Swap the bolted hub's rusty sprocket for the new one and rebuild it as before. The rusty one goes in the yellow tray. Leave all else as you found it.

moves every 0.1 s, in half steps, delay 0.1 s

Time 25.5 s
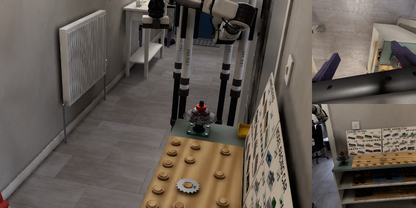C523 R503608653500600500600500509110e588565629

hold
B501499500
B503495500
B506489499
B509483499
B511478499
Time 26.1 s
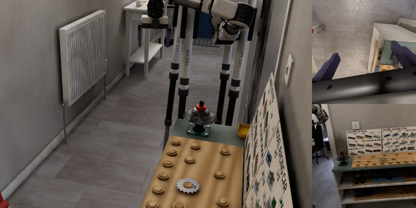C523 R501608652500600500600500508110e586565628

B514474499
B516470498
B518466498
B520462498
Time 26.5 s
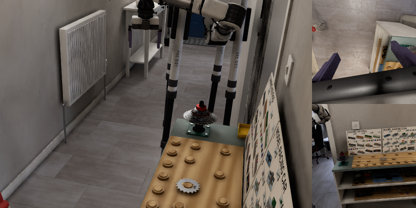C523 R490608646500600500600500508110e576565621

B521460498
B522458498
B523457497
B523457497
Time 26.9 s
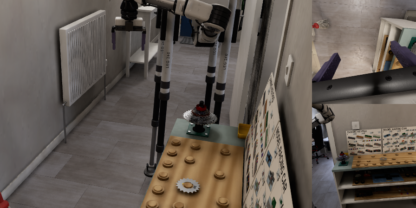C523 R476608637500600500600500507110e559565611

B523457498
B522458498
B522460498
B520462498
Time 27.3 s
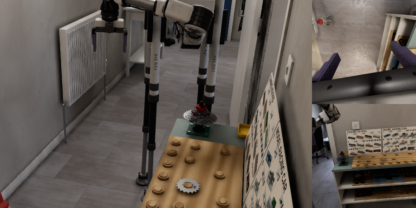C523 R455608625500600500600500507110e540565600

B519465498
B517468498
B515473498
B512477499
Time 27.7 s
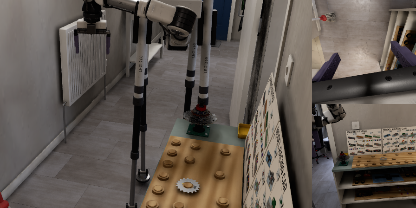C523 R441608618501600500600499506110e524565591

B509482499
B506487499
B504493499
hold
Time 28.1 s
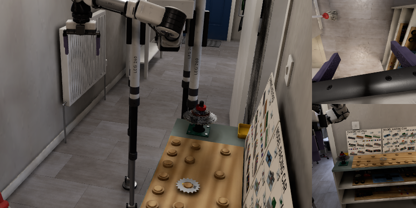C523 R431608612501600500600499506110e516565586

hold
hold
hold
hold
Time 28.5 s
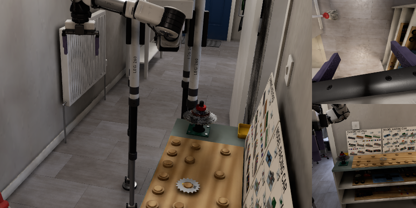C523 R431608612500600500600500506110e515565586

hold
hold
R516500498
R538500496
R570502491
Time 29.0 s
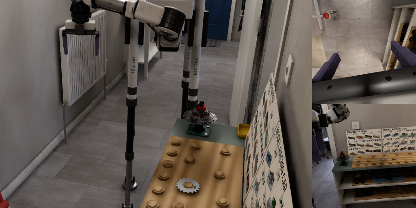C523 R432608612500600500600500506110e516565586

R595504485
R612510477
R616518470500502500500
R620524467
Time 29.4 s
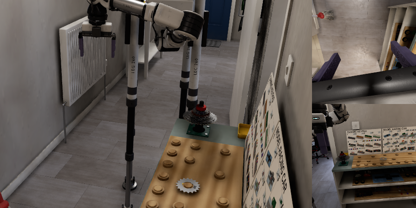C523 R450609609500600500600500506110e535569586

R619526465500502498500e631522545
R620528467502504498500e630514561
R621528471e630508579
R620528477500502500500e622520588
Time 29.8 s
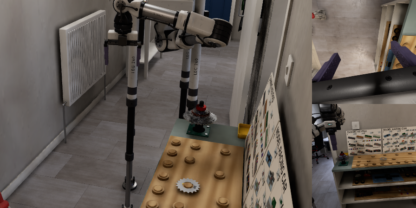C523 R475615602500600500600500503110e563575594

R621528481500502500500e613514602
R622528485e602524606
R622530487500502498500e593514621
R621530491500504498500e581522623
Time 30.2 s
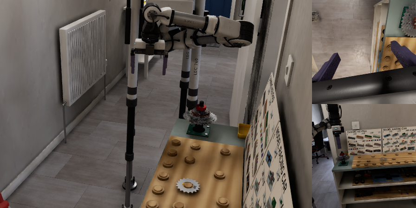C523 R501621598499600500600501502110e588580615

R622530497e567512633
R621530502500502498500e556520633
R620528506e538506635
R614528507500502498500e527516623
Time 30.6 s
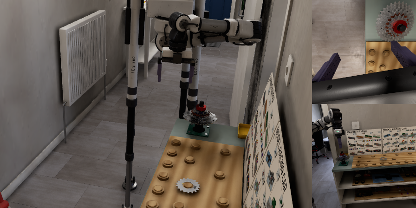C523 R527627597500600500600500499110e603584643

R604526507e518530600
R577518505500502500500e511532569
R550512503
R525506501
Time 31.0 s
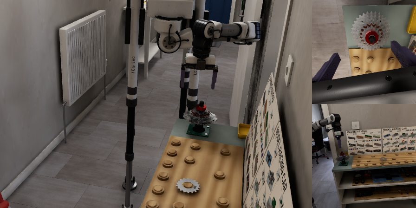C523 R549632599499600500600501498110e608589665

hold
hold
hold
R500514498500498500460
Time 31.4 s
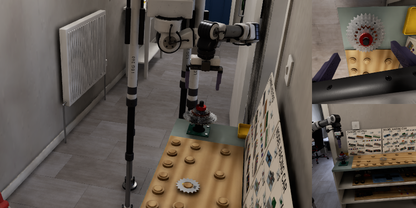C523 R552633599500600500600500498110e608591668

R503530495500496500460
R505554493500494500460
R506570492500492498500
R505570495500494498460
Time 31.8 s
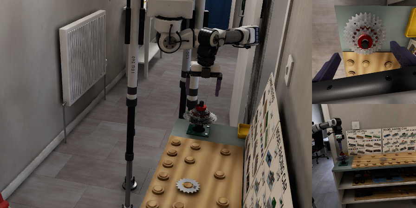C523 R552642598500600500600500501100e608594667

R502558498500498500460
R500540500500500500474
R500526500
R500512500
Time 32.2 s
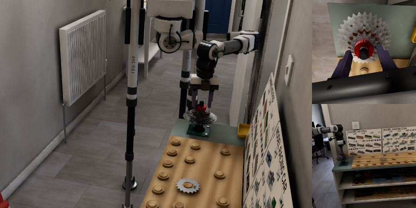C523 R553653597500600500600500503052e609600668

hold
R500500500
hold
R500500500500500500460
R500500500500500500460
R500500500500500500460
hold
R500500500500500500460
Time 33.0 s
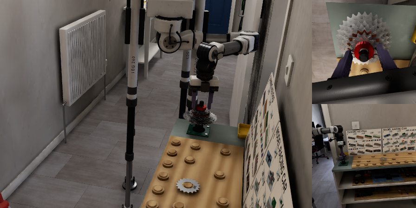C523 R553654597500600500600500503051e609600668

R500500500500500500461
R500500500500496500500
R500500500500478500500
R500500500500452500500
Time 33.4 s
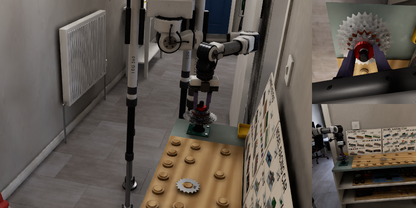C523 R553654597500600500600500503038e609600668

R500500500500420500500
R500500500500396500500
R500498500500388500500
R500498500500388500500
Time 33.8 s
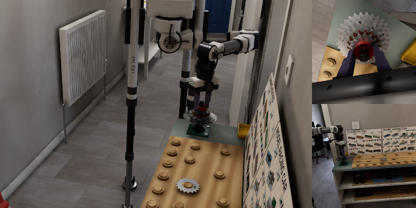C523 R553654597500600500585500553038e609598668

R498498500500388500500
R498498498500386500500e500490500
R498498498500386500500
R498498498500386500500
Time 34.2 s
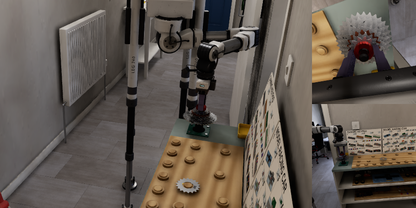C523 R553654597500600500518500598038e609595668

R497498497500388500500
R497498497500388500500
R497498497498388500500e498488498
R499498496498386500500
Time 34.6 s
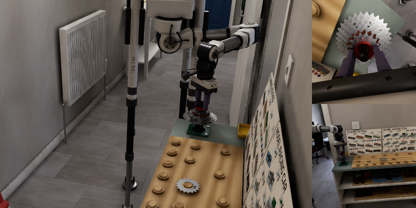C523 R553654598500600501448500585038e608591669

R499498494498386500500
R499498494498386500500
R499498494498388500500
R501498494498388500500
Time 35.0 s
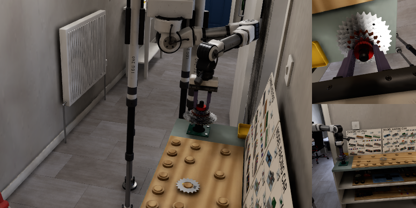C523 R553654598500600501400500508038e608588669

R501498494500386500500e498482498
R501498494500386500500
R501498494498386500500
R501498496498386498500
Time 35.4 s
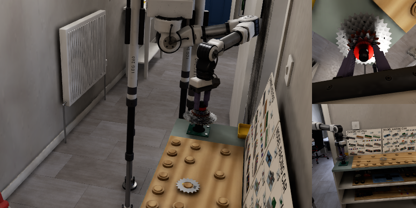C523 R553654598500600501427500432038e607583669

R503498495500388498500
R503498495500392500500e494478499
R503498495500410498500
R503498497500434498500
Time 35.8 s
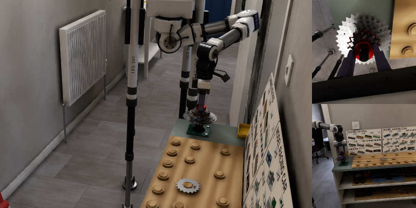C523 R552654598500600500500500400038e605578669

R503498497500464500500
hold
hold
R500500500
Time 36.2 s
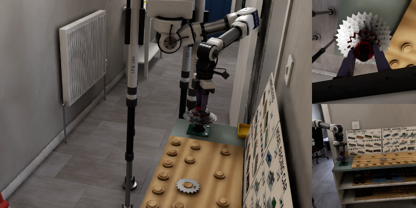C523 R552654597500600500530500405038e605576669

hold
hold
hold
R500500500500500500511
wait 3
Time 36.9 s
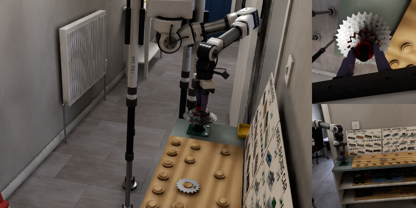C523 R552654597500600500530500405045e605576669

R500500500500502500500
R502500500500530500500
R504498499500564500500
R504498499500592498500
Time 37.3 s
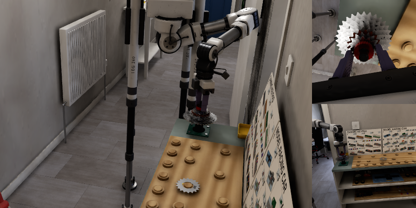C523 R553654597500600500522500402049e605576669

R502498500500606498500
R498500500500612500500
R500500500500612500500
R500500500500612500500
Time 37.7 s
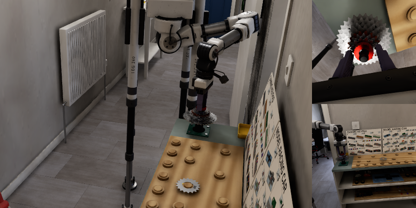C523 R553653597500600500451500413049e606580669

R500500500500612500500e506530499
R500502498500614500500
R500502500500614500500
R500500500500612500500
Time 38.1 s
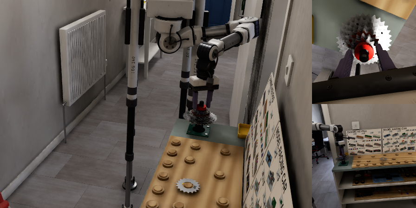C523 R553653597500600500403500478049e607586669

R500500500500612500500
R500500500500612500500
R500500500500612500500
R500500500500614500500
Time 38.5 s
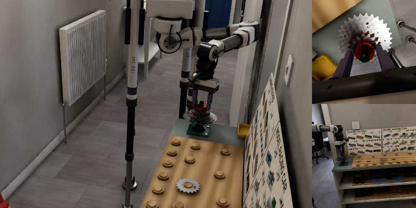C523 R553653597500600500418500557049e608590669

R500500500500614500500
R500500500500612500500
R500500500500612500500
R500500500500612500500
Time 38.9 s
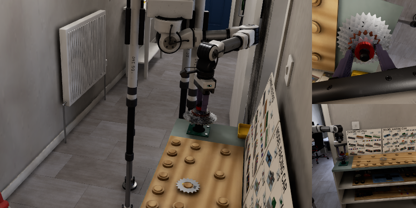C523 R553653597500600500477500597049e608594669

R500500500500614500500
R500500500500614500500
R500502500500612500500
R500502500500612500500
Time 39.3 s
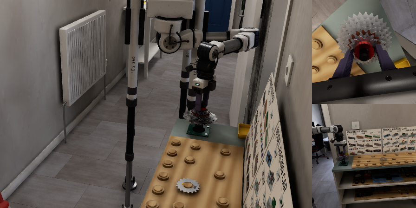C523 R553653597500600500565500576049e609597668

R500500500500612498500
R500498500500606498500e502516498
R500500500500594500500
R500500500500560500500
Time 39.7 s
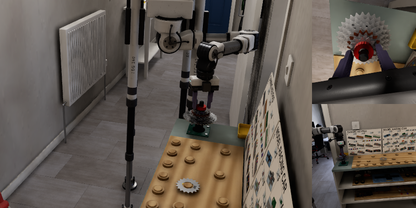C523 R553653597500600500599500515049e609600668

R500500500500524500500
hold
hold
R500500500500500500460
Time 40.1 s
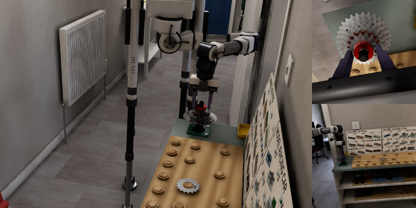C523 R553653597500600500598500479049e609601668

R500500500500500500460
R500500500500500500460
hold
R500500500500500500460
R502500500500500500490
R502500500500496500490
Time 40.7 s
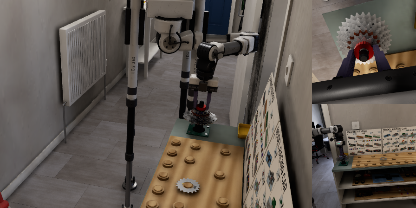C523 R553653597500600500598500478038e609601668

R502500500500470500490
R502500500500434500500
R502500500500408500500
R500500500500394500500
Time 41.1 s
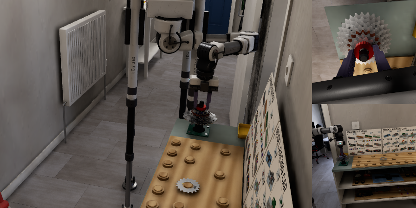C523 R553653597500600500600500501038e609600668

R500500500500388500500e500492502
R500500500500386500500
R500500500500386500500
R500500500500386500500
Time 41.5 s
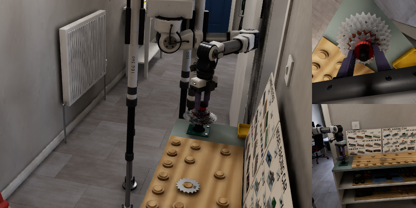C523 R553653597500600500569500573038e609598668

R500500498500388500500
R500500498500388500500
R500500498500386500500
R500500498500386500500
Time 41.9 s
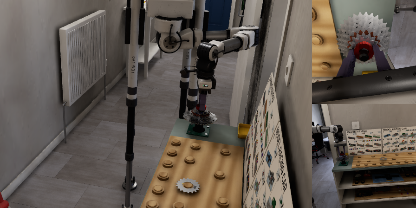C523 R553653598500600500492500600038e608594669

R500500498500388500500e498486498
R499500496500388500500
R499500496500386500500
R499500496498386500500
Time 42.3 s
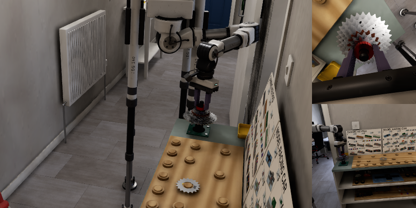C523 R553653598500600500421500562038e608590669

R499500496498386500500e498486502
R501498496498388500500
R501498496498388500500
R501498496498386500500
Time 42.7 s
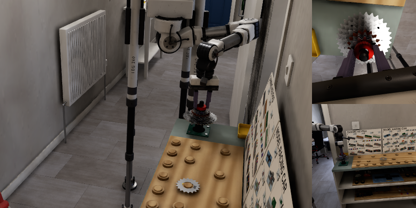C523 R553653598500600500401500483038e607586669

R501498496498386500500
R501498496500386500500
R501498496500386500500e496478501
R503498495498388500500
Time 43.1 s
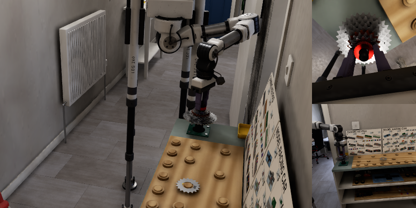C523 R553653598500600501446500416038e606581669

R503498497500396500500
R503498497500406500500
R502498498500438498500
R502498498500474498500
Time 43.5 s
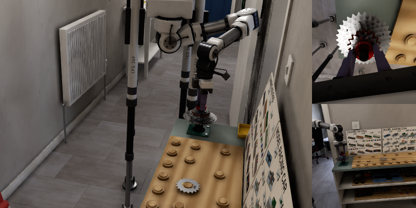C523 R553653598500600500520500402038e605576669

hold
hold
R503498497500500500511
hold
hold
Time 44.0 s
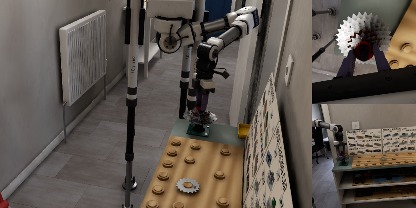C523 R553653597500600500531500405038e604575669

hold
R500500500500504500500
R498500500500532500500
R500500500500566500500e509526502
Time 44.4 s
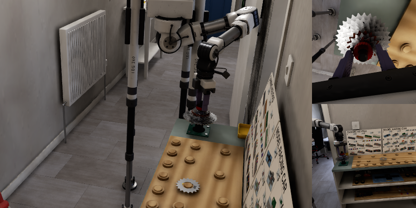C523 R553653597500600500528500404049e604575669

R500500500500592500500
R500500500500606500500
R500500502500612498500
R500502500500612500500
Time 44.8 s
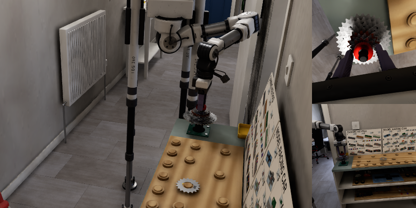C523 R553653597500600500460500408049e606580669

R500502500500612500500
R500500500500612500500
R500500500500612500500
R500500500500612500500
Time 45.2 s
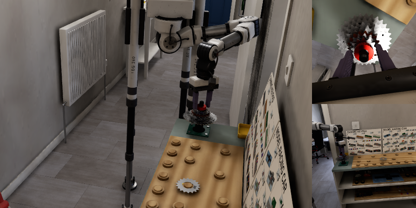C523 R553653597500600500406500467049e607585669

R500500500500614500500
R500500500500614500500
R500500500500612500500
R500500500500612500500
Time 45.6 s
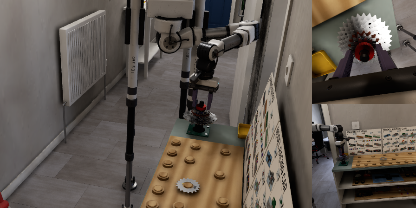C523 R553653597500600500412500548049e608589669

R500500500500612500500e504528499
R500500500500612500500
R500500500500614500500
R500502500500614500500
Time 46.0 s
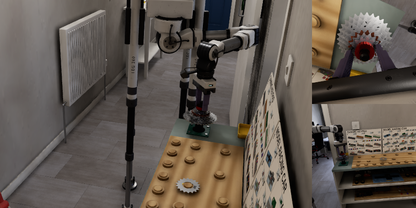C523 R553653597500600500466500594049e608594669

R500502500500612500500
R500500500500612500500
R500500500500612500500
R500500500500614500500
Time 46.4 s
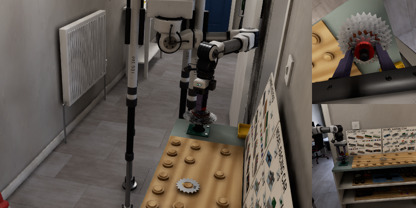C523 R553653597500600500556500583049e609597668

R500500500500614498500
R500500500500612498500
R500500500500604500500
R500500500500594500500
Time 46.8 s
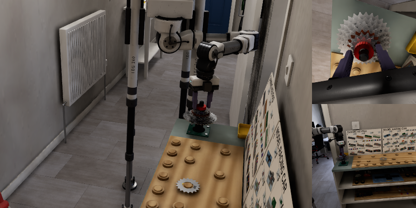C523 R553653597500600500597500525049e609600668

R500500500500562500500
hold
hold
hold
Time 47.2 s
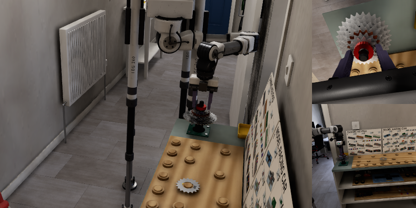C523 R553653597500600500598500479049e609601668

R500500500500500500460
R500500500500500500460
R500500500500500500460
R500500500500500500460
R502500500500500500490
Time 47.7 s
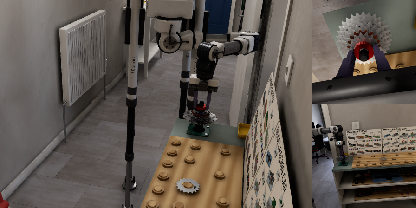C523 R553653597500600500598500479038e609601668

R502500500500500500490
R502500500500486500490
R502500500500452500500
R502500500500420500500e500498502
R502500500500400500500
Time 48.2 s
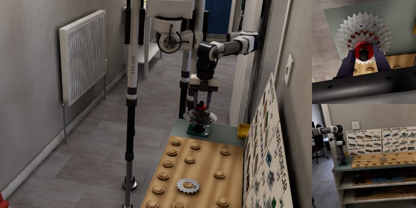C523 R553653597500600500600500494038e609600668

R500500500500390500500
R500500500500386500500
R500500500500386500500
R500500500500388500500
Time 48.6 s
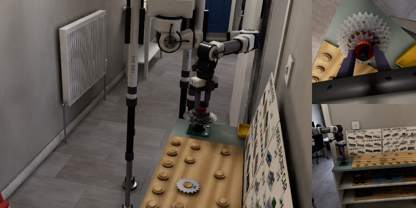C523 R553653597500600500575500566038e609598668

R500500500500388500500
R500500498500386500500
R500500498500386502500
R500500498500388502500
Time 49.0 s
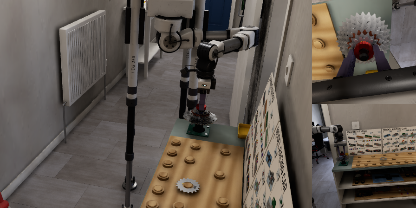C523 R553653598501600500502500600038e609594669

R500500498500388500500e498488498
R499500496500386500500
R499498496500386500500
R499498496500388500500
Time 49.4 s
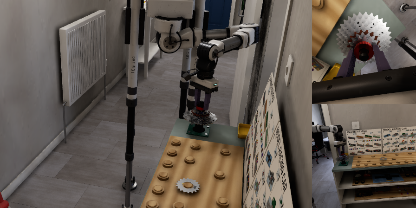C523 R553653598500600500428500569038e608591669

R499498496498388500500
R501498496498386500500
R501498496498386500500e496484501
R501498496498386500500
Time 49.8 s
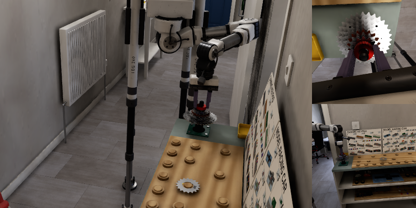C523 R553653598500600501400500493038e607586669

R501498496498386500500
R501498496498388500500
R501498496500388500500
R503498495500386500500e494476499
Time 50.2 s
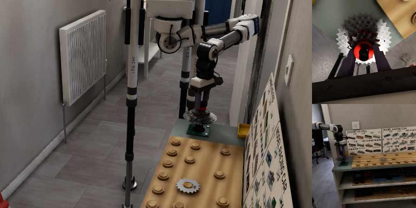C523 R553653598500600500430500428038e606582669

R503498495498390500500
R503498497500398498500
R503498497500420498500
R503498497500458500500
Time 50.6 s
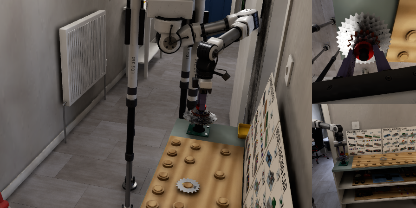C523 R553653598500600501512501401038e605576669

R503498497500486500500
hold
hold
R500500500
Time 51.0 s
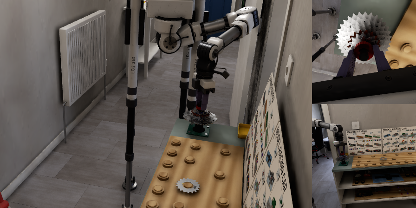C523 R553653597500600500532500405038e604575669

hold
hold
hold
R500500500500500500511
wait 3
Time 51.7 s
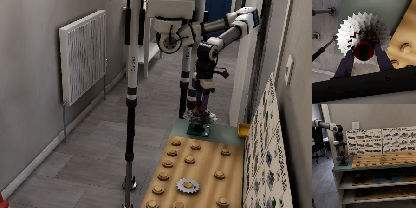C523 R553653597500600500532500405049e604575669

R502500500500510500500
R502500500500542498500
R502498498500574498500
R500498498500598500500
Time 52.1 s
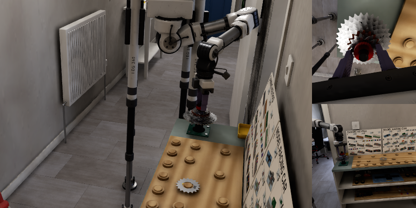C523 R553653597501600500512500401049e605575669

R502500500500608500500
R500502502500612500500
R500500502500612500500
R500500500500612500500
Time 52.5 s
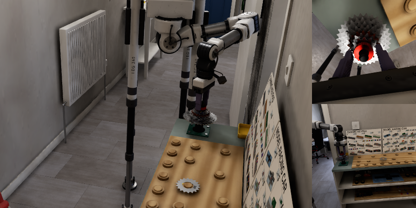C523 R553653597500600500446500416049e606580669

R500500500500612500500e505532497
R500500498500614500500
R500500500500614500500
R500500500500612500500
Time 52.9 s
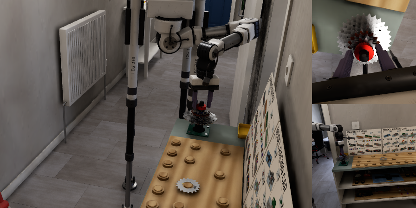C523 R553653597500600500400500494049e607586669

R500500500500612500500
R500500500500612500500
R500500500500612500500
R500500500500614500500
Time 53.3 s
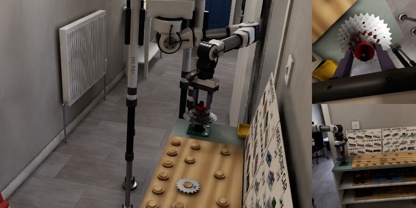C523 R553653597500600500428500569049e608591669

R500502500500614500500
R500502500500612500500
R500500500500612500500
R500500500500612500500
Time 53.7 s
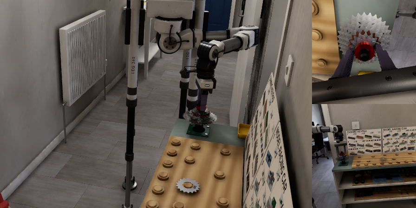C523 R553653597500600500503500600049e608594669

R500500500500612500500
R500500500500614500500
R500500500500614498500
R500500500500612498500
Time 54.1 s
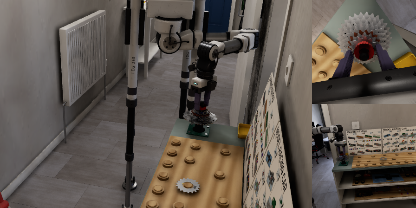C523 R553653597500600500576500565049e609598668

R500500500500610500500
R500500500500602500500
R500500500500586500500
R500500500500550500500
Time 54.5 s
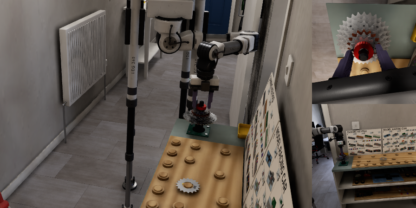C523 R553653597500600500600500494049e609600668

hold
R500500500500502500500
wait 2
R500500500500500500460
R500500500500500500460
R500500500500500500460
hold
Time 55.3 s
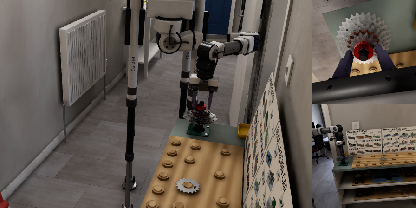C523 R553653597500600500598500479049e609601668

hold
R502500500500500500461
R502500500500490500500
R502500500500458500500e500500502
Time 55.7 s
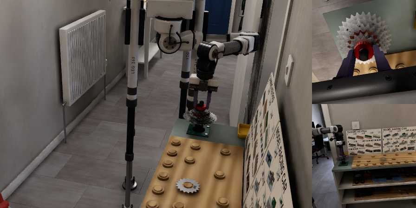C523 R553653597500600500598500479038e609601668

R502500500500426500500
R502500500500404500500
R500500500500392500500
R500500500500386500500e500492502
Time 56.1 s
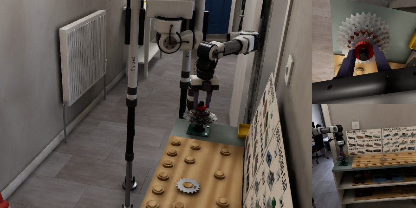C523 R553653597500600500599500516038e609600668

R500500500500386500500
R500500500500388500500
R500500500500388500500
R500500498500386500500
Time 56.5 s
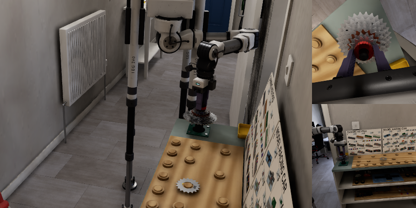C523 R553653597500600500546500589038e609597669

R500500498500386502500
R500500498500388502500
R500500498500388500500
R499500496500386500500
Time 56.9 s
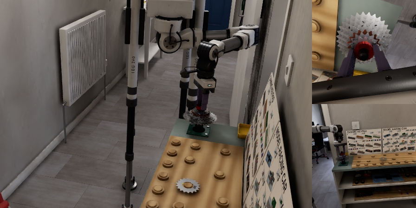C523 R553653598500600500466500594038e608593669

R499500496500386500500e497484497
R499500496500386500500
R499500496500388500500
R499500496498388500500
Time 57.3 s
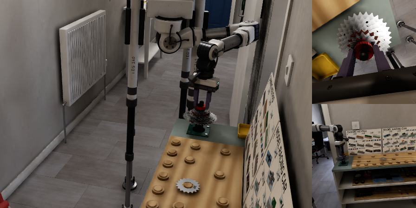C523 R553653598500600500407500537038e608589669

R501500496498386500500
R501500496500386500500e495480497
R501500496498386500500
R501500496498388500500
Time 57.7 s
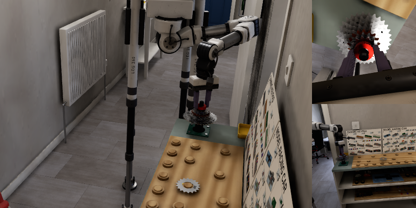C523 R553653598500600501406500466038e607584669

R501500496500388500500
R503498495500386500500e494476499
R503498495498388500500
R503498497500398498500
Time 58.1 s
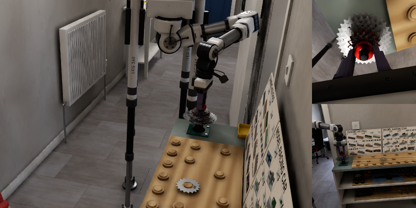C523 R553653598500600501471501404038e606579669

R503498497500414498500
R503498497500448500500
hold
hold
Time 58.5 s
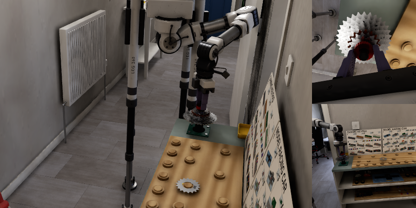C523 R553653597500600500530501405038e604574669

R500500500500500500500
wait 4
R500500500500500500511
hold
hold
hold
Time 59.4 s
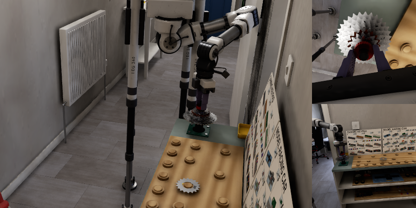C523 R553653597500600500532500405038e604574669

hold
hold
R502500500500518500500
R502500498500552498500
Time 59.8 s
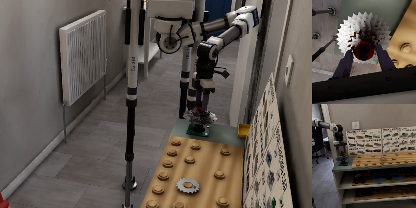C523 R553653597500600500532500405049e604574669

R502500498500582498500
R500500500500602500500
R500500500500610500500
R500500500500612500500
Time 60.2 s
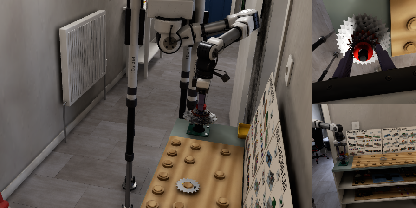C523 R553653597500600500478500402049e605577669

R500500500500612500500
R502500500500612500500
R502500500500614500500e509532504
R500500500500614500500
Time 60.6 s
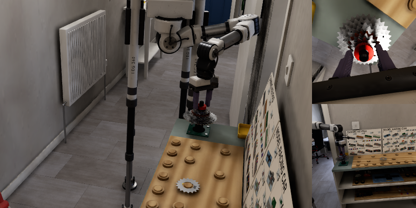C523 R553653597500600500409500459049e606583669

R500500500500612500500
R500500500500612500500
R500500500500612500500
R500502500500614500500
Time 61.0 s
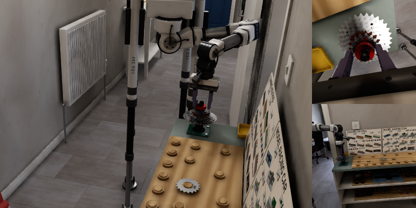C523 R553653597500600500405500530049e608588669

R500502500500614500500
R498500500500612500500
R498500500500612500500
R500500500500612500500
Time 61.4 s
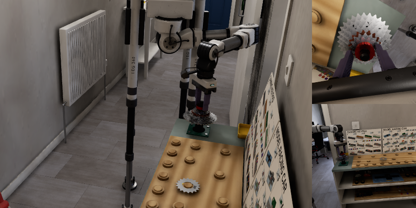C523 R553653597500600500468500595049e608592669

R500500500500612500500
R500500500500614500500
R500500500500614498500
R500500500500612498500
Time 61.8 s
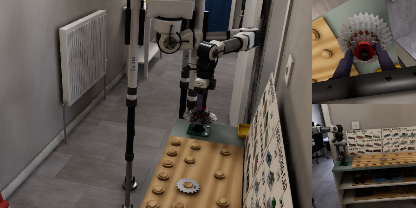C523 R553653597500600500549500587049e609596668

R500500500500612500500e502522500
R500500500500612500500
R500500500500608500500
R500500500500600500500
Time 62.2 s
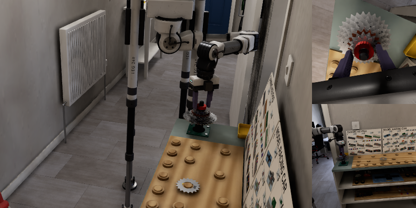C523 R553653597500600500597500524049e609600668

R500502500500576500500
R500502500500538500500
R500500500
hold
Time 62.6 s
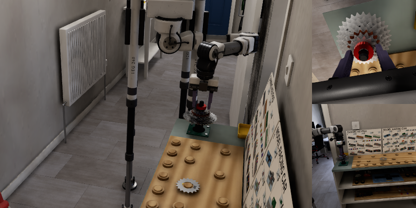C523 R553653597500600500598500479049e609602668

R500500500500500498500
hold
R500500500500500500500
R500500500500500500460
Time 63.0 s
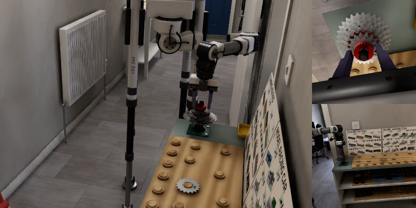C523 R553653597500600500598500479049e609602668

R500500500500500500460
R500500500500500500460
hold
R500500500500500500460
R502500500500500500490
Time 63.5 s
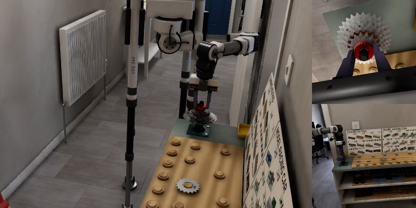C523 R553653597500600500598500479039e609602668

R502500500500484500490
R502500500500454500490
R502500500500424500500
R500500500500404500500
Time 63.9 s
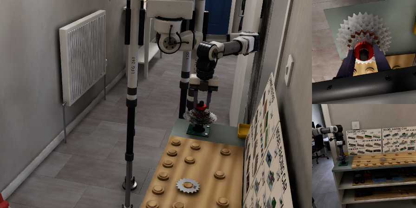C523 R553653597500600500600500494038e609601668

R500500500500392500500e500490502
R500500500500388500500
R500498500500386502500
R500498500500386502500
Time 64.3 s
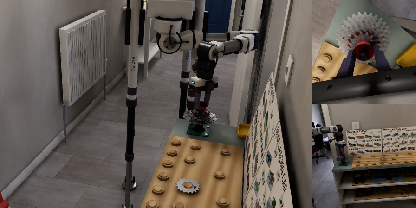C523 R553653597501600500583500556038e609598668

R500498498500386500500
R500498498500388500500e500486502
R500498498498388500500
R500498498500386500500
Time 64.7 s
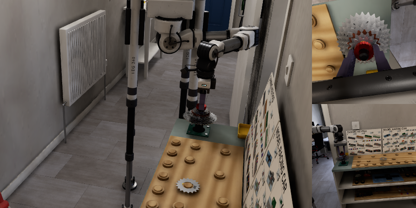C523 R553653598500600500504500600038e608595669

R500498498500386500500
R499498496498388500500
R499498496498388500500e498488502
R499498496498386500500
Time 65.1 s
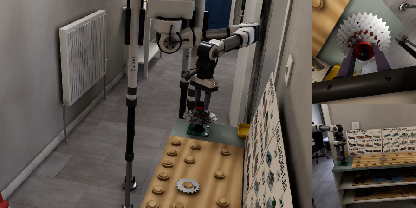C523 R553653598500600501437500577038e608590669

R499498496498386500500
R499498496500386500500
R501498496500388500500
R501498496498388500500
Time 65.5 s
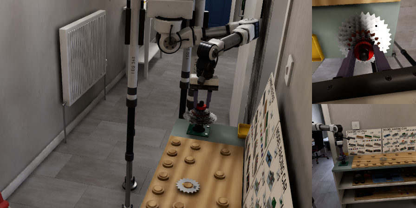C523 R553653598500600501400500494038e607586669

R501498496498386500500
R501498496500386500500e496478501
R501498496500394498500
R501498496500406498500
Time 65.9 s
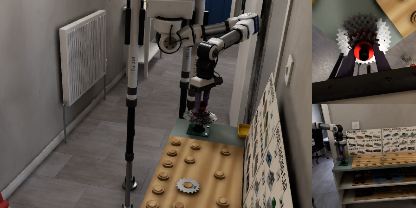C523 R553653598500600501437500423038e606581669

R503496495500430500500
R502494498498466500500
R502494498
hold
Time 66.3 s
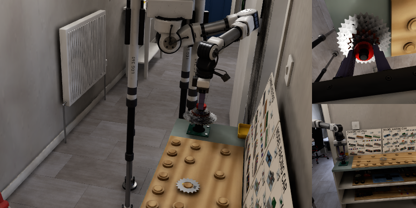C523 R553652598500600501481501402038e605577669

hold
R500492500
R498482502
R498466502
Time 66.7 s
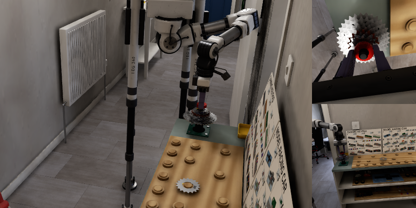C523 R553651597500600500482500402038e605577670

R496456499
R488450484
R475454469e494486456
R457470446e501516414
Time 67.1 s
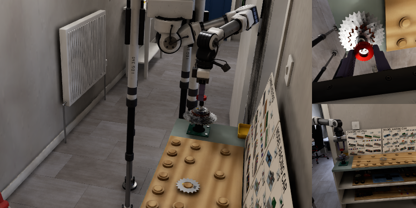C523 R552643596500600499482500402038e604573670

R443490427e497522388
R436502416e481508377
R434506414e469496382
R435522418e465504389
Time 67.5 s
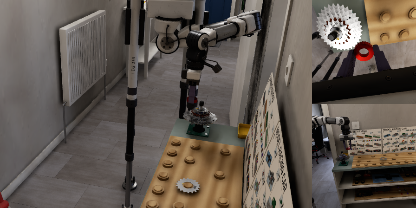C523 R539639580500600500482500402038e602575648

R443544427e466518401
R459574446
R476594466
R491604486
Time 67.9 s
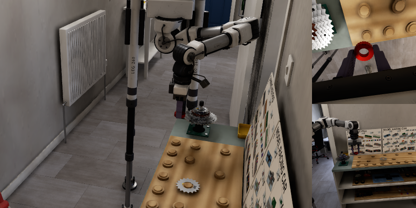C523 R529648567500600501482501402038e595578627

R499600496
R500582502
R500558502
R500534502
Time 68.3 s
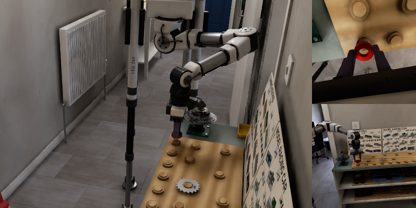C523 R527670565500600500482500402038e595587622

R502520500
R502510500
hold
hold
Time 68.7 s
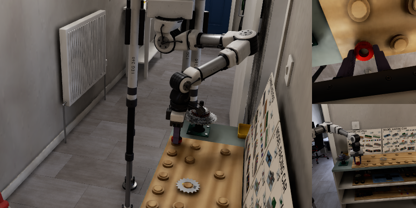C523 R528674565500600500482500402038e595590621

hold
R500500500500498500532
hold
hold
hold
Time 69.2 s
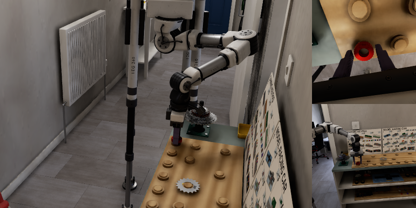C523 R528674565500600500482500402055e595590621

hold
hold
R500490500
R500476500
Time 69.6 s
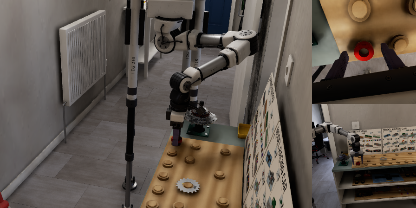C523 R528674565500600500483500402070e595590621

R500452500
R498426500
R501408504
R506402509e504460526
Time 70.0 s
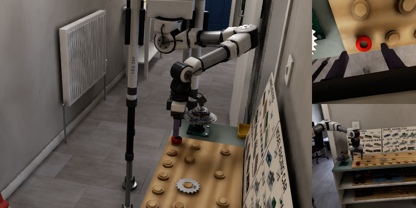C523 R527661565500600499483499402070e595585623

R517408523502506500500
R531422540502512500500
R546444559500518500500
R557468573500522500500
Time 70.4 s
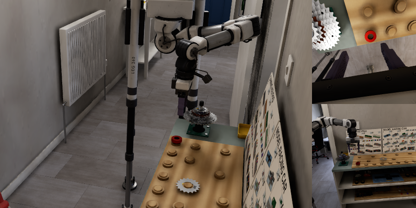C523 R532643571500600500477500403070e597576631

R565488580502524500500
R565498580502524500500
R560506577500522500500
R555516570500520500500
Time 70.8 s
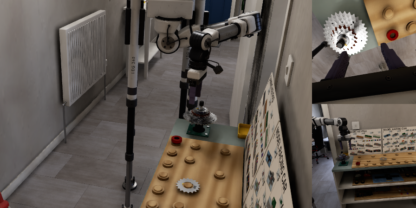C523 R546640588500600500460500408070e604577654

R540534551502514500500
R522560526e511540530
R508568508502502500500
R502556502
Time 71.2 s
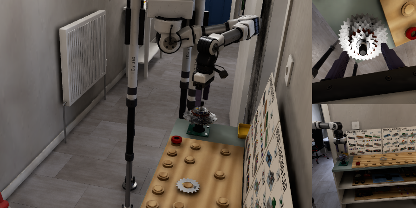C523 R553648597500600500453500412070e607583669

R500534502
hold
hold
hold
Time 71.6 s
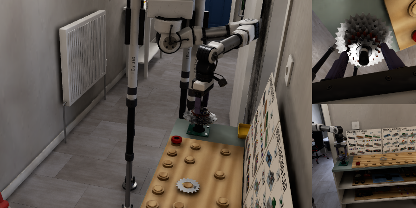C523 R553656597500600500453500412070e607587669

R502504500
R502510500
R500512500
R500508500
R500504500
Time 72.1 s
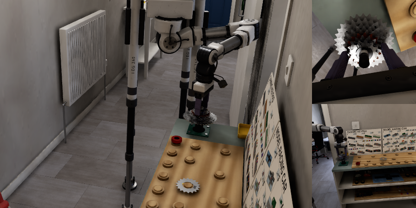C523 R553657597500600500453500412070e608588668

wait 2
R500500500500500500460
R500500500500500500460
R500500500500500500460
hold
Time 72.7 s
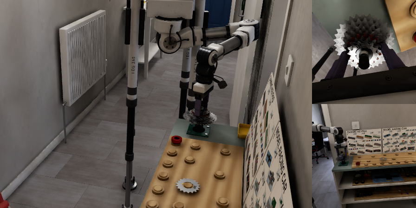C523 R553658597500600500453500412070e608588668

R500500500498500500460
R500500500498500500490
R500500500500500500490
R500500500500500500490
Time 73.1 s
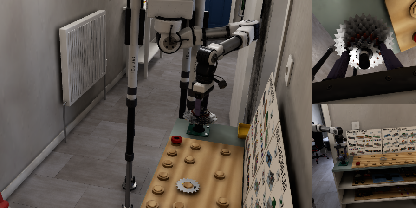C523 R553658597500600499453500412065e608588669

hold
hold
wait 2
R500490500
R500480500
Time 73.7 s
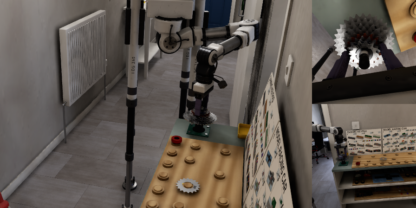C523 R553658597500600500453500412065e608588669

R500470500
R500462500
R500448498
R499438496
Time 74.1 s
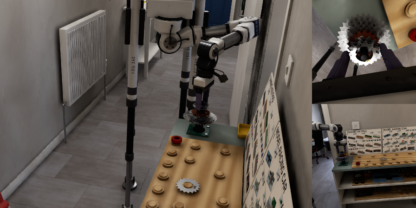C523 R553652597500600499453500412065e607585670

R497436484
R493442469
R491460449
R487478433
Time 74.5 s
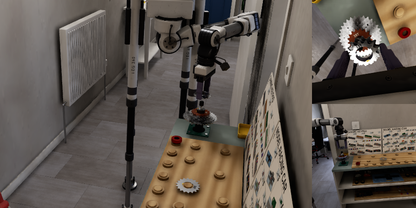C523 R552638593500600499453500412065e606579667

R486492427
R486498427500500500500
R486500427e488506427
R486504427
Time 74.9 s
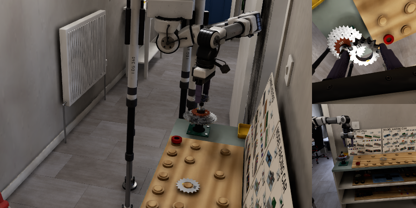C523 R549636577500600500453500412065e603576652

R487516431
R488530437
R491546451
R494560464
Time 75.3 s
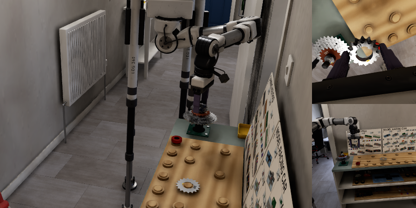C523 R546641563500600501453501412065e600579637

R496568480
R498572492
R500574500
R500572500
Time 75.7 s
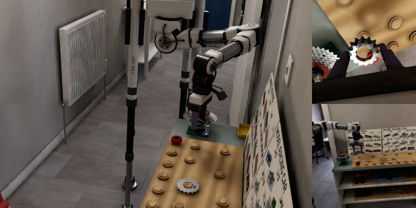C523 R546656560500600500453500412065e599585632

R500568500
R502560500
R500546500
R500530500
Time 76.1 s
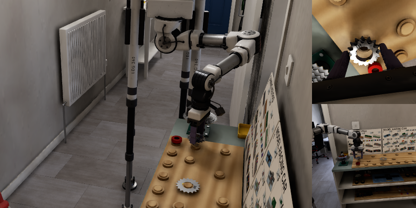C523 R546669560500600500453500412065e600592630

hold
R500502500
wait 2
R502502498
R505504495
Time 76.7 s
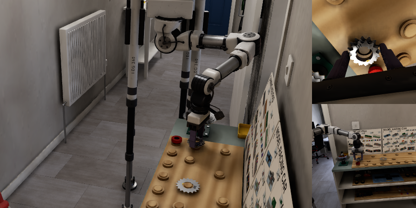C523 R546673560500600500453500412065e600594630

R505506495
R502508498
R500508500
R500506500
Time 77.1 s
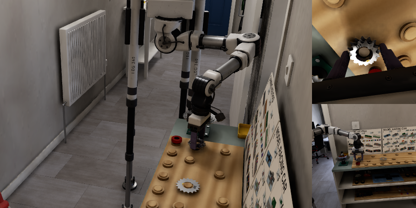C523 R547674559500600500453500412065e600595629

R500504500
R500504500
hold
R500504500
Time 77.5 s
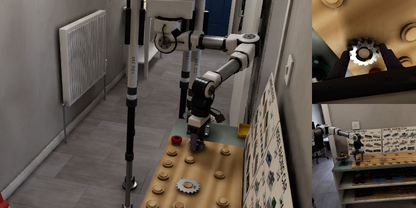C523 R547675559500600500453500412065e600596629

hold
R500498500
hold
hold
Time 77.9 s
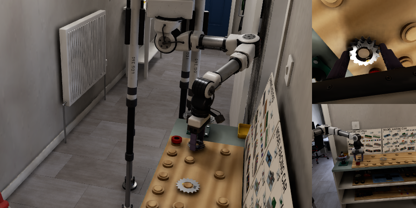C523 R546675559500600500453500412065e600596629

R500500500
hold
hold
R500500500500500500513
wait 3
R500498500
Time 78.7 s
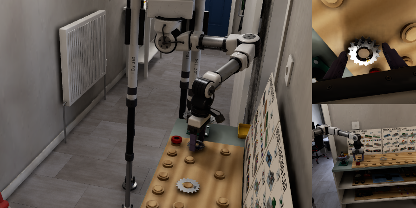C523 R546675559500600500453500412075e600596629

R500484500
R500466500
R500438502
R500414502
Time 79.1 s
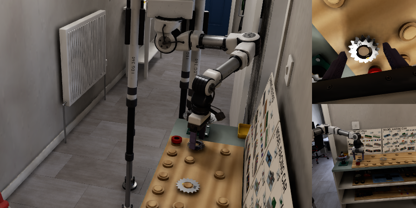C523 R546672559500600500453500412078e600594629

R501402506
R503402514
R506410536
R509426559
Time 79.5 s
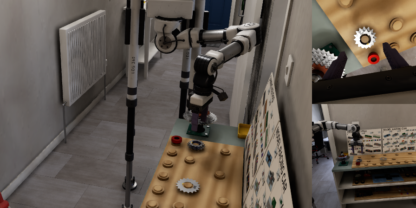C523 R547655560500600500453500412078e600583633

R514452581
R517476595e522492591
R516492601
R516502601
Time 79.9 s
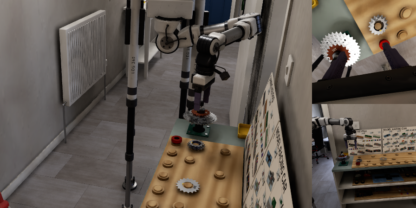C523 R550641576500600499453500412078e603577649

R516514591
R513530575
R508554545
R502572520
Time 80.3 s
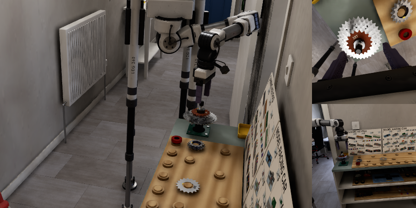C523 R553642593500600499453500412078e606579669

R501566504
R500546500
R500524500
R500508500
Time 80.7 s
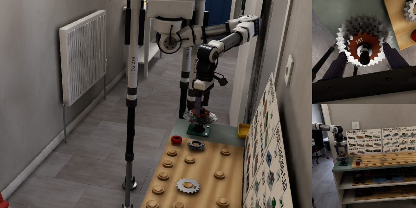C523 R553656598500600500453500412078e607584669

hold
hold
R500504500
R500508500
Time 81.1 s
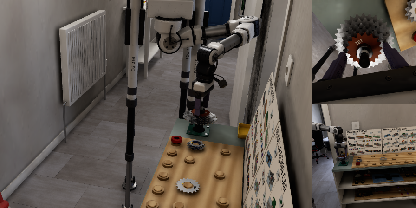C523 R553657598500600500453500412078e607585669

R498510498
R498508498
R500504500
hold
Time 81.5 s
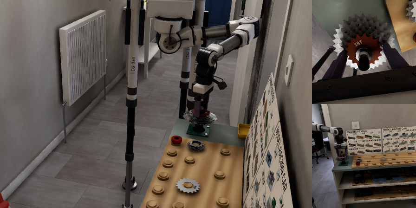C523 R553659597500600500453500412078e607585668

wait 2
R500500500500500500460
R500500500500500500460
R500500500500500500460
hold
R500500500500500500460
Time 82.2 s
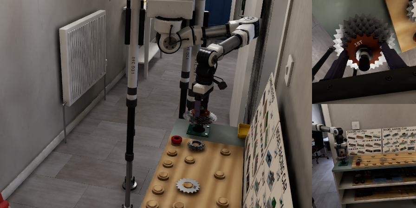C523 R553659598500600500453500412073e607586669

R500500500500500500490
R500500500500500500490
R500500500500500500490
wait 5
R500492500
R500484500e501500504
R500478500
R500480500
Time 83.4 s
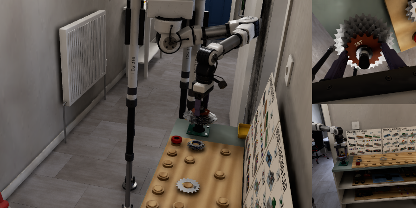C523 R553657597500600500453500412073e607585669

R500488500
hold
hold
R499500496
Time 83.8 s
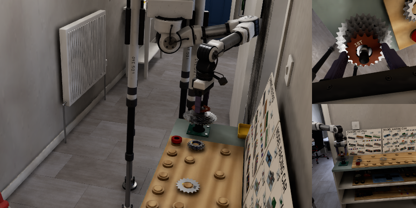C523 R553655598500600500453500412073e607584669

R497498495
R497494497
R500486498
R502470502
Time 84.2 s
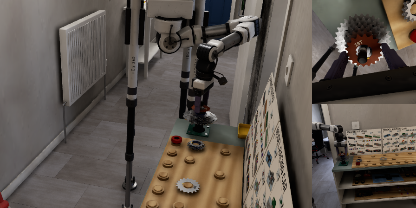C523 R552654597500600500453500412073e607584668

R501456504
R501452504
R500458502
R500476502
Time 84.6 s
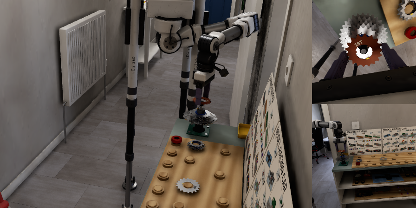C523 R553645597500600500453500412073e606580670

R500492502
hold
hold
R512492497500510500500
R526486498500522498500
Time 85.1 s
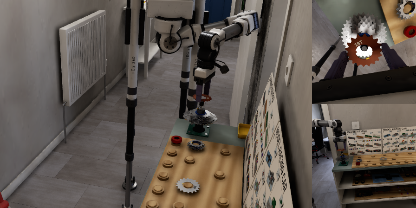C523 R553643598500600500453500412073e606579671

R551488497499542494500
R573496496500560492500
R589500494502574489500
R597502495501580487500
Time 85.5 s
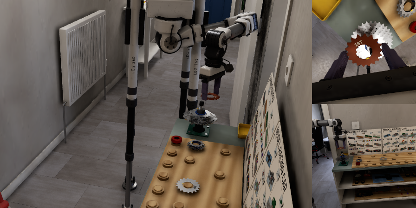C523 R563641597503600499429502429073e606581676

R598502497503582487500
R595504495505582487500
R589514494507582486500
R583526494507578486500
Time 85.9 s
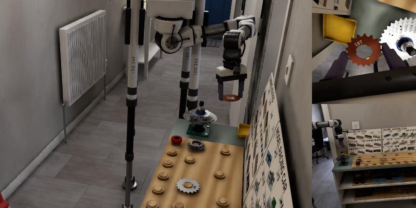C523 R583641596511599498402510481073e606586683

R576546493504554489500
R570564491501526494500
R557580491502508498500
R545584492
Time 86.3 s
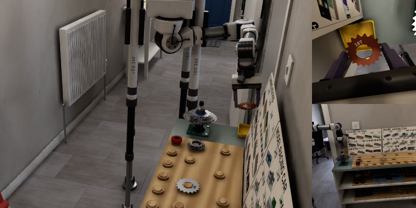C523 R598649595516599496403517520073e606592686

R529570492
R517548494
R508524498
R502506500
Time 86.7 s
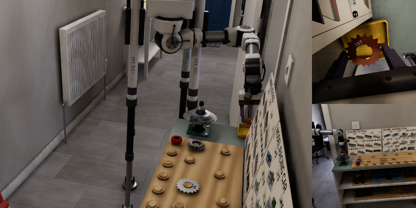C523 R607665593516599497404517522073e607599685

hold
hold
R503514503500502500500
R506530509
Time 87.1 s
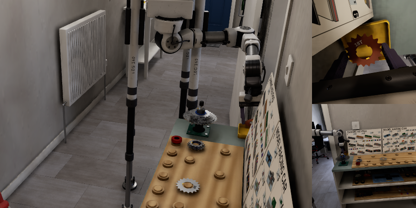C523 R607666593517599496404517522073e607600685

R508540508498502500500e500528508
R507542503
R504532501
R502520500
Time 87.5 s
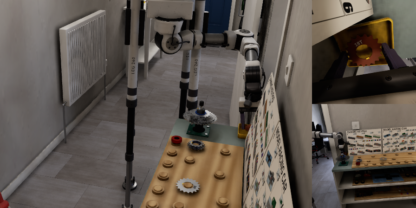C523 R609674594516599495404517523073e607605686

R500510500
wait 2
R500500500500500500510
R500500500500500500506
hold
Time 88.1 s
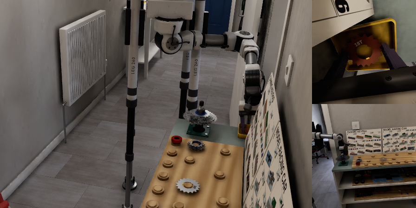C523 R609677594516599495404517523073e607606686

hold
R498496500
R496482501
R494464501
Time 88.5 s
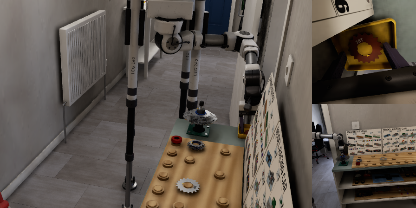C523 R609677594516599495404517523079e607606686

R485436505
R471416508503500503500
R448414514504500509500
R428424516503500514500e497472505
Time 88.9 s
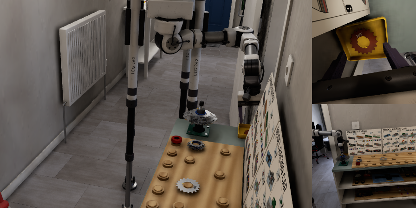C523 R605664595516599496404516523079e607599687

R416430517503500516500e498480500
R412434509506500517500
R416444490505492515500
R423456466503482514500
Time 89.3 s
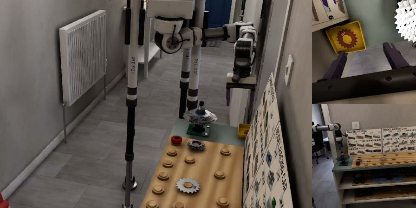C523 R591650598507600498403507523079e606593687

R434472441502474508500
R444486422501466504500
R451496410500462502500
R454500406500462500500
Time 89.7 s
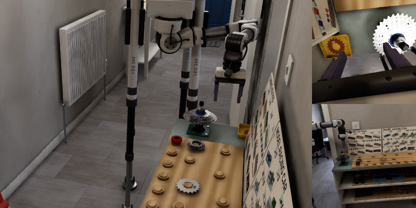C523 R575641587500600500400500505079e607588671

R456500403500462500500
R455498401498462500500
R454500404498464500500
R454500404498464500500
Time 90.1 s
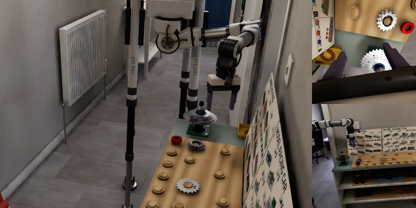C523 R565641566499600501403500477079e605584648

R456500403500462500500
R456500403500462500500
R456504403498462500500e453506410
R456508405498462500500e447510411
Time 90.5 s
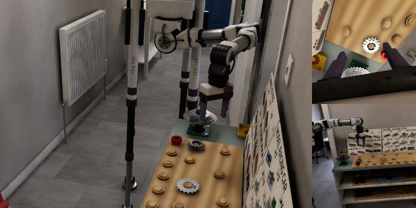C523 R555641546499600501413500451079e596583626

R457514409498462500500e445512418
R460522411498464498500e442516423
R462532412500470498500
R462540414500478500500
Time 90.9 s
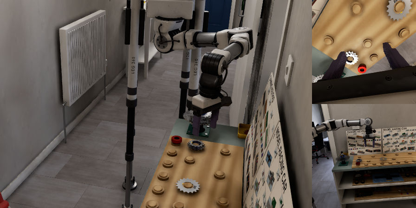C523 R547643529499600500427500431079e584585608

R461550417498488500500
R463560418
R466566422
R470568431
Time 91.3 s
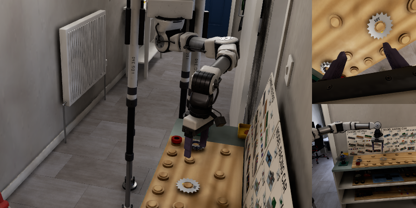C523 R537654508499600500438500422079e569592593

R478558449
R489540468
R497520484
hold
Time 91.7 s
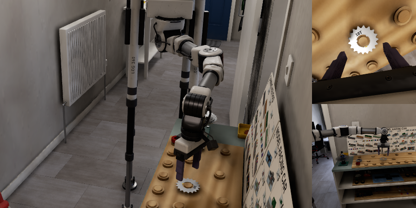C523 R532666497500600500438500422079e554600585

R502502500
hold
R502502500500500500508
R504512499
R506524501
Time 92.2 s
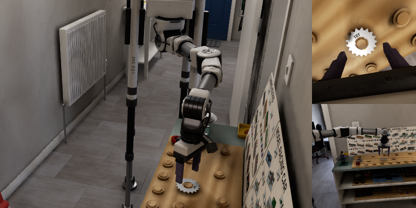C523 R532667497500600500437500422079e553601584

R507538503500498500500
R507542503
R504532501
R502520500
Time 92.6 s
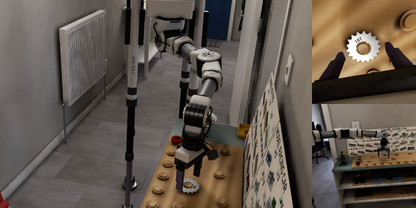C523 R533673497500600500438500422087e554604585

R500510500
hold
hold
hold
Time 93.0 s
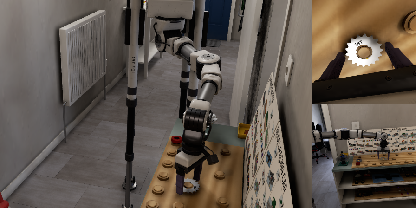C523 R534676497500600500438500422087e554606585

R500498500500500500460
R500500500500500500460
R500500500500500500460
hold
R500500500500500500460
R500500500500500500490
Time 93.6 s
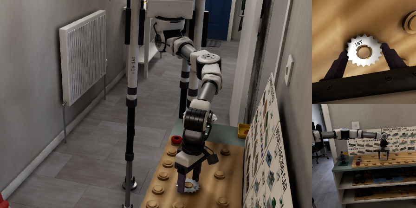C523 R534676497500600500438500422073e554606585

R500490500500500500490
R500474500500500500490
R500450500
R500424500
R500404502
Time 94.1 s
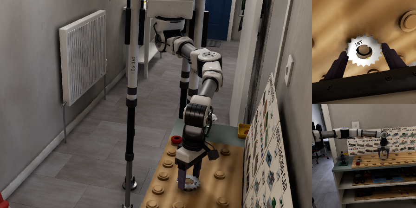C523 R534673497500600500438500422073e554603585

R499398506
R503402522
R510412545
R516434570502496500500
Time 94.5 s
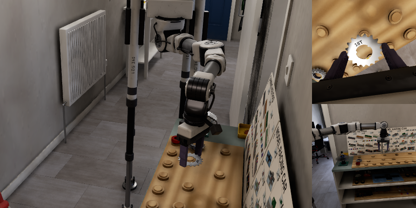C523 R534650499500600500438500422073e557592587

R518462590502494502500
R518484600502494502500
R521494604502494502500
R520500606
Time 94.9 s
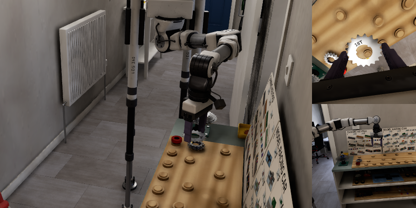C523 R538640516500600499441500420073e574584599

R520502606502496500500
R519502604502494500500
R519502604502494502500e557494582
R522502606500494502500e552496585
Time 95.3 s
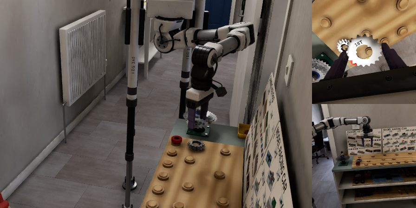C523 R542640538500600499444500417073e589580616

R521502604500494502500e546494588
R519502604502494500500e540492589
R519500604502496500500
R520502606502496502500
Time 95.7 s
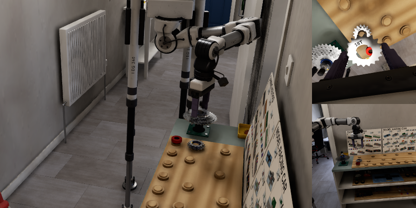C523 R546640558500600499447499415073e599578635

R520502606502494502500
R519502604502494500500
R518500600502496500500
R517514586500496502500
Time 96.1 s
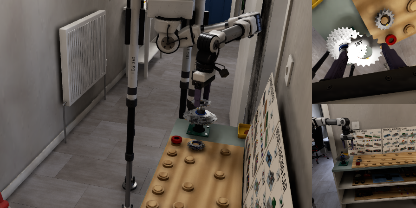C523 R550640580500600500450500413073e604577656

R512540565500496502500
R507554539e508532535
R503552516
R500540502
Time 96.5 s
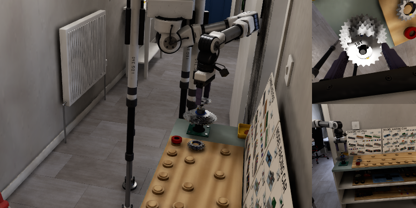C523 R553647597500600500452500412073e606580670

R500528500
R500516500
hold
hold
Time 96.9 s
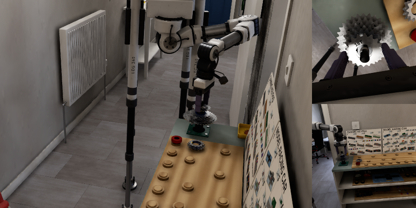C523 R553654598500600500452500412073e607584670

hold
R500502500
R498506498500498500500
R498508498
R500506500
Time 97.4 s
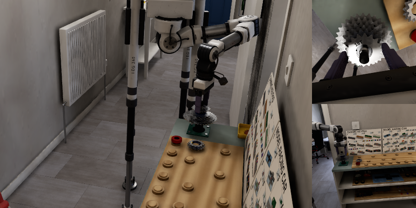C523 R553655597500600500453500412073e607584669

R500504500
hold
hold
R502502500
hold
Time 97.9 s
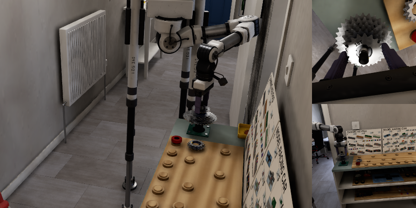C523 R553655597500600500453500412073e607584669

R502502502
R500502502
hold
hold
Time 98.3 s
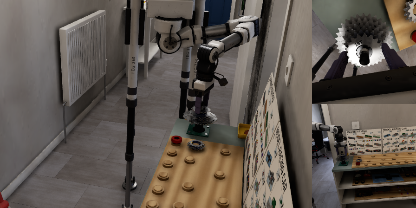C523 R553655598500600500453500412073e607584670

hold
R500502500
R500506500
R500510500
R500512500
R500512500
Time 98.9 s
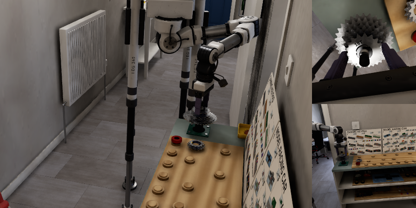C523 R553657598500600500453500412073e607585669

R500512500
R500508500
hold
hold
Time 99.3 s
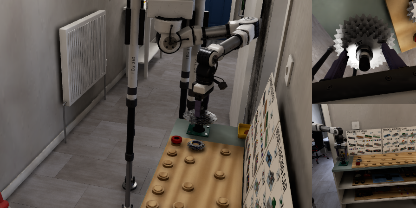C523 R553659598500600500453500412073e607586669

R500500500500500500510
R500500500500500500508
hold
hold
R500492500
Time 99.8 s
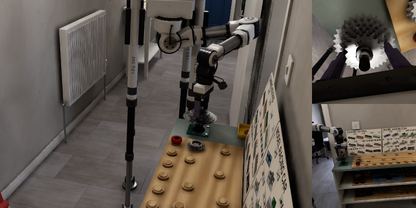C523 R553659598500600500453500412083e607586669

R500478500
R500456500
R500432500
R499426488
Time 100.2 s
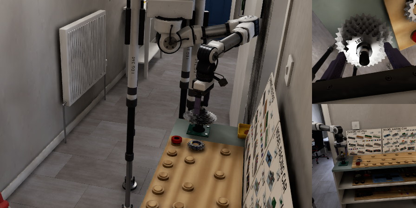C523 R553654597500600500453500412083e607583670

R495436466
R489458441
R486482419
R483496407e491504404
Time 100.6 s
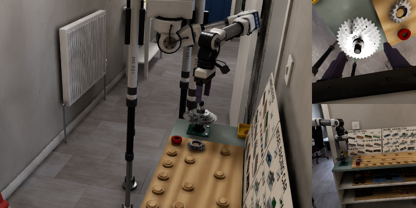C523 R552641591500600500453500412081e605577664

R482502402
R483512403
R483528407
R487552425
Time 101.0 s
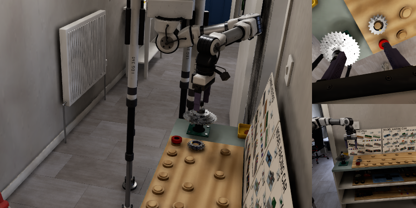C523 R548641571500600501453500412081e602578643

R493578450
R498592474
R500596490
R500582498
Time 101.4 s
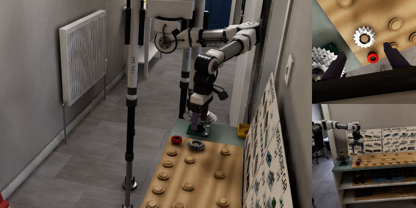C523 R547656559500600501453500412081e599585631

R498558502
R500532502
R500514500
R500504500
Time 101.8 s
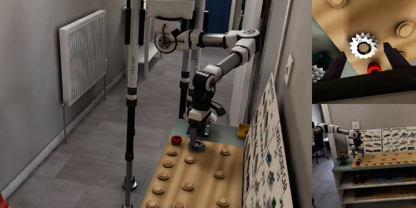C523 R546669559500600500453500412081e600591630

hold
R500500500500502500500
hold
hold
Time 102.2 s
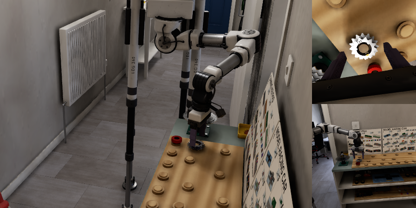C523 R546670559500600500452500412081e600591630

R500514500500498500500
R498526502
R498528500
R500522500
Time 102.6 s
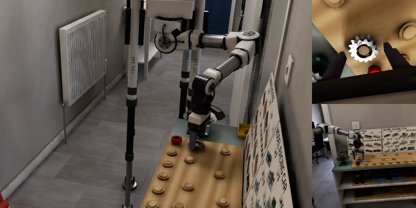C523 R546673559500600500453500412081e600593629

R500512500
hold
R500500500
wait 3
R500502500
hold
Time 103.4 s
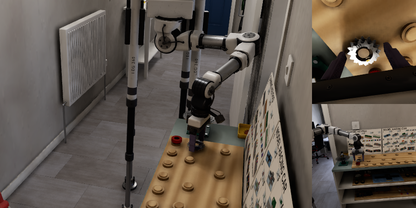C523 R546675559500600500453500412081e599594629

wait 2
R500500500500500500460
R500500500500500500460
R500500500500500500460
R500500500500500500460
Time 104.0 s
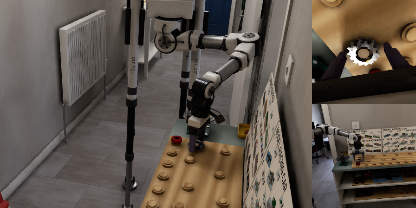C523 R546676559500600500453500412078e599594629

R500500500500500500460
R500500500500500500490
R500494500500500500490
R500484500500500500490
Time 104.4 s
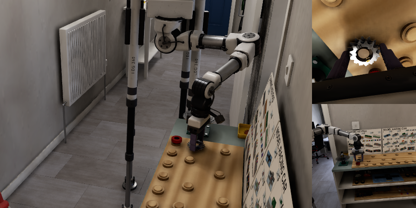C523 R546676559500600500453500412065e599594629

R500468500
R500452500e502482508
R500438502
R500430500
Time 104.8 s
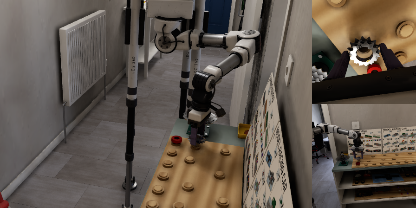C523 R546669559500600500453500412065e600592630

R500426500
R500426500
R501426506
R501428514
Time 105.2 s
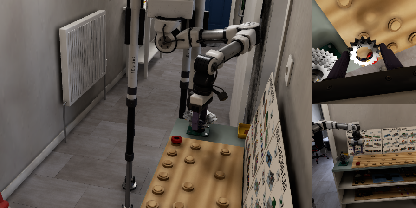C523 R546652559500600500453500412065e599584632

R504434528
R507444541
R510458555
R512474565
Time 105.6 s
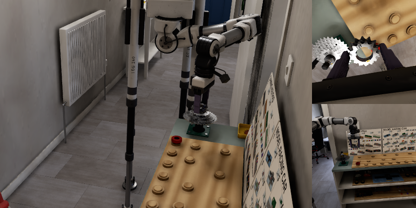C523 R548639566500600500453500412065e600576638

R512486571e517498566
R512494573
R512500573
R514502573
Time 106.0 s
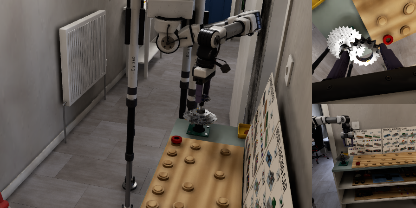C523 R550636581500600499453499412065e603575653

R513512569
R512528563
R509544547
R504556528
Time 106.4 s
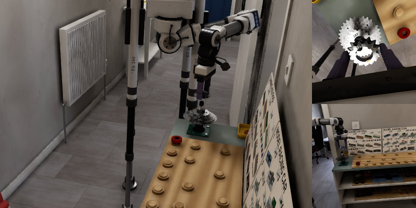C523 R553640595500600500453499412065e605577668

R503556512
R501544504
R500530500500502500500
R500522500
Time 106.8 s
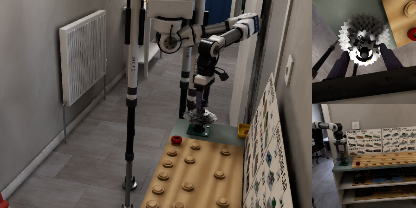C523 R553650598499600500453500412065e606581670

R500514500
hold
hold
hold
R498502498
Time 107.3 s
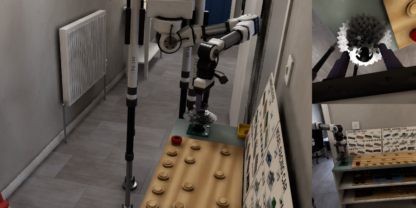C523 R553653598500600500452500412065e607583670

R498506498500498500500
R500508500e502510498
R500506500
R500506500
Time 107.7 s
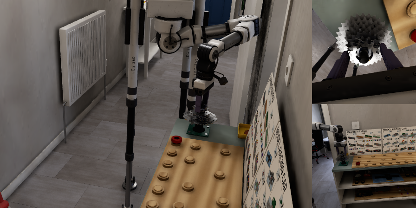C523 R553654597499600500453500412065e607584669

R500506500
hold
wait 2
R502500500
R502502500
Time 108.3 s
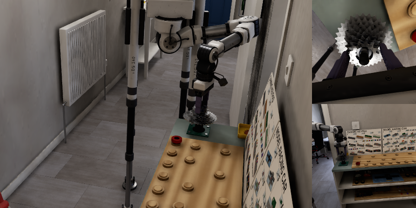C523 R553655597500600500453500412065e607585669

R502504500
R500506500
R500506500
R500506500
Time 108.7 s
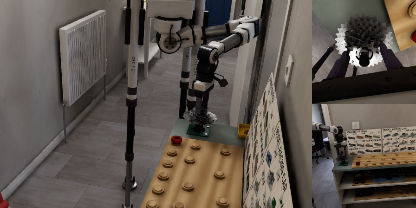C523 R553656597499600500453500412065e607585669

R500506500
R498506500
R498504500
R500502500
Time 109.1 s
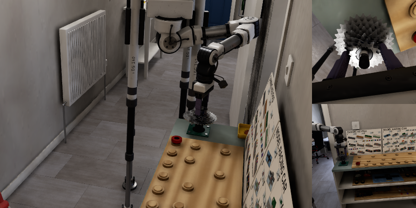C523 R553658597500600500453500412065e607586669

hold
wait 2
R500500500500500500510
R500500500500500500508
hold
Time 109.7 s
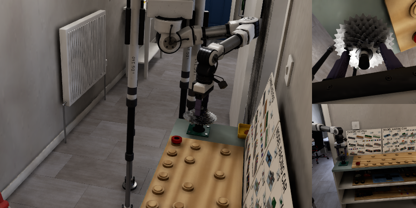C523 R553658597500600500453500412065e607586669

hold
R500496500
R500484500
R500468500
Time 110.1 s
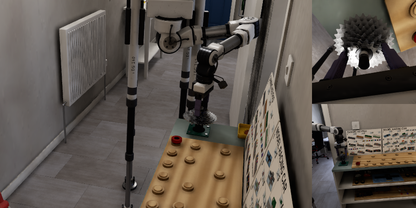C523 R553658597500600500453500412073e607586669

R500446500
R497428497
R483434481500496500500
R469452462500490500500
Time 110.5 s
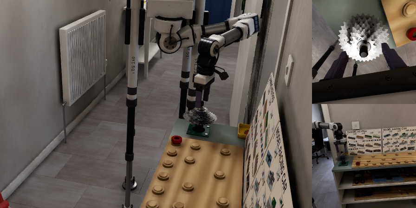C523 R553647597500600500453500412073e606580670

R454476441500484500500
R443492429500480500500
R437498422500478500500
R437502422500478500500e470492392
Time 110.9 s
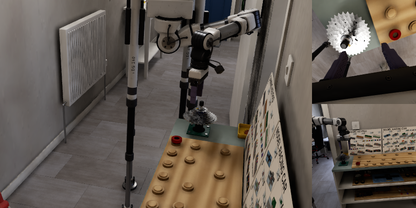C523 R544640586500600500463500407073e603574654

R440514425500476500500
R445532430500476502500
R459558446498484500500
R474582465498494500500
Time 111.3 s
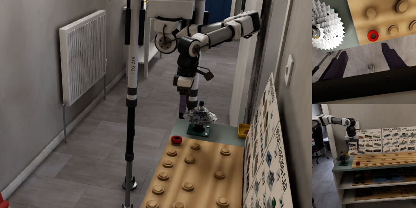C523 R531644570500600501480501402073e596573632

R488592484
R497590495
R500568500
R500544502
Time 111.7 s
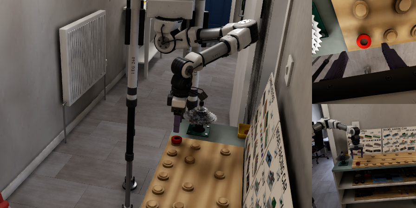C523 R528662565500600500482500402073e594581623

R500522502
hold
hold
hold
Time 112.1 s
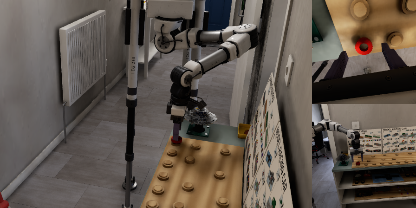C523 R528668565500600500482500402073e594584622

R502514500500500500481
R504526499
R503528497
R500522500
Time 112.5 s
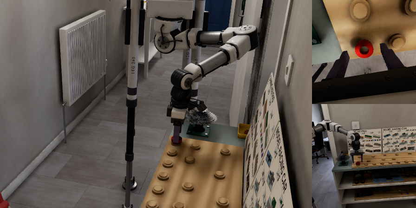C523 R528671565500600500482500402060e594585621

R500514500
R500504500
hold
hold
hold
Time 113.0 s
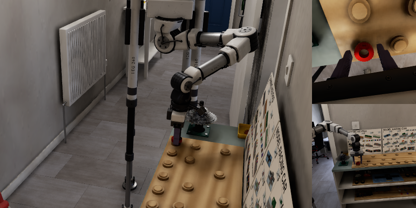C523 R528674565500600500482500402054e594587621

hold
R500500500500500500460
R500500500500500500460
R500500500500500500460
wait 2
R500500500500500500460
hold
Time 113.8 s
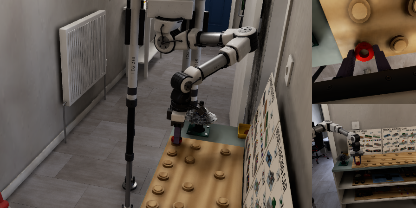C523 R528674565500600500482500402039e594587621

hold
R500492500
R500476500e501494504
R500450500e500480508
R500424500e502464516
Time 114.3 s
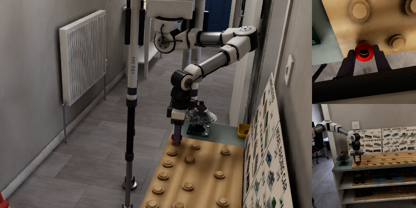C523 R528670565500600500482500402038e594586621

R503406503
R503400505
R512406516500496500500
R523418530502490500500e513466550
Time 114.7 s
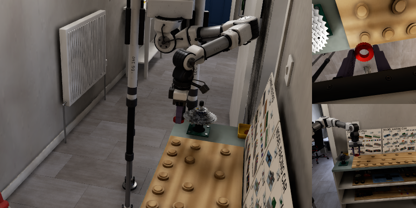C523 R529650566500600500482499402038e594577626

R535438546502482500500e528498561
R544462558502472500500e535512572
R552482566500466500500
R558494575500464500500
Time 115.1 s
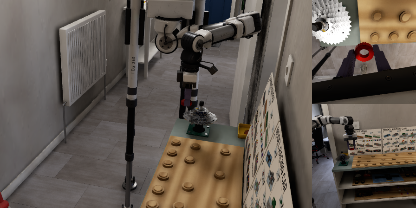C523 R537639576500600500498500400038e599574639

R561498579502464500500
R561500579502464500500
R550508567502470500500
R535524547502480500500
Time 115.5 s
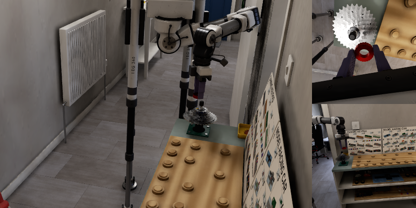C523 R549638593500600499525499403038e603573662

R520530526500488500500
R508528510e505518513
R502516502
R500508500
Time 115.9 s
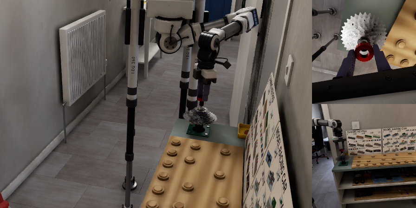C523 R553644598500600500532500405038e604575672

R500502500
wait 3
R502502500
R502506500
R502506500
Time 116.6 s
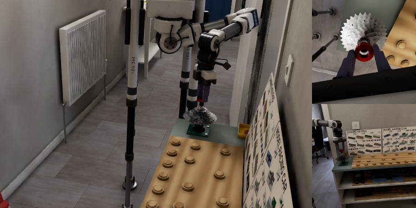C523 R553644598500600500532500405038e605576672

R500506500
R500506500
R500508500
R500510500
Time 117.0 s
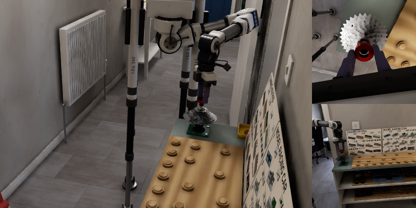C523 R553646598500600500532500405038e605577671

R498512500
R498512500
R500512500
R502510500
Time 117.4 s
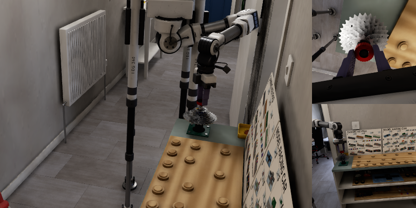C523 R553648598500600500532500405038e605578671

R500510500
R500512500
R500512500
R500508500
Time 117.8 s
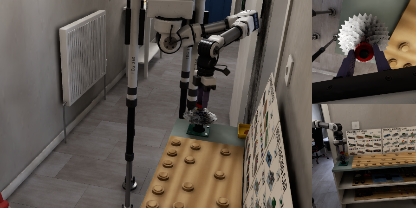C523 R553651598500600500532500405038e605579671

R500504500
R500504500
R500504500
R500504500
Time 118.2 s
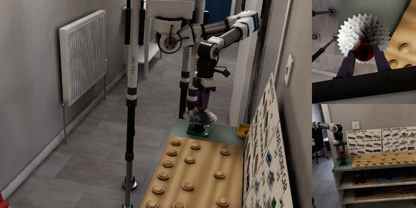C523 R553652598500600500532500405038e606579670

R500504500
R500504500500500500500
R502506500
hold
R500500500
hold
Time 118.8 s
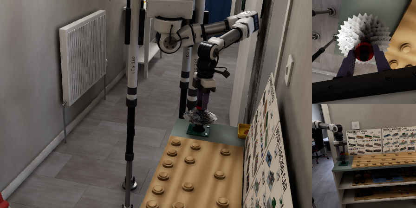C523 R553652598500600500532500405038e606579670

hold
hold
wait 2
R500500500500536500500
R502500500500574500500
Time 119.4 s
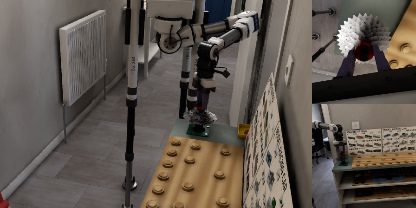C523 R553652598500600500532500405038e606579670

R500500500500596500500
R500500500500606500500
R500500500500612500500
R500500502500612500500
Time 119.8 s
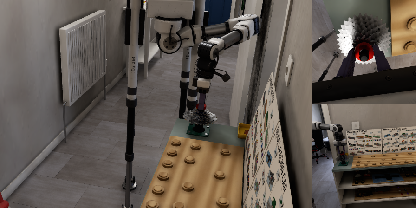C523 R553653597500600500468500405038e607583670

R500500502500612500500
R500500502498614500500
R502502502498614500500e505532503
R502502502500612500500
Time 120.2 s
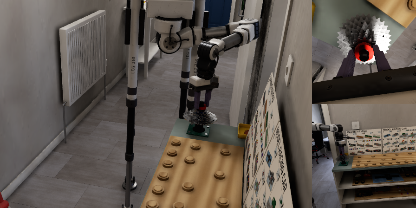C523 R553653597500600500408500460038e608588669

R503502503500612500500
R503502503500612500500
R505502503500614500500
R505502503500614500500
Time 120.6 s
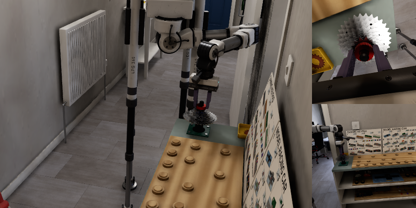C523 R553653597500600500409500541038e608593669

R505502503500612498500
R505502503500612498500
R506502501500612498500
R506502501498612498500
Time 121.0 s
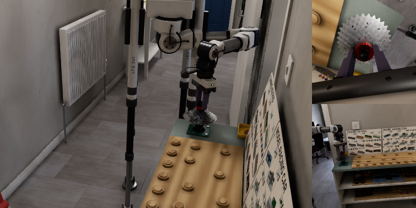C523 R552653597499600500469499595038e609596669

R506502501498612498500e501520504
R506502501498612498500
R506502499498612498500
R506502499498614498500
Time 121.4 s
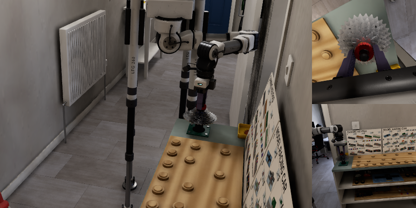C523 R552653598499600501549500587038e609600668

R506502499498614498500
R506502499498610500500
R506502499498602500500
R503502497498586500500
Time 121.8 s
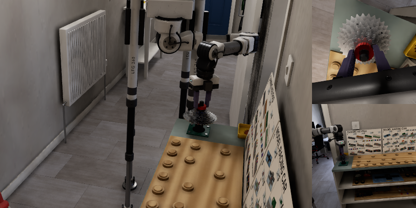C523 R553653598500600501597500523038e609602668

R503502497498552500500
hold
hold
hold
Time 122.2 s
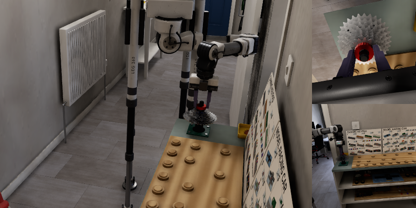C523 R553653598500600501598500481038e609603668

R500500500500500500500
hold
hold
hold
R500500500500500500511
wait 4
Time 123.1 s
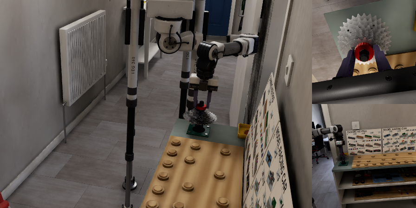C523 R553653598500600501598500481039e609603668

hold
R502500500500486500500
R502502498498452500500
R502502498498420500500
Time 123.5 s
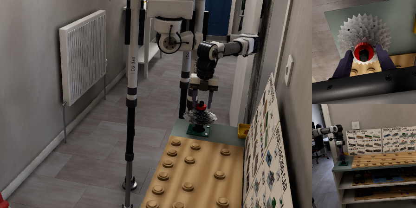C523 R553653598500600500599500489049e609603668

R502500500500400500500
R500500500500390502500
R500500500500388502500
R500500500502388500500e502490502
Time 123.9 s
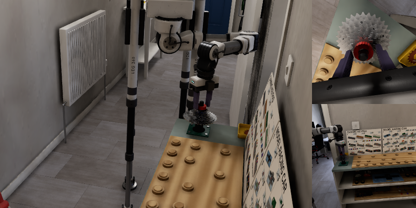C523 R553653597500600500580501560049e609601669

R500500500502386500500
R500500500500386500500
R500500500500388500500
R500500500500388500500
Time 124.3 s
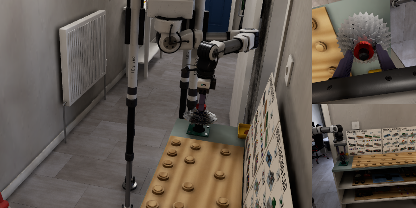C523 R553653597500600500510500600049e609598669

R500500500500388500500
R500500500500388502500
R500500500500386500500e501490506
R500500500500386500500
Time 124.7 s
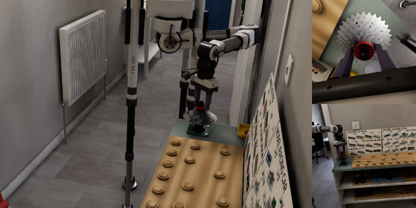C523 R553653598500600500433500575049e608593669

R498500500500388500500
R500498500500388500500
R500500500500388500500
R500500500500386500500
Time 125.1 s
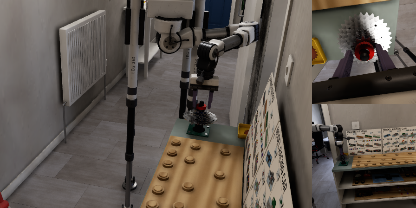C523 R553653598500600500400500501049e608590669

R500500500500386500500
R500500500500388500500e496482501
R500500500500388500500
R500500500500388502500
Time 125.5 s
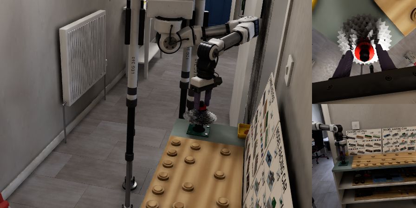C523 R553653598500600500432500427049e607585670

R500498500500388500500
R500500500500390500500e494478499
R500500500500400500500
R500500500500420500500
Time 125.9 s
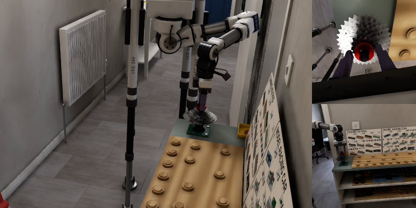C523 R553653598500600500507500400049e606580670

R500498500500458500500
R498500500
hold
R500500500500500500500
hold
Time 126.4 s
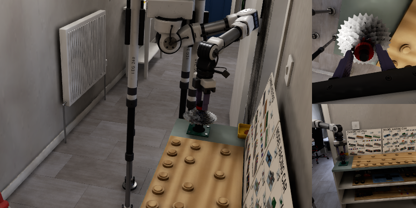C523 R553653598500600500533500406049e605577670

R500500500500500500460
R500500500500500500460
R500500500500500500460
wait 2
R500500500500500500461
hold
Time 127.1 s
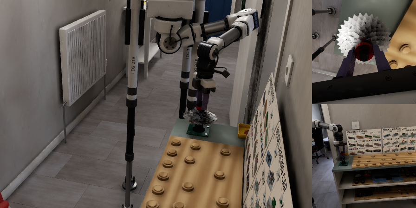C523 R553653598500600500533500406039e605577670

hold
R500500500500514500500
R500500500500548500500
R500500500500580500500
R500500500500600500500
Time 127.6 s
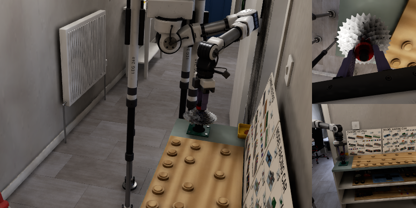C523 R553653598500600500519500402038e605578670

R500500500500608500500
R500500500500612500500e508532498
R500500500500612500500
R500500502500612500500
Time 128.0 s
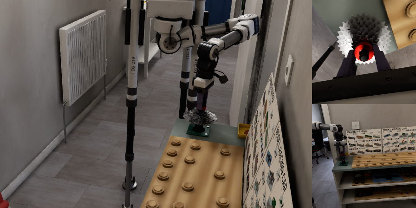C523 R553653597500600500445500417038e607584670

R500500502500614500500
R500500502500614500500
R500500502498612500500
R502500502498612500500
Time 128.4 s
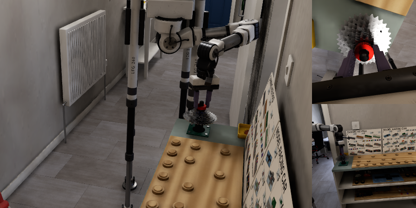C523 R553653597500600500401500485038e608588669

R502500502500614500500
R502500502500614500500
R502500502500612500500
R502500502500612498500
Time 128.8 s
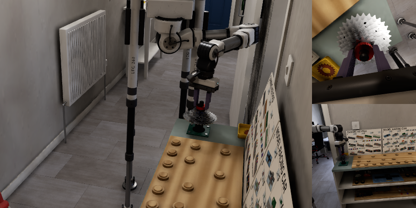C523 R553653597499600500422499563038e608593669

R502500502498612498500
R504500501498612500500
R504500501498614498500e500524500
R504500501498614498500
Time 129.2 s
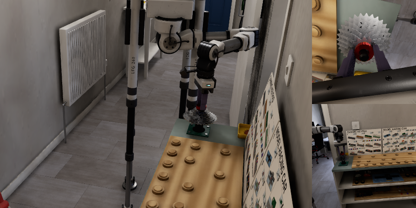C523 R553653598499600500494500600038e609596669

R504500499498612498500
R504500499498612498500
R504500499498612500500
R504500499498612500500
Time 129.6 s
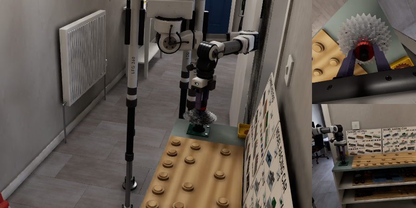C523 R553653598500600501570500572038e609600668

R504500499498610500500
R502500500498600500500
R502500500498578500500
R502500500498542500500
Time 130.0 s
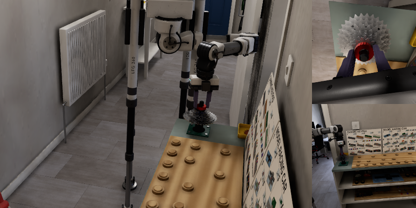C523 R553653598500600501600500501038e609603668

R502500500498514500500
hold
hold
R502500500500498500511
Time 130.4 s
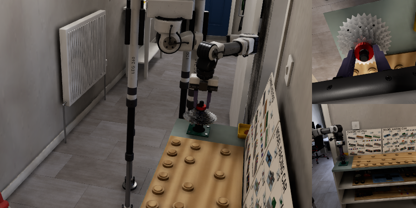C523 R553653598500600500598500482038e609603668

hold
hold
hold
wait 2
R500500498500486500500
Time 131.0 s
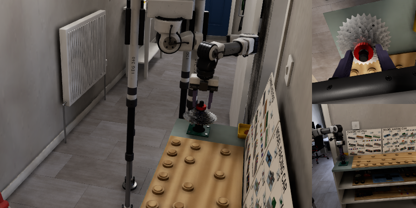C523 R553653598500600500598500482049e609603668

R500500500500452500500
R500500500500420500500
R500500500500400500500e500494502
R500500500500392500500
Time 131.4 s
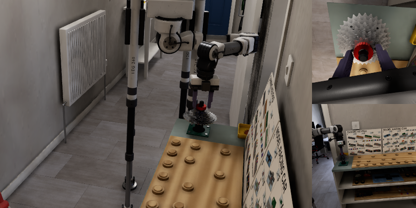C523 R553653598500600500599500514049e609602668

R500500500500388500500
R500500500500386500500
R500500500500386502500
R500500500500388502500e498490502
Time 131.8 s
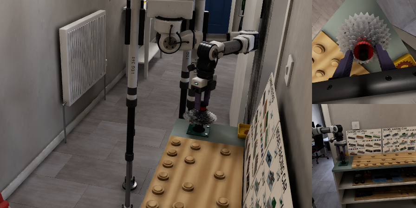C523 R553653598500600500558500582049e609599668

R500500500500388500500
R500500500500388500500
R500500500500388500500
R500500500500386500500e498486500
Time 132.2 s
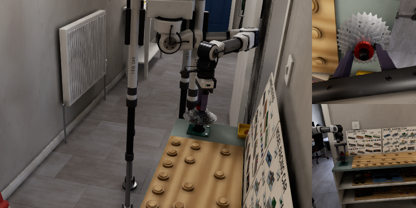C523 R553653598500600500479500598049e609596669

R500500500500386500500
R500500500500388500500
R500500500500388500500
R500500500500388500500e498484500
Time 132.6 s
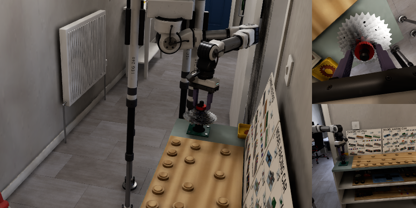C523 R553653597500600500413500550049e608592669

R500500500500388502500
R500500500500386500500
R500500500500386500500
R498500500500388500500
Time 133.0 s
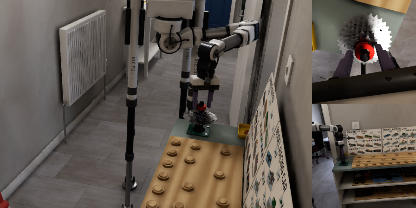C523 R553653598500600500405500469049e608588670

R500500500500388500500e496482501
R500500500500388500500
R500500500500388500500
R500500500500390500500
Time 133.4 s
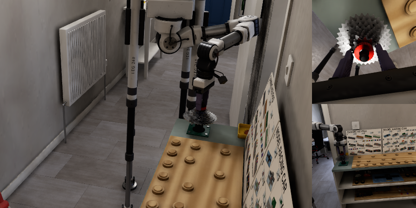C523 R553653598500600500458500409049e607583670

R500500500500398502500
R500500500500420502500e496486501
R500500500500458500500
R500500500
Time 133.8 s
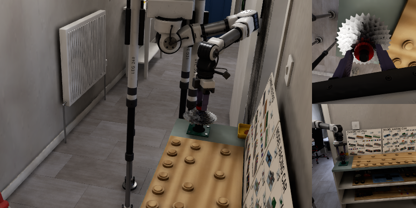C523 R553653598500600500529500404049e605578670

hold
hold
R500500500500500500460
R500500500500500500460
R500500500500500500460
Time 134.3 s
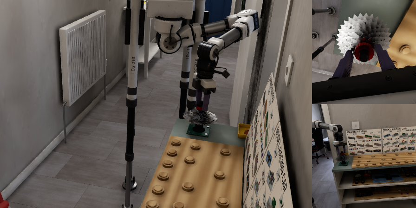C523 R553653598500600500534500406049e605578670

hold
R500500498500500500490
R500500500500500500490
R500500500500514500490
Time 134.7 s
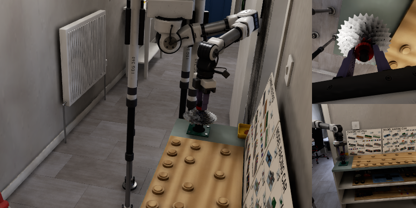C523 R553653598500600500534500406038e605578670

R500500500500548500500
R500500500500582500500
R500500500500600500500
R500500500500608500500
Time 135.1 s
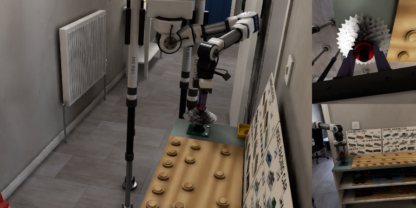C523 R553653598500600500493500400038e606580670

R500500500500612500500e508530500
R500500500500614500500
R500500502500614500500
R500500502498612500500
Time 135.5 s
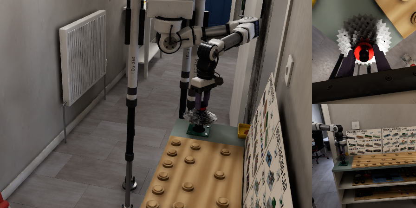C523 R553653597500600500422500438038e607586669

R500500502498612500500
R500500502498614500500
R500500502500614500500
R502500502500612500500e505526503
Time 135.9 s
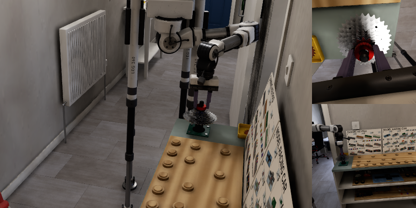C523 R553653597500600500401500516038e608590669

R502500502500612500500
R502500502500614498500
R502500502500614500500
R504500501500612500500
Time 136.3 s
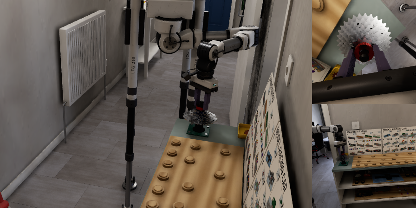C523 R553653597500600500446500584038e608595669

R504500501498612498500
R504500501498612498500
R504500501498612500500
R504500499498614500500
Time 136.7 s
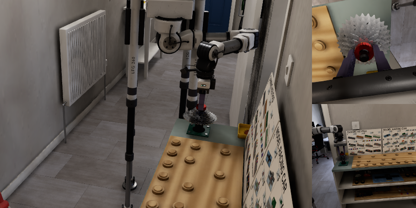C523 R552653598500600501525500597038e609598668

R504500499498614498500
R504500499498612498500e503520503
R504500499498612500500
R504500499498610500500
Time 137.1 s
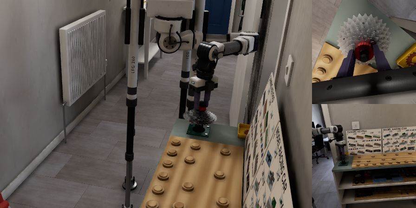C523 R553653598500600501588500547038e609601668

R503500497498600500500
R503500497498580500500
R502500498498542500500
R502500498498512500500
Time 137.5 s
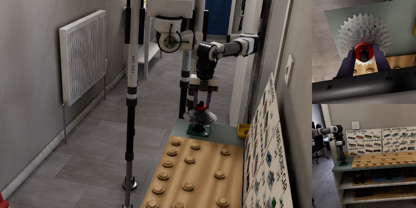C523 R553653598500600501599500483038e609603668

hold
R502500498498500500500
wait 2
R502500498498498500511
hold
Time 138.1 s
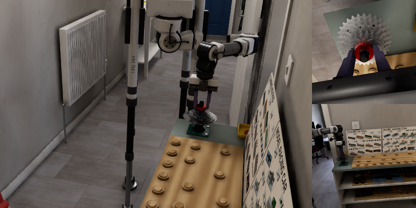C523 R553653598500600501598500481038e609603668

hold
hold
R500500500500486500500
R500500500500452500500
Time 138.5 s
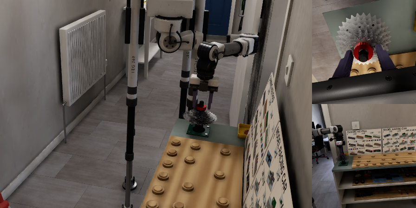C523 R553653597500600500598500482049e609603668

R500500500500420500500
R500500500500400500500
R500500500500392502500
R500500500500388502500
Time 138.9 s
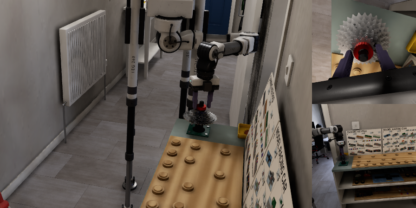C523 R553653598500600500597500523049e609601668

R500498500500386500500e500494502
R500498500500388500500
R500500500500388500500
R500500500500386500500
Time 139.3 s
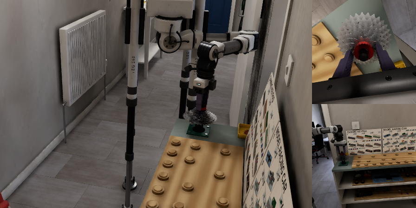C523 R553653598500600500540500591049e609599669

R500500500500386500500
R500500500500388502500
R500500500500388502500e498492500
R500500500500388500500
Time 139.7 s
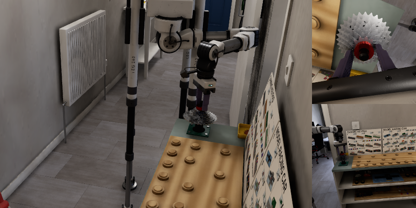C523 R553653597500600500459500591049e609595669

R500500500500388500500
R500500500500388500500
R500500500500386502500e498488502
R500500500500386500500
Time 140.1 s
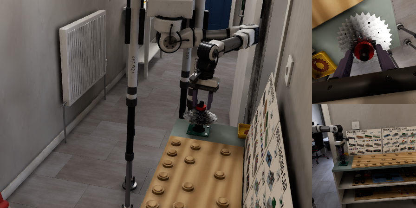C523 R553653598500600500405500532049e608592669

R500500500500388500500
R500500500500388500500
R500500500500388502500e496486499
R500500500500388502500
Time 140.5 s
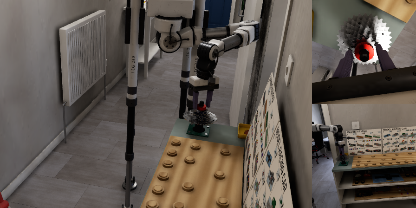C523 R553653598500600500413500451049e608589669

R500500500500386500500
R500500500502386500500
R500500500500392500500e496480499
R500500500500400500500
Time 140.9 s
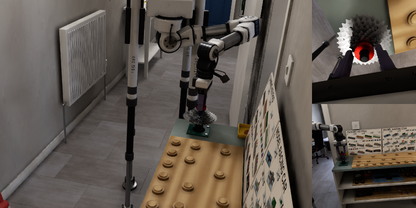C523 R553653598500600500478500403049e607584669

R500500500500420500500
R500500500500458500500
hold
hold
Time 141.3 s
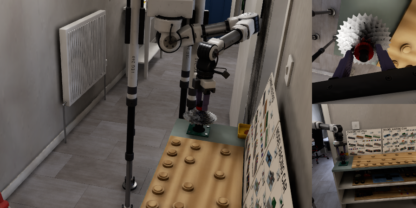C523 R553653598500600500533500405049e606581670

R500500500500500500460
R500500500500500500460
R500500500500500500460
R500500500500500500460
R500500500500502500490
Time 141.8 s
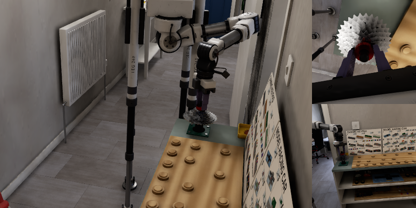C523 R553653598500600500533500406039e606581670

R500500500500530500490
R500500500500566500490e504520499
R500500500500594500500
R500500500500606500500
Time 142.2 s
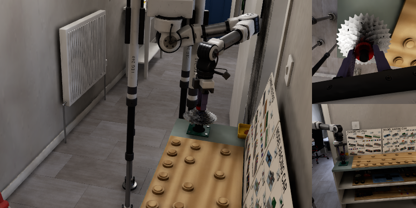C523 R553653598500600500518500402038e607583670

R500500500500612500500
R500500500500612500500
R500500500500612500500
R500500502500614500500e504524501
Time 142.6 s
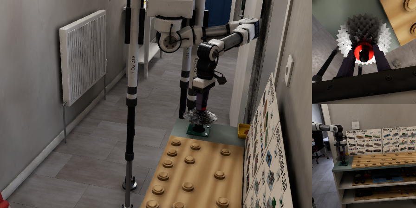C523 R553653597500600500444500417038e608587669

R500500502500614500500
R500500502500612500500
R500500502498612500500
R502500502498614500500
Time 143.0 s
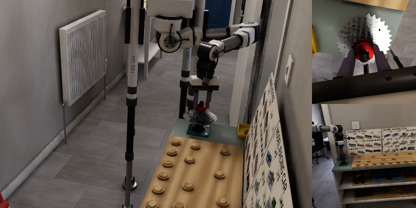C523 R553653597500600500400500496038e608591669

R502500502500614500500
R502500502500612500500
R502500502500612500500e502524500
R502500502500612498500
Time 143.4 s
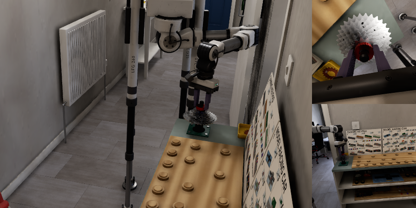C523 R553653597499600500430500571038e608594669

R504500501498612498500
R504500501498614500500
R504500501498614498500
R504500501498612498500
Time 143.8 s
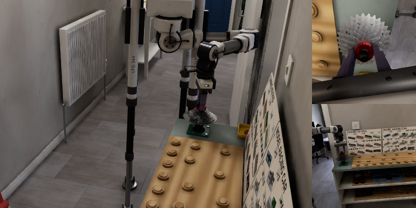C523 R553653598499600500505500600038e609598669

R504500499498612498500
R504500499498612498500
R504500499498614498500
R504500499498612500500
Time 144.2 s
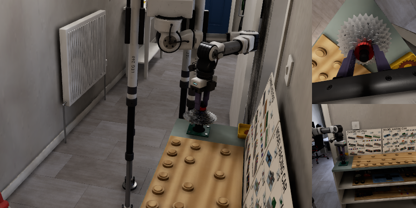C523 R553653598500600501577500564038e609600668

R504500499498606500500e501516504
R504500499498594500500
R502500500498562500500
R502500500498526500500
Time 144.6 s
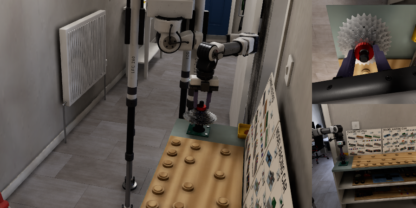C523 R553653598500600501600500492038e609603668

hold
hold
R502500500498498500511
hold
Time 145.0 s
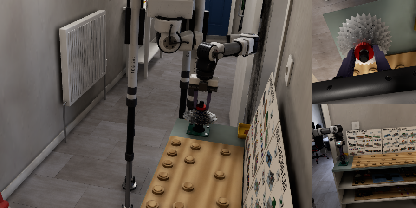C523 R553653598500600500598500480038e609603668

hold
hold
hold
R500500498500500500500
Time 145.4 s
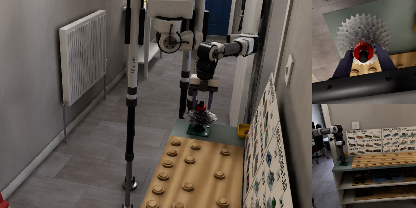C523 R553653598500600500598500480049e609603668

R500500498500498500500
R500500500500470500500
R500500502500434500500
R500500500500408500500
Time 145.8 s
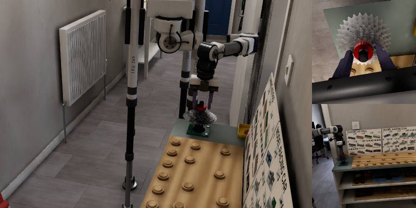C523 R553653598500600500600500495049e609603668

R500500500500394502500e498494498
R500500500500388502500
R500500500500388500500
R500500500500388500500
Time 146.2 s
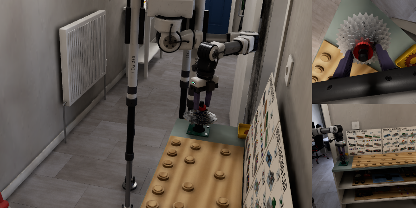C523 R553653598500600500574500567049e609601669

R500500500500388500500
R500500500500386502500e498492500
R500500500500386502500
R500500500500388500500
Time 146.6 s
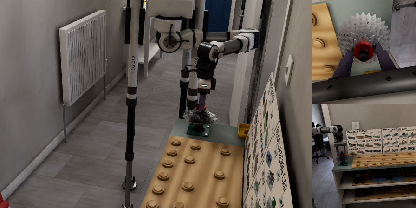C523 R553653598500600500501500600049e609598669

R500498500500388500500
R500500500500388500500e500492502
R500500500500386502500
R500500500500386502500
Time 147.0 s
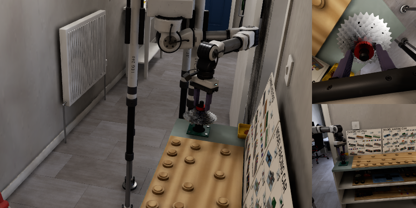C523 R553653598500600500427500568049e609595669

R500500500502388500500
R500500500502388500500
R500500500500388500500
R500500500500388500500e498488502
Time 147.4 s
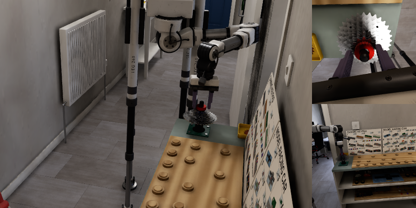C523 R553653598500600500400500492049e608591669

R500500500500388500500
R500500500500386500500
R500500500500386500500
R500500500500388500500e498484500
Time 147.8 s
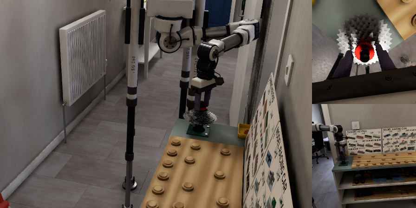C523 R553653598500600500439500421049e608588670

R500500500500388500500
R500500500500394500500
R500500500500406502500
R500500500500440502500
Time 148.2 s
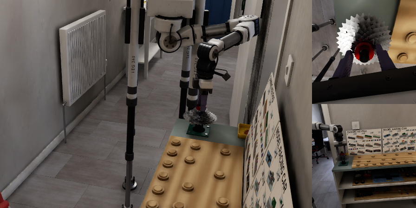C523 R553653598500600500514500401049e607584670

R500500500500476500500
hold
hold
R500500500500500500460
R500500500500500500460
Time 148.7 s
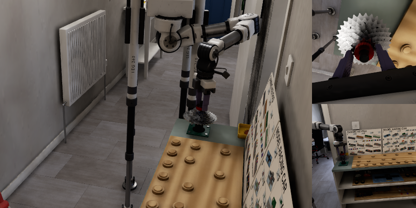C523 R553653598500600500532500405049e607582670

R500500500500500500460
hold
R500500500500500500461
hold
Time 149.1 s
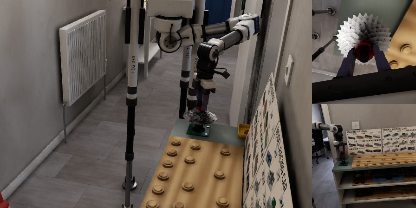C523 R553653598500600500532500405038e607582670

R500500500500502500500
R500500500500530500500
R500500500500568500500
R500500500500594500500e503524497
R500500500500606500500
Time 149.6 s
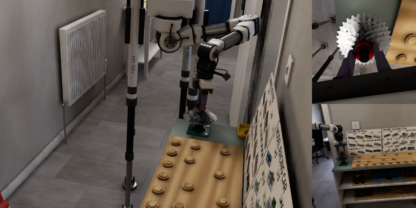C523 R553653598500600500500500400038e607583670

R500500500500612500500
R500500500500612500500
R500500502500612500500
R500500502498614500500
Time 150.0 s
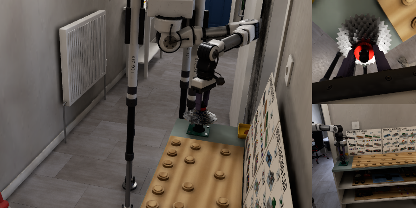C523 R553653597500600500428500431038e608588669

R500500502498614500500
R500500502498612500500
R500500502498612500500e503526503
R502500502500614500500
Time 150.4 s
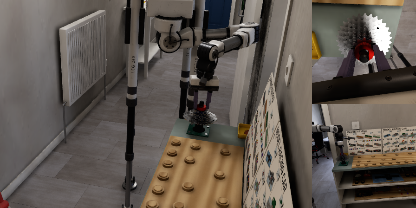C523 R553654597500600500400500507038e608591669

R502500502500614500500
R502500502500612500500
R502500502500612500500
R502500502498612500500
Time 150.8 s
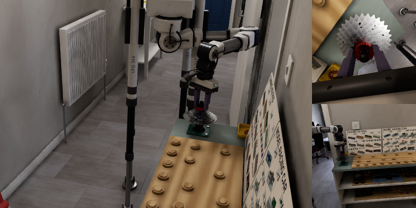C523 R553654597500600500438500579038e609595669

R504500501498612500500
R504500501500612498500
R504500501500606498500
R504500501498596498500e501518504
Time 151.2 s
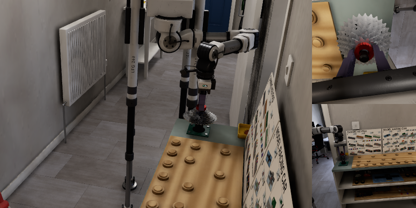C523 R553654598499600500506500600038e609598669

R504500499498572498500
R504500499498546498500
R504500499498532498500
R504500499498530498500
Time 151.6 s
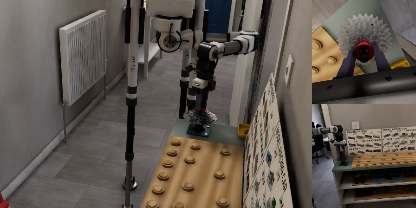C523 R553654598500600500558500581038e609600668

R504500499500524500500
R504500499500516500500
R504500499498512500500
R500500500500500500500
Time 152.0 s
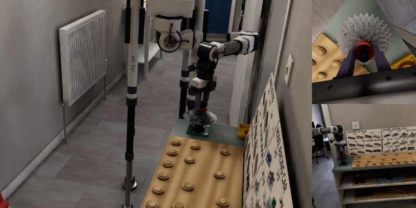C523 R553654598499600500569500572038e609601668

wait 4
R500500500500498500524
hold
hold
hold
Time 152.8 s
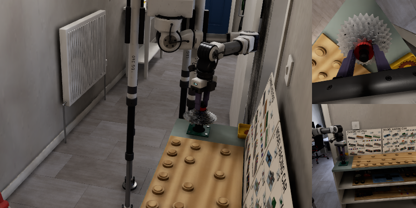C523 R553654598499600500569500572038e609601668

hold
hold
hold
R500490500
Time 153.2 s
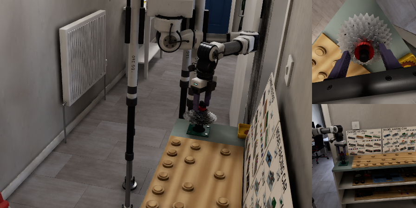C523 R553654598499600500569500573062e609601668

R500476500
R498454500
R494430501
R474426502
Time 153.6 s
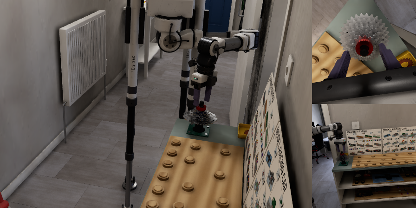C523 R552646598499600500568500573062e609598668

R447440502
R425458502
R415474503
R425486502
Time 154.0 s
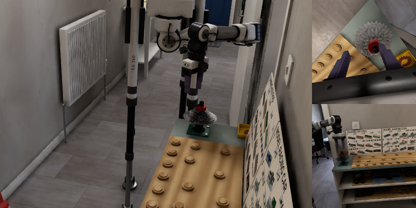C523 R543635598500600500568500573062e608589660

R445492502
R469496501
R488498501
hold
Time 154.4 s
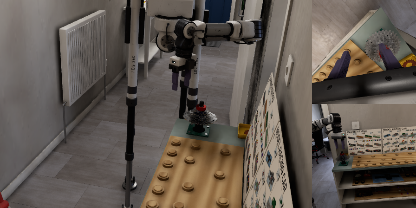C523 R530633598500600500568500573062e605584649

R500500500
hold
hold
hold
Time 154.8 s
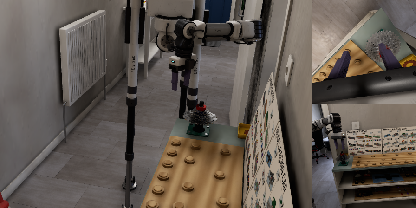C523 R530633598499600500568500573062e605584649

hold
hold
hold
hold
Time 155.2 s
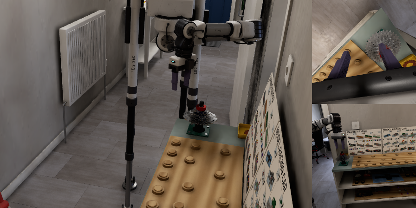C523 R530633598499600500568500573062e605584649

done
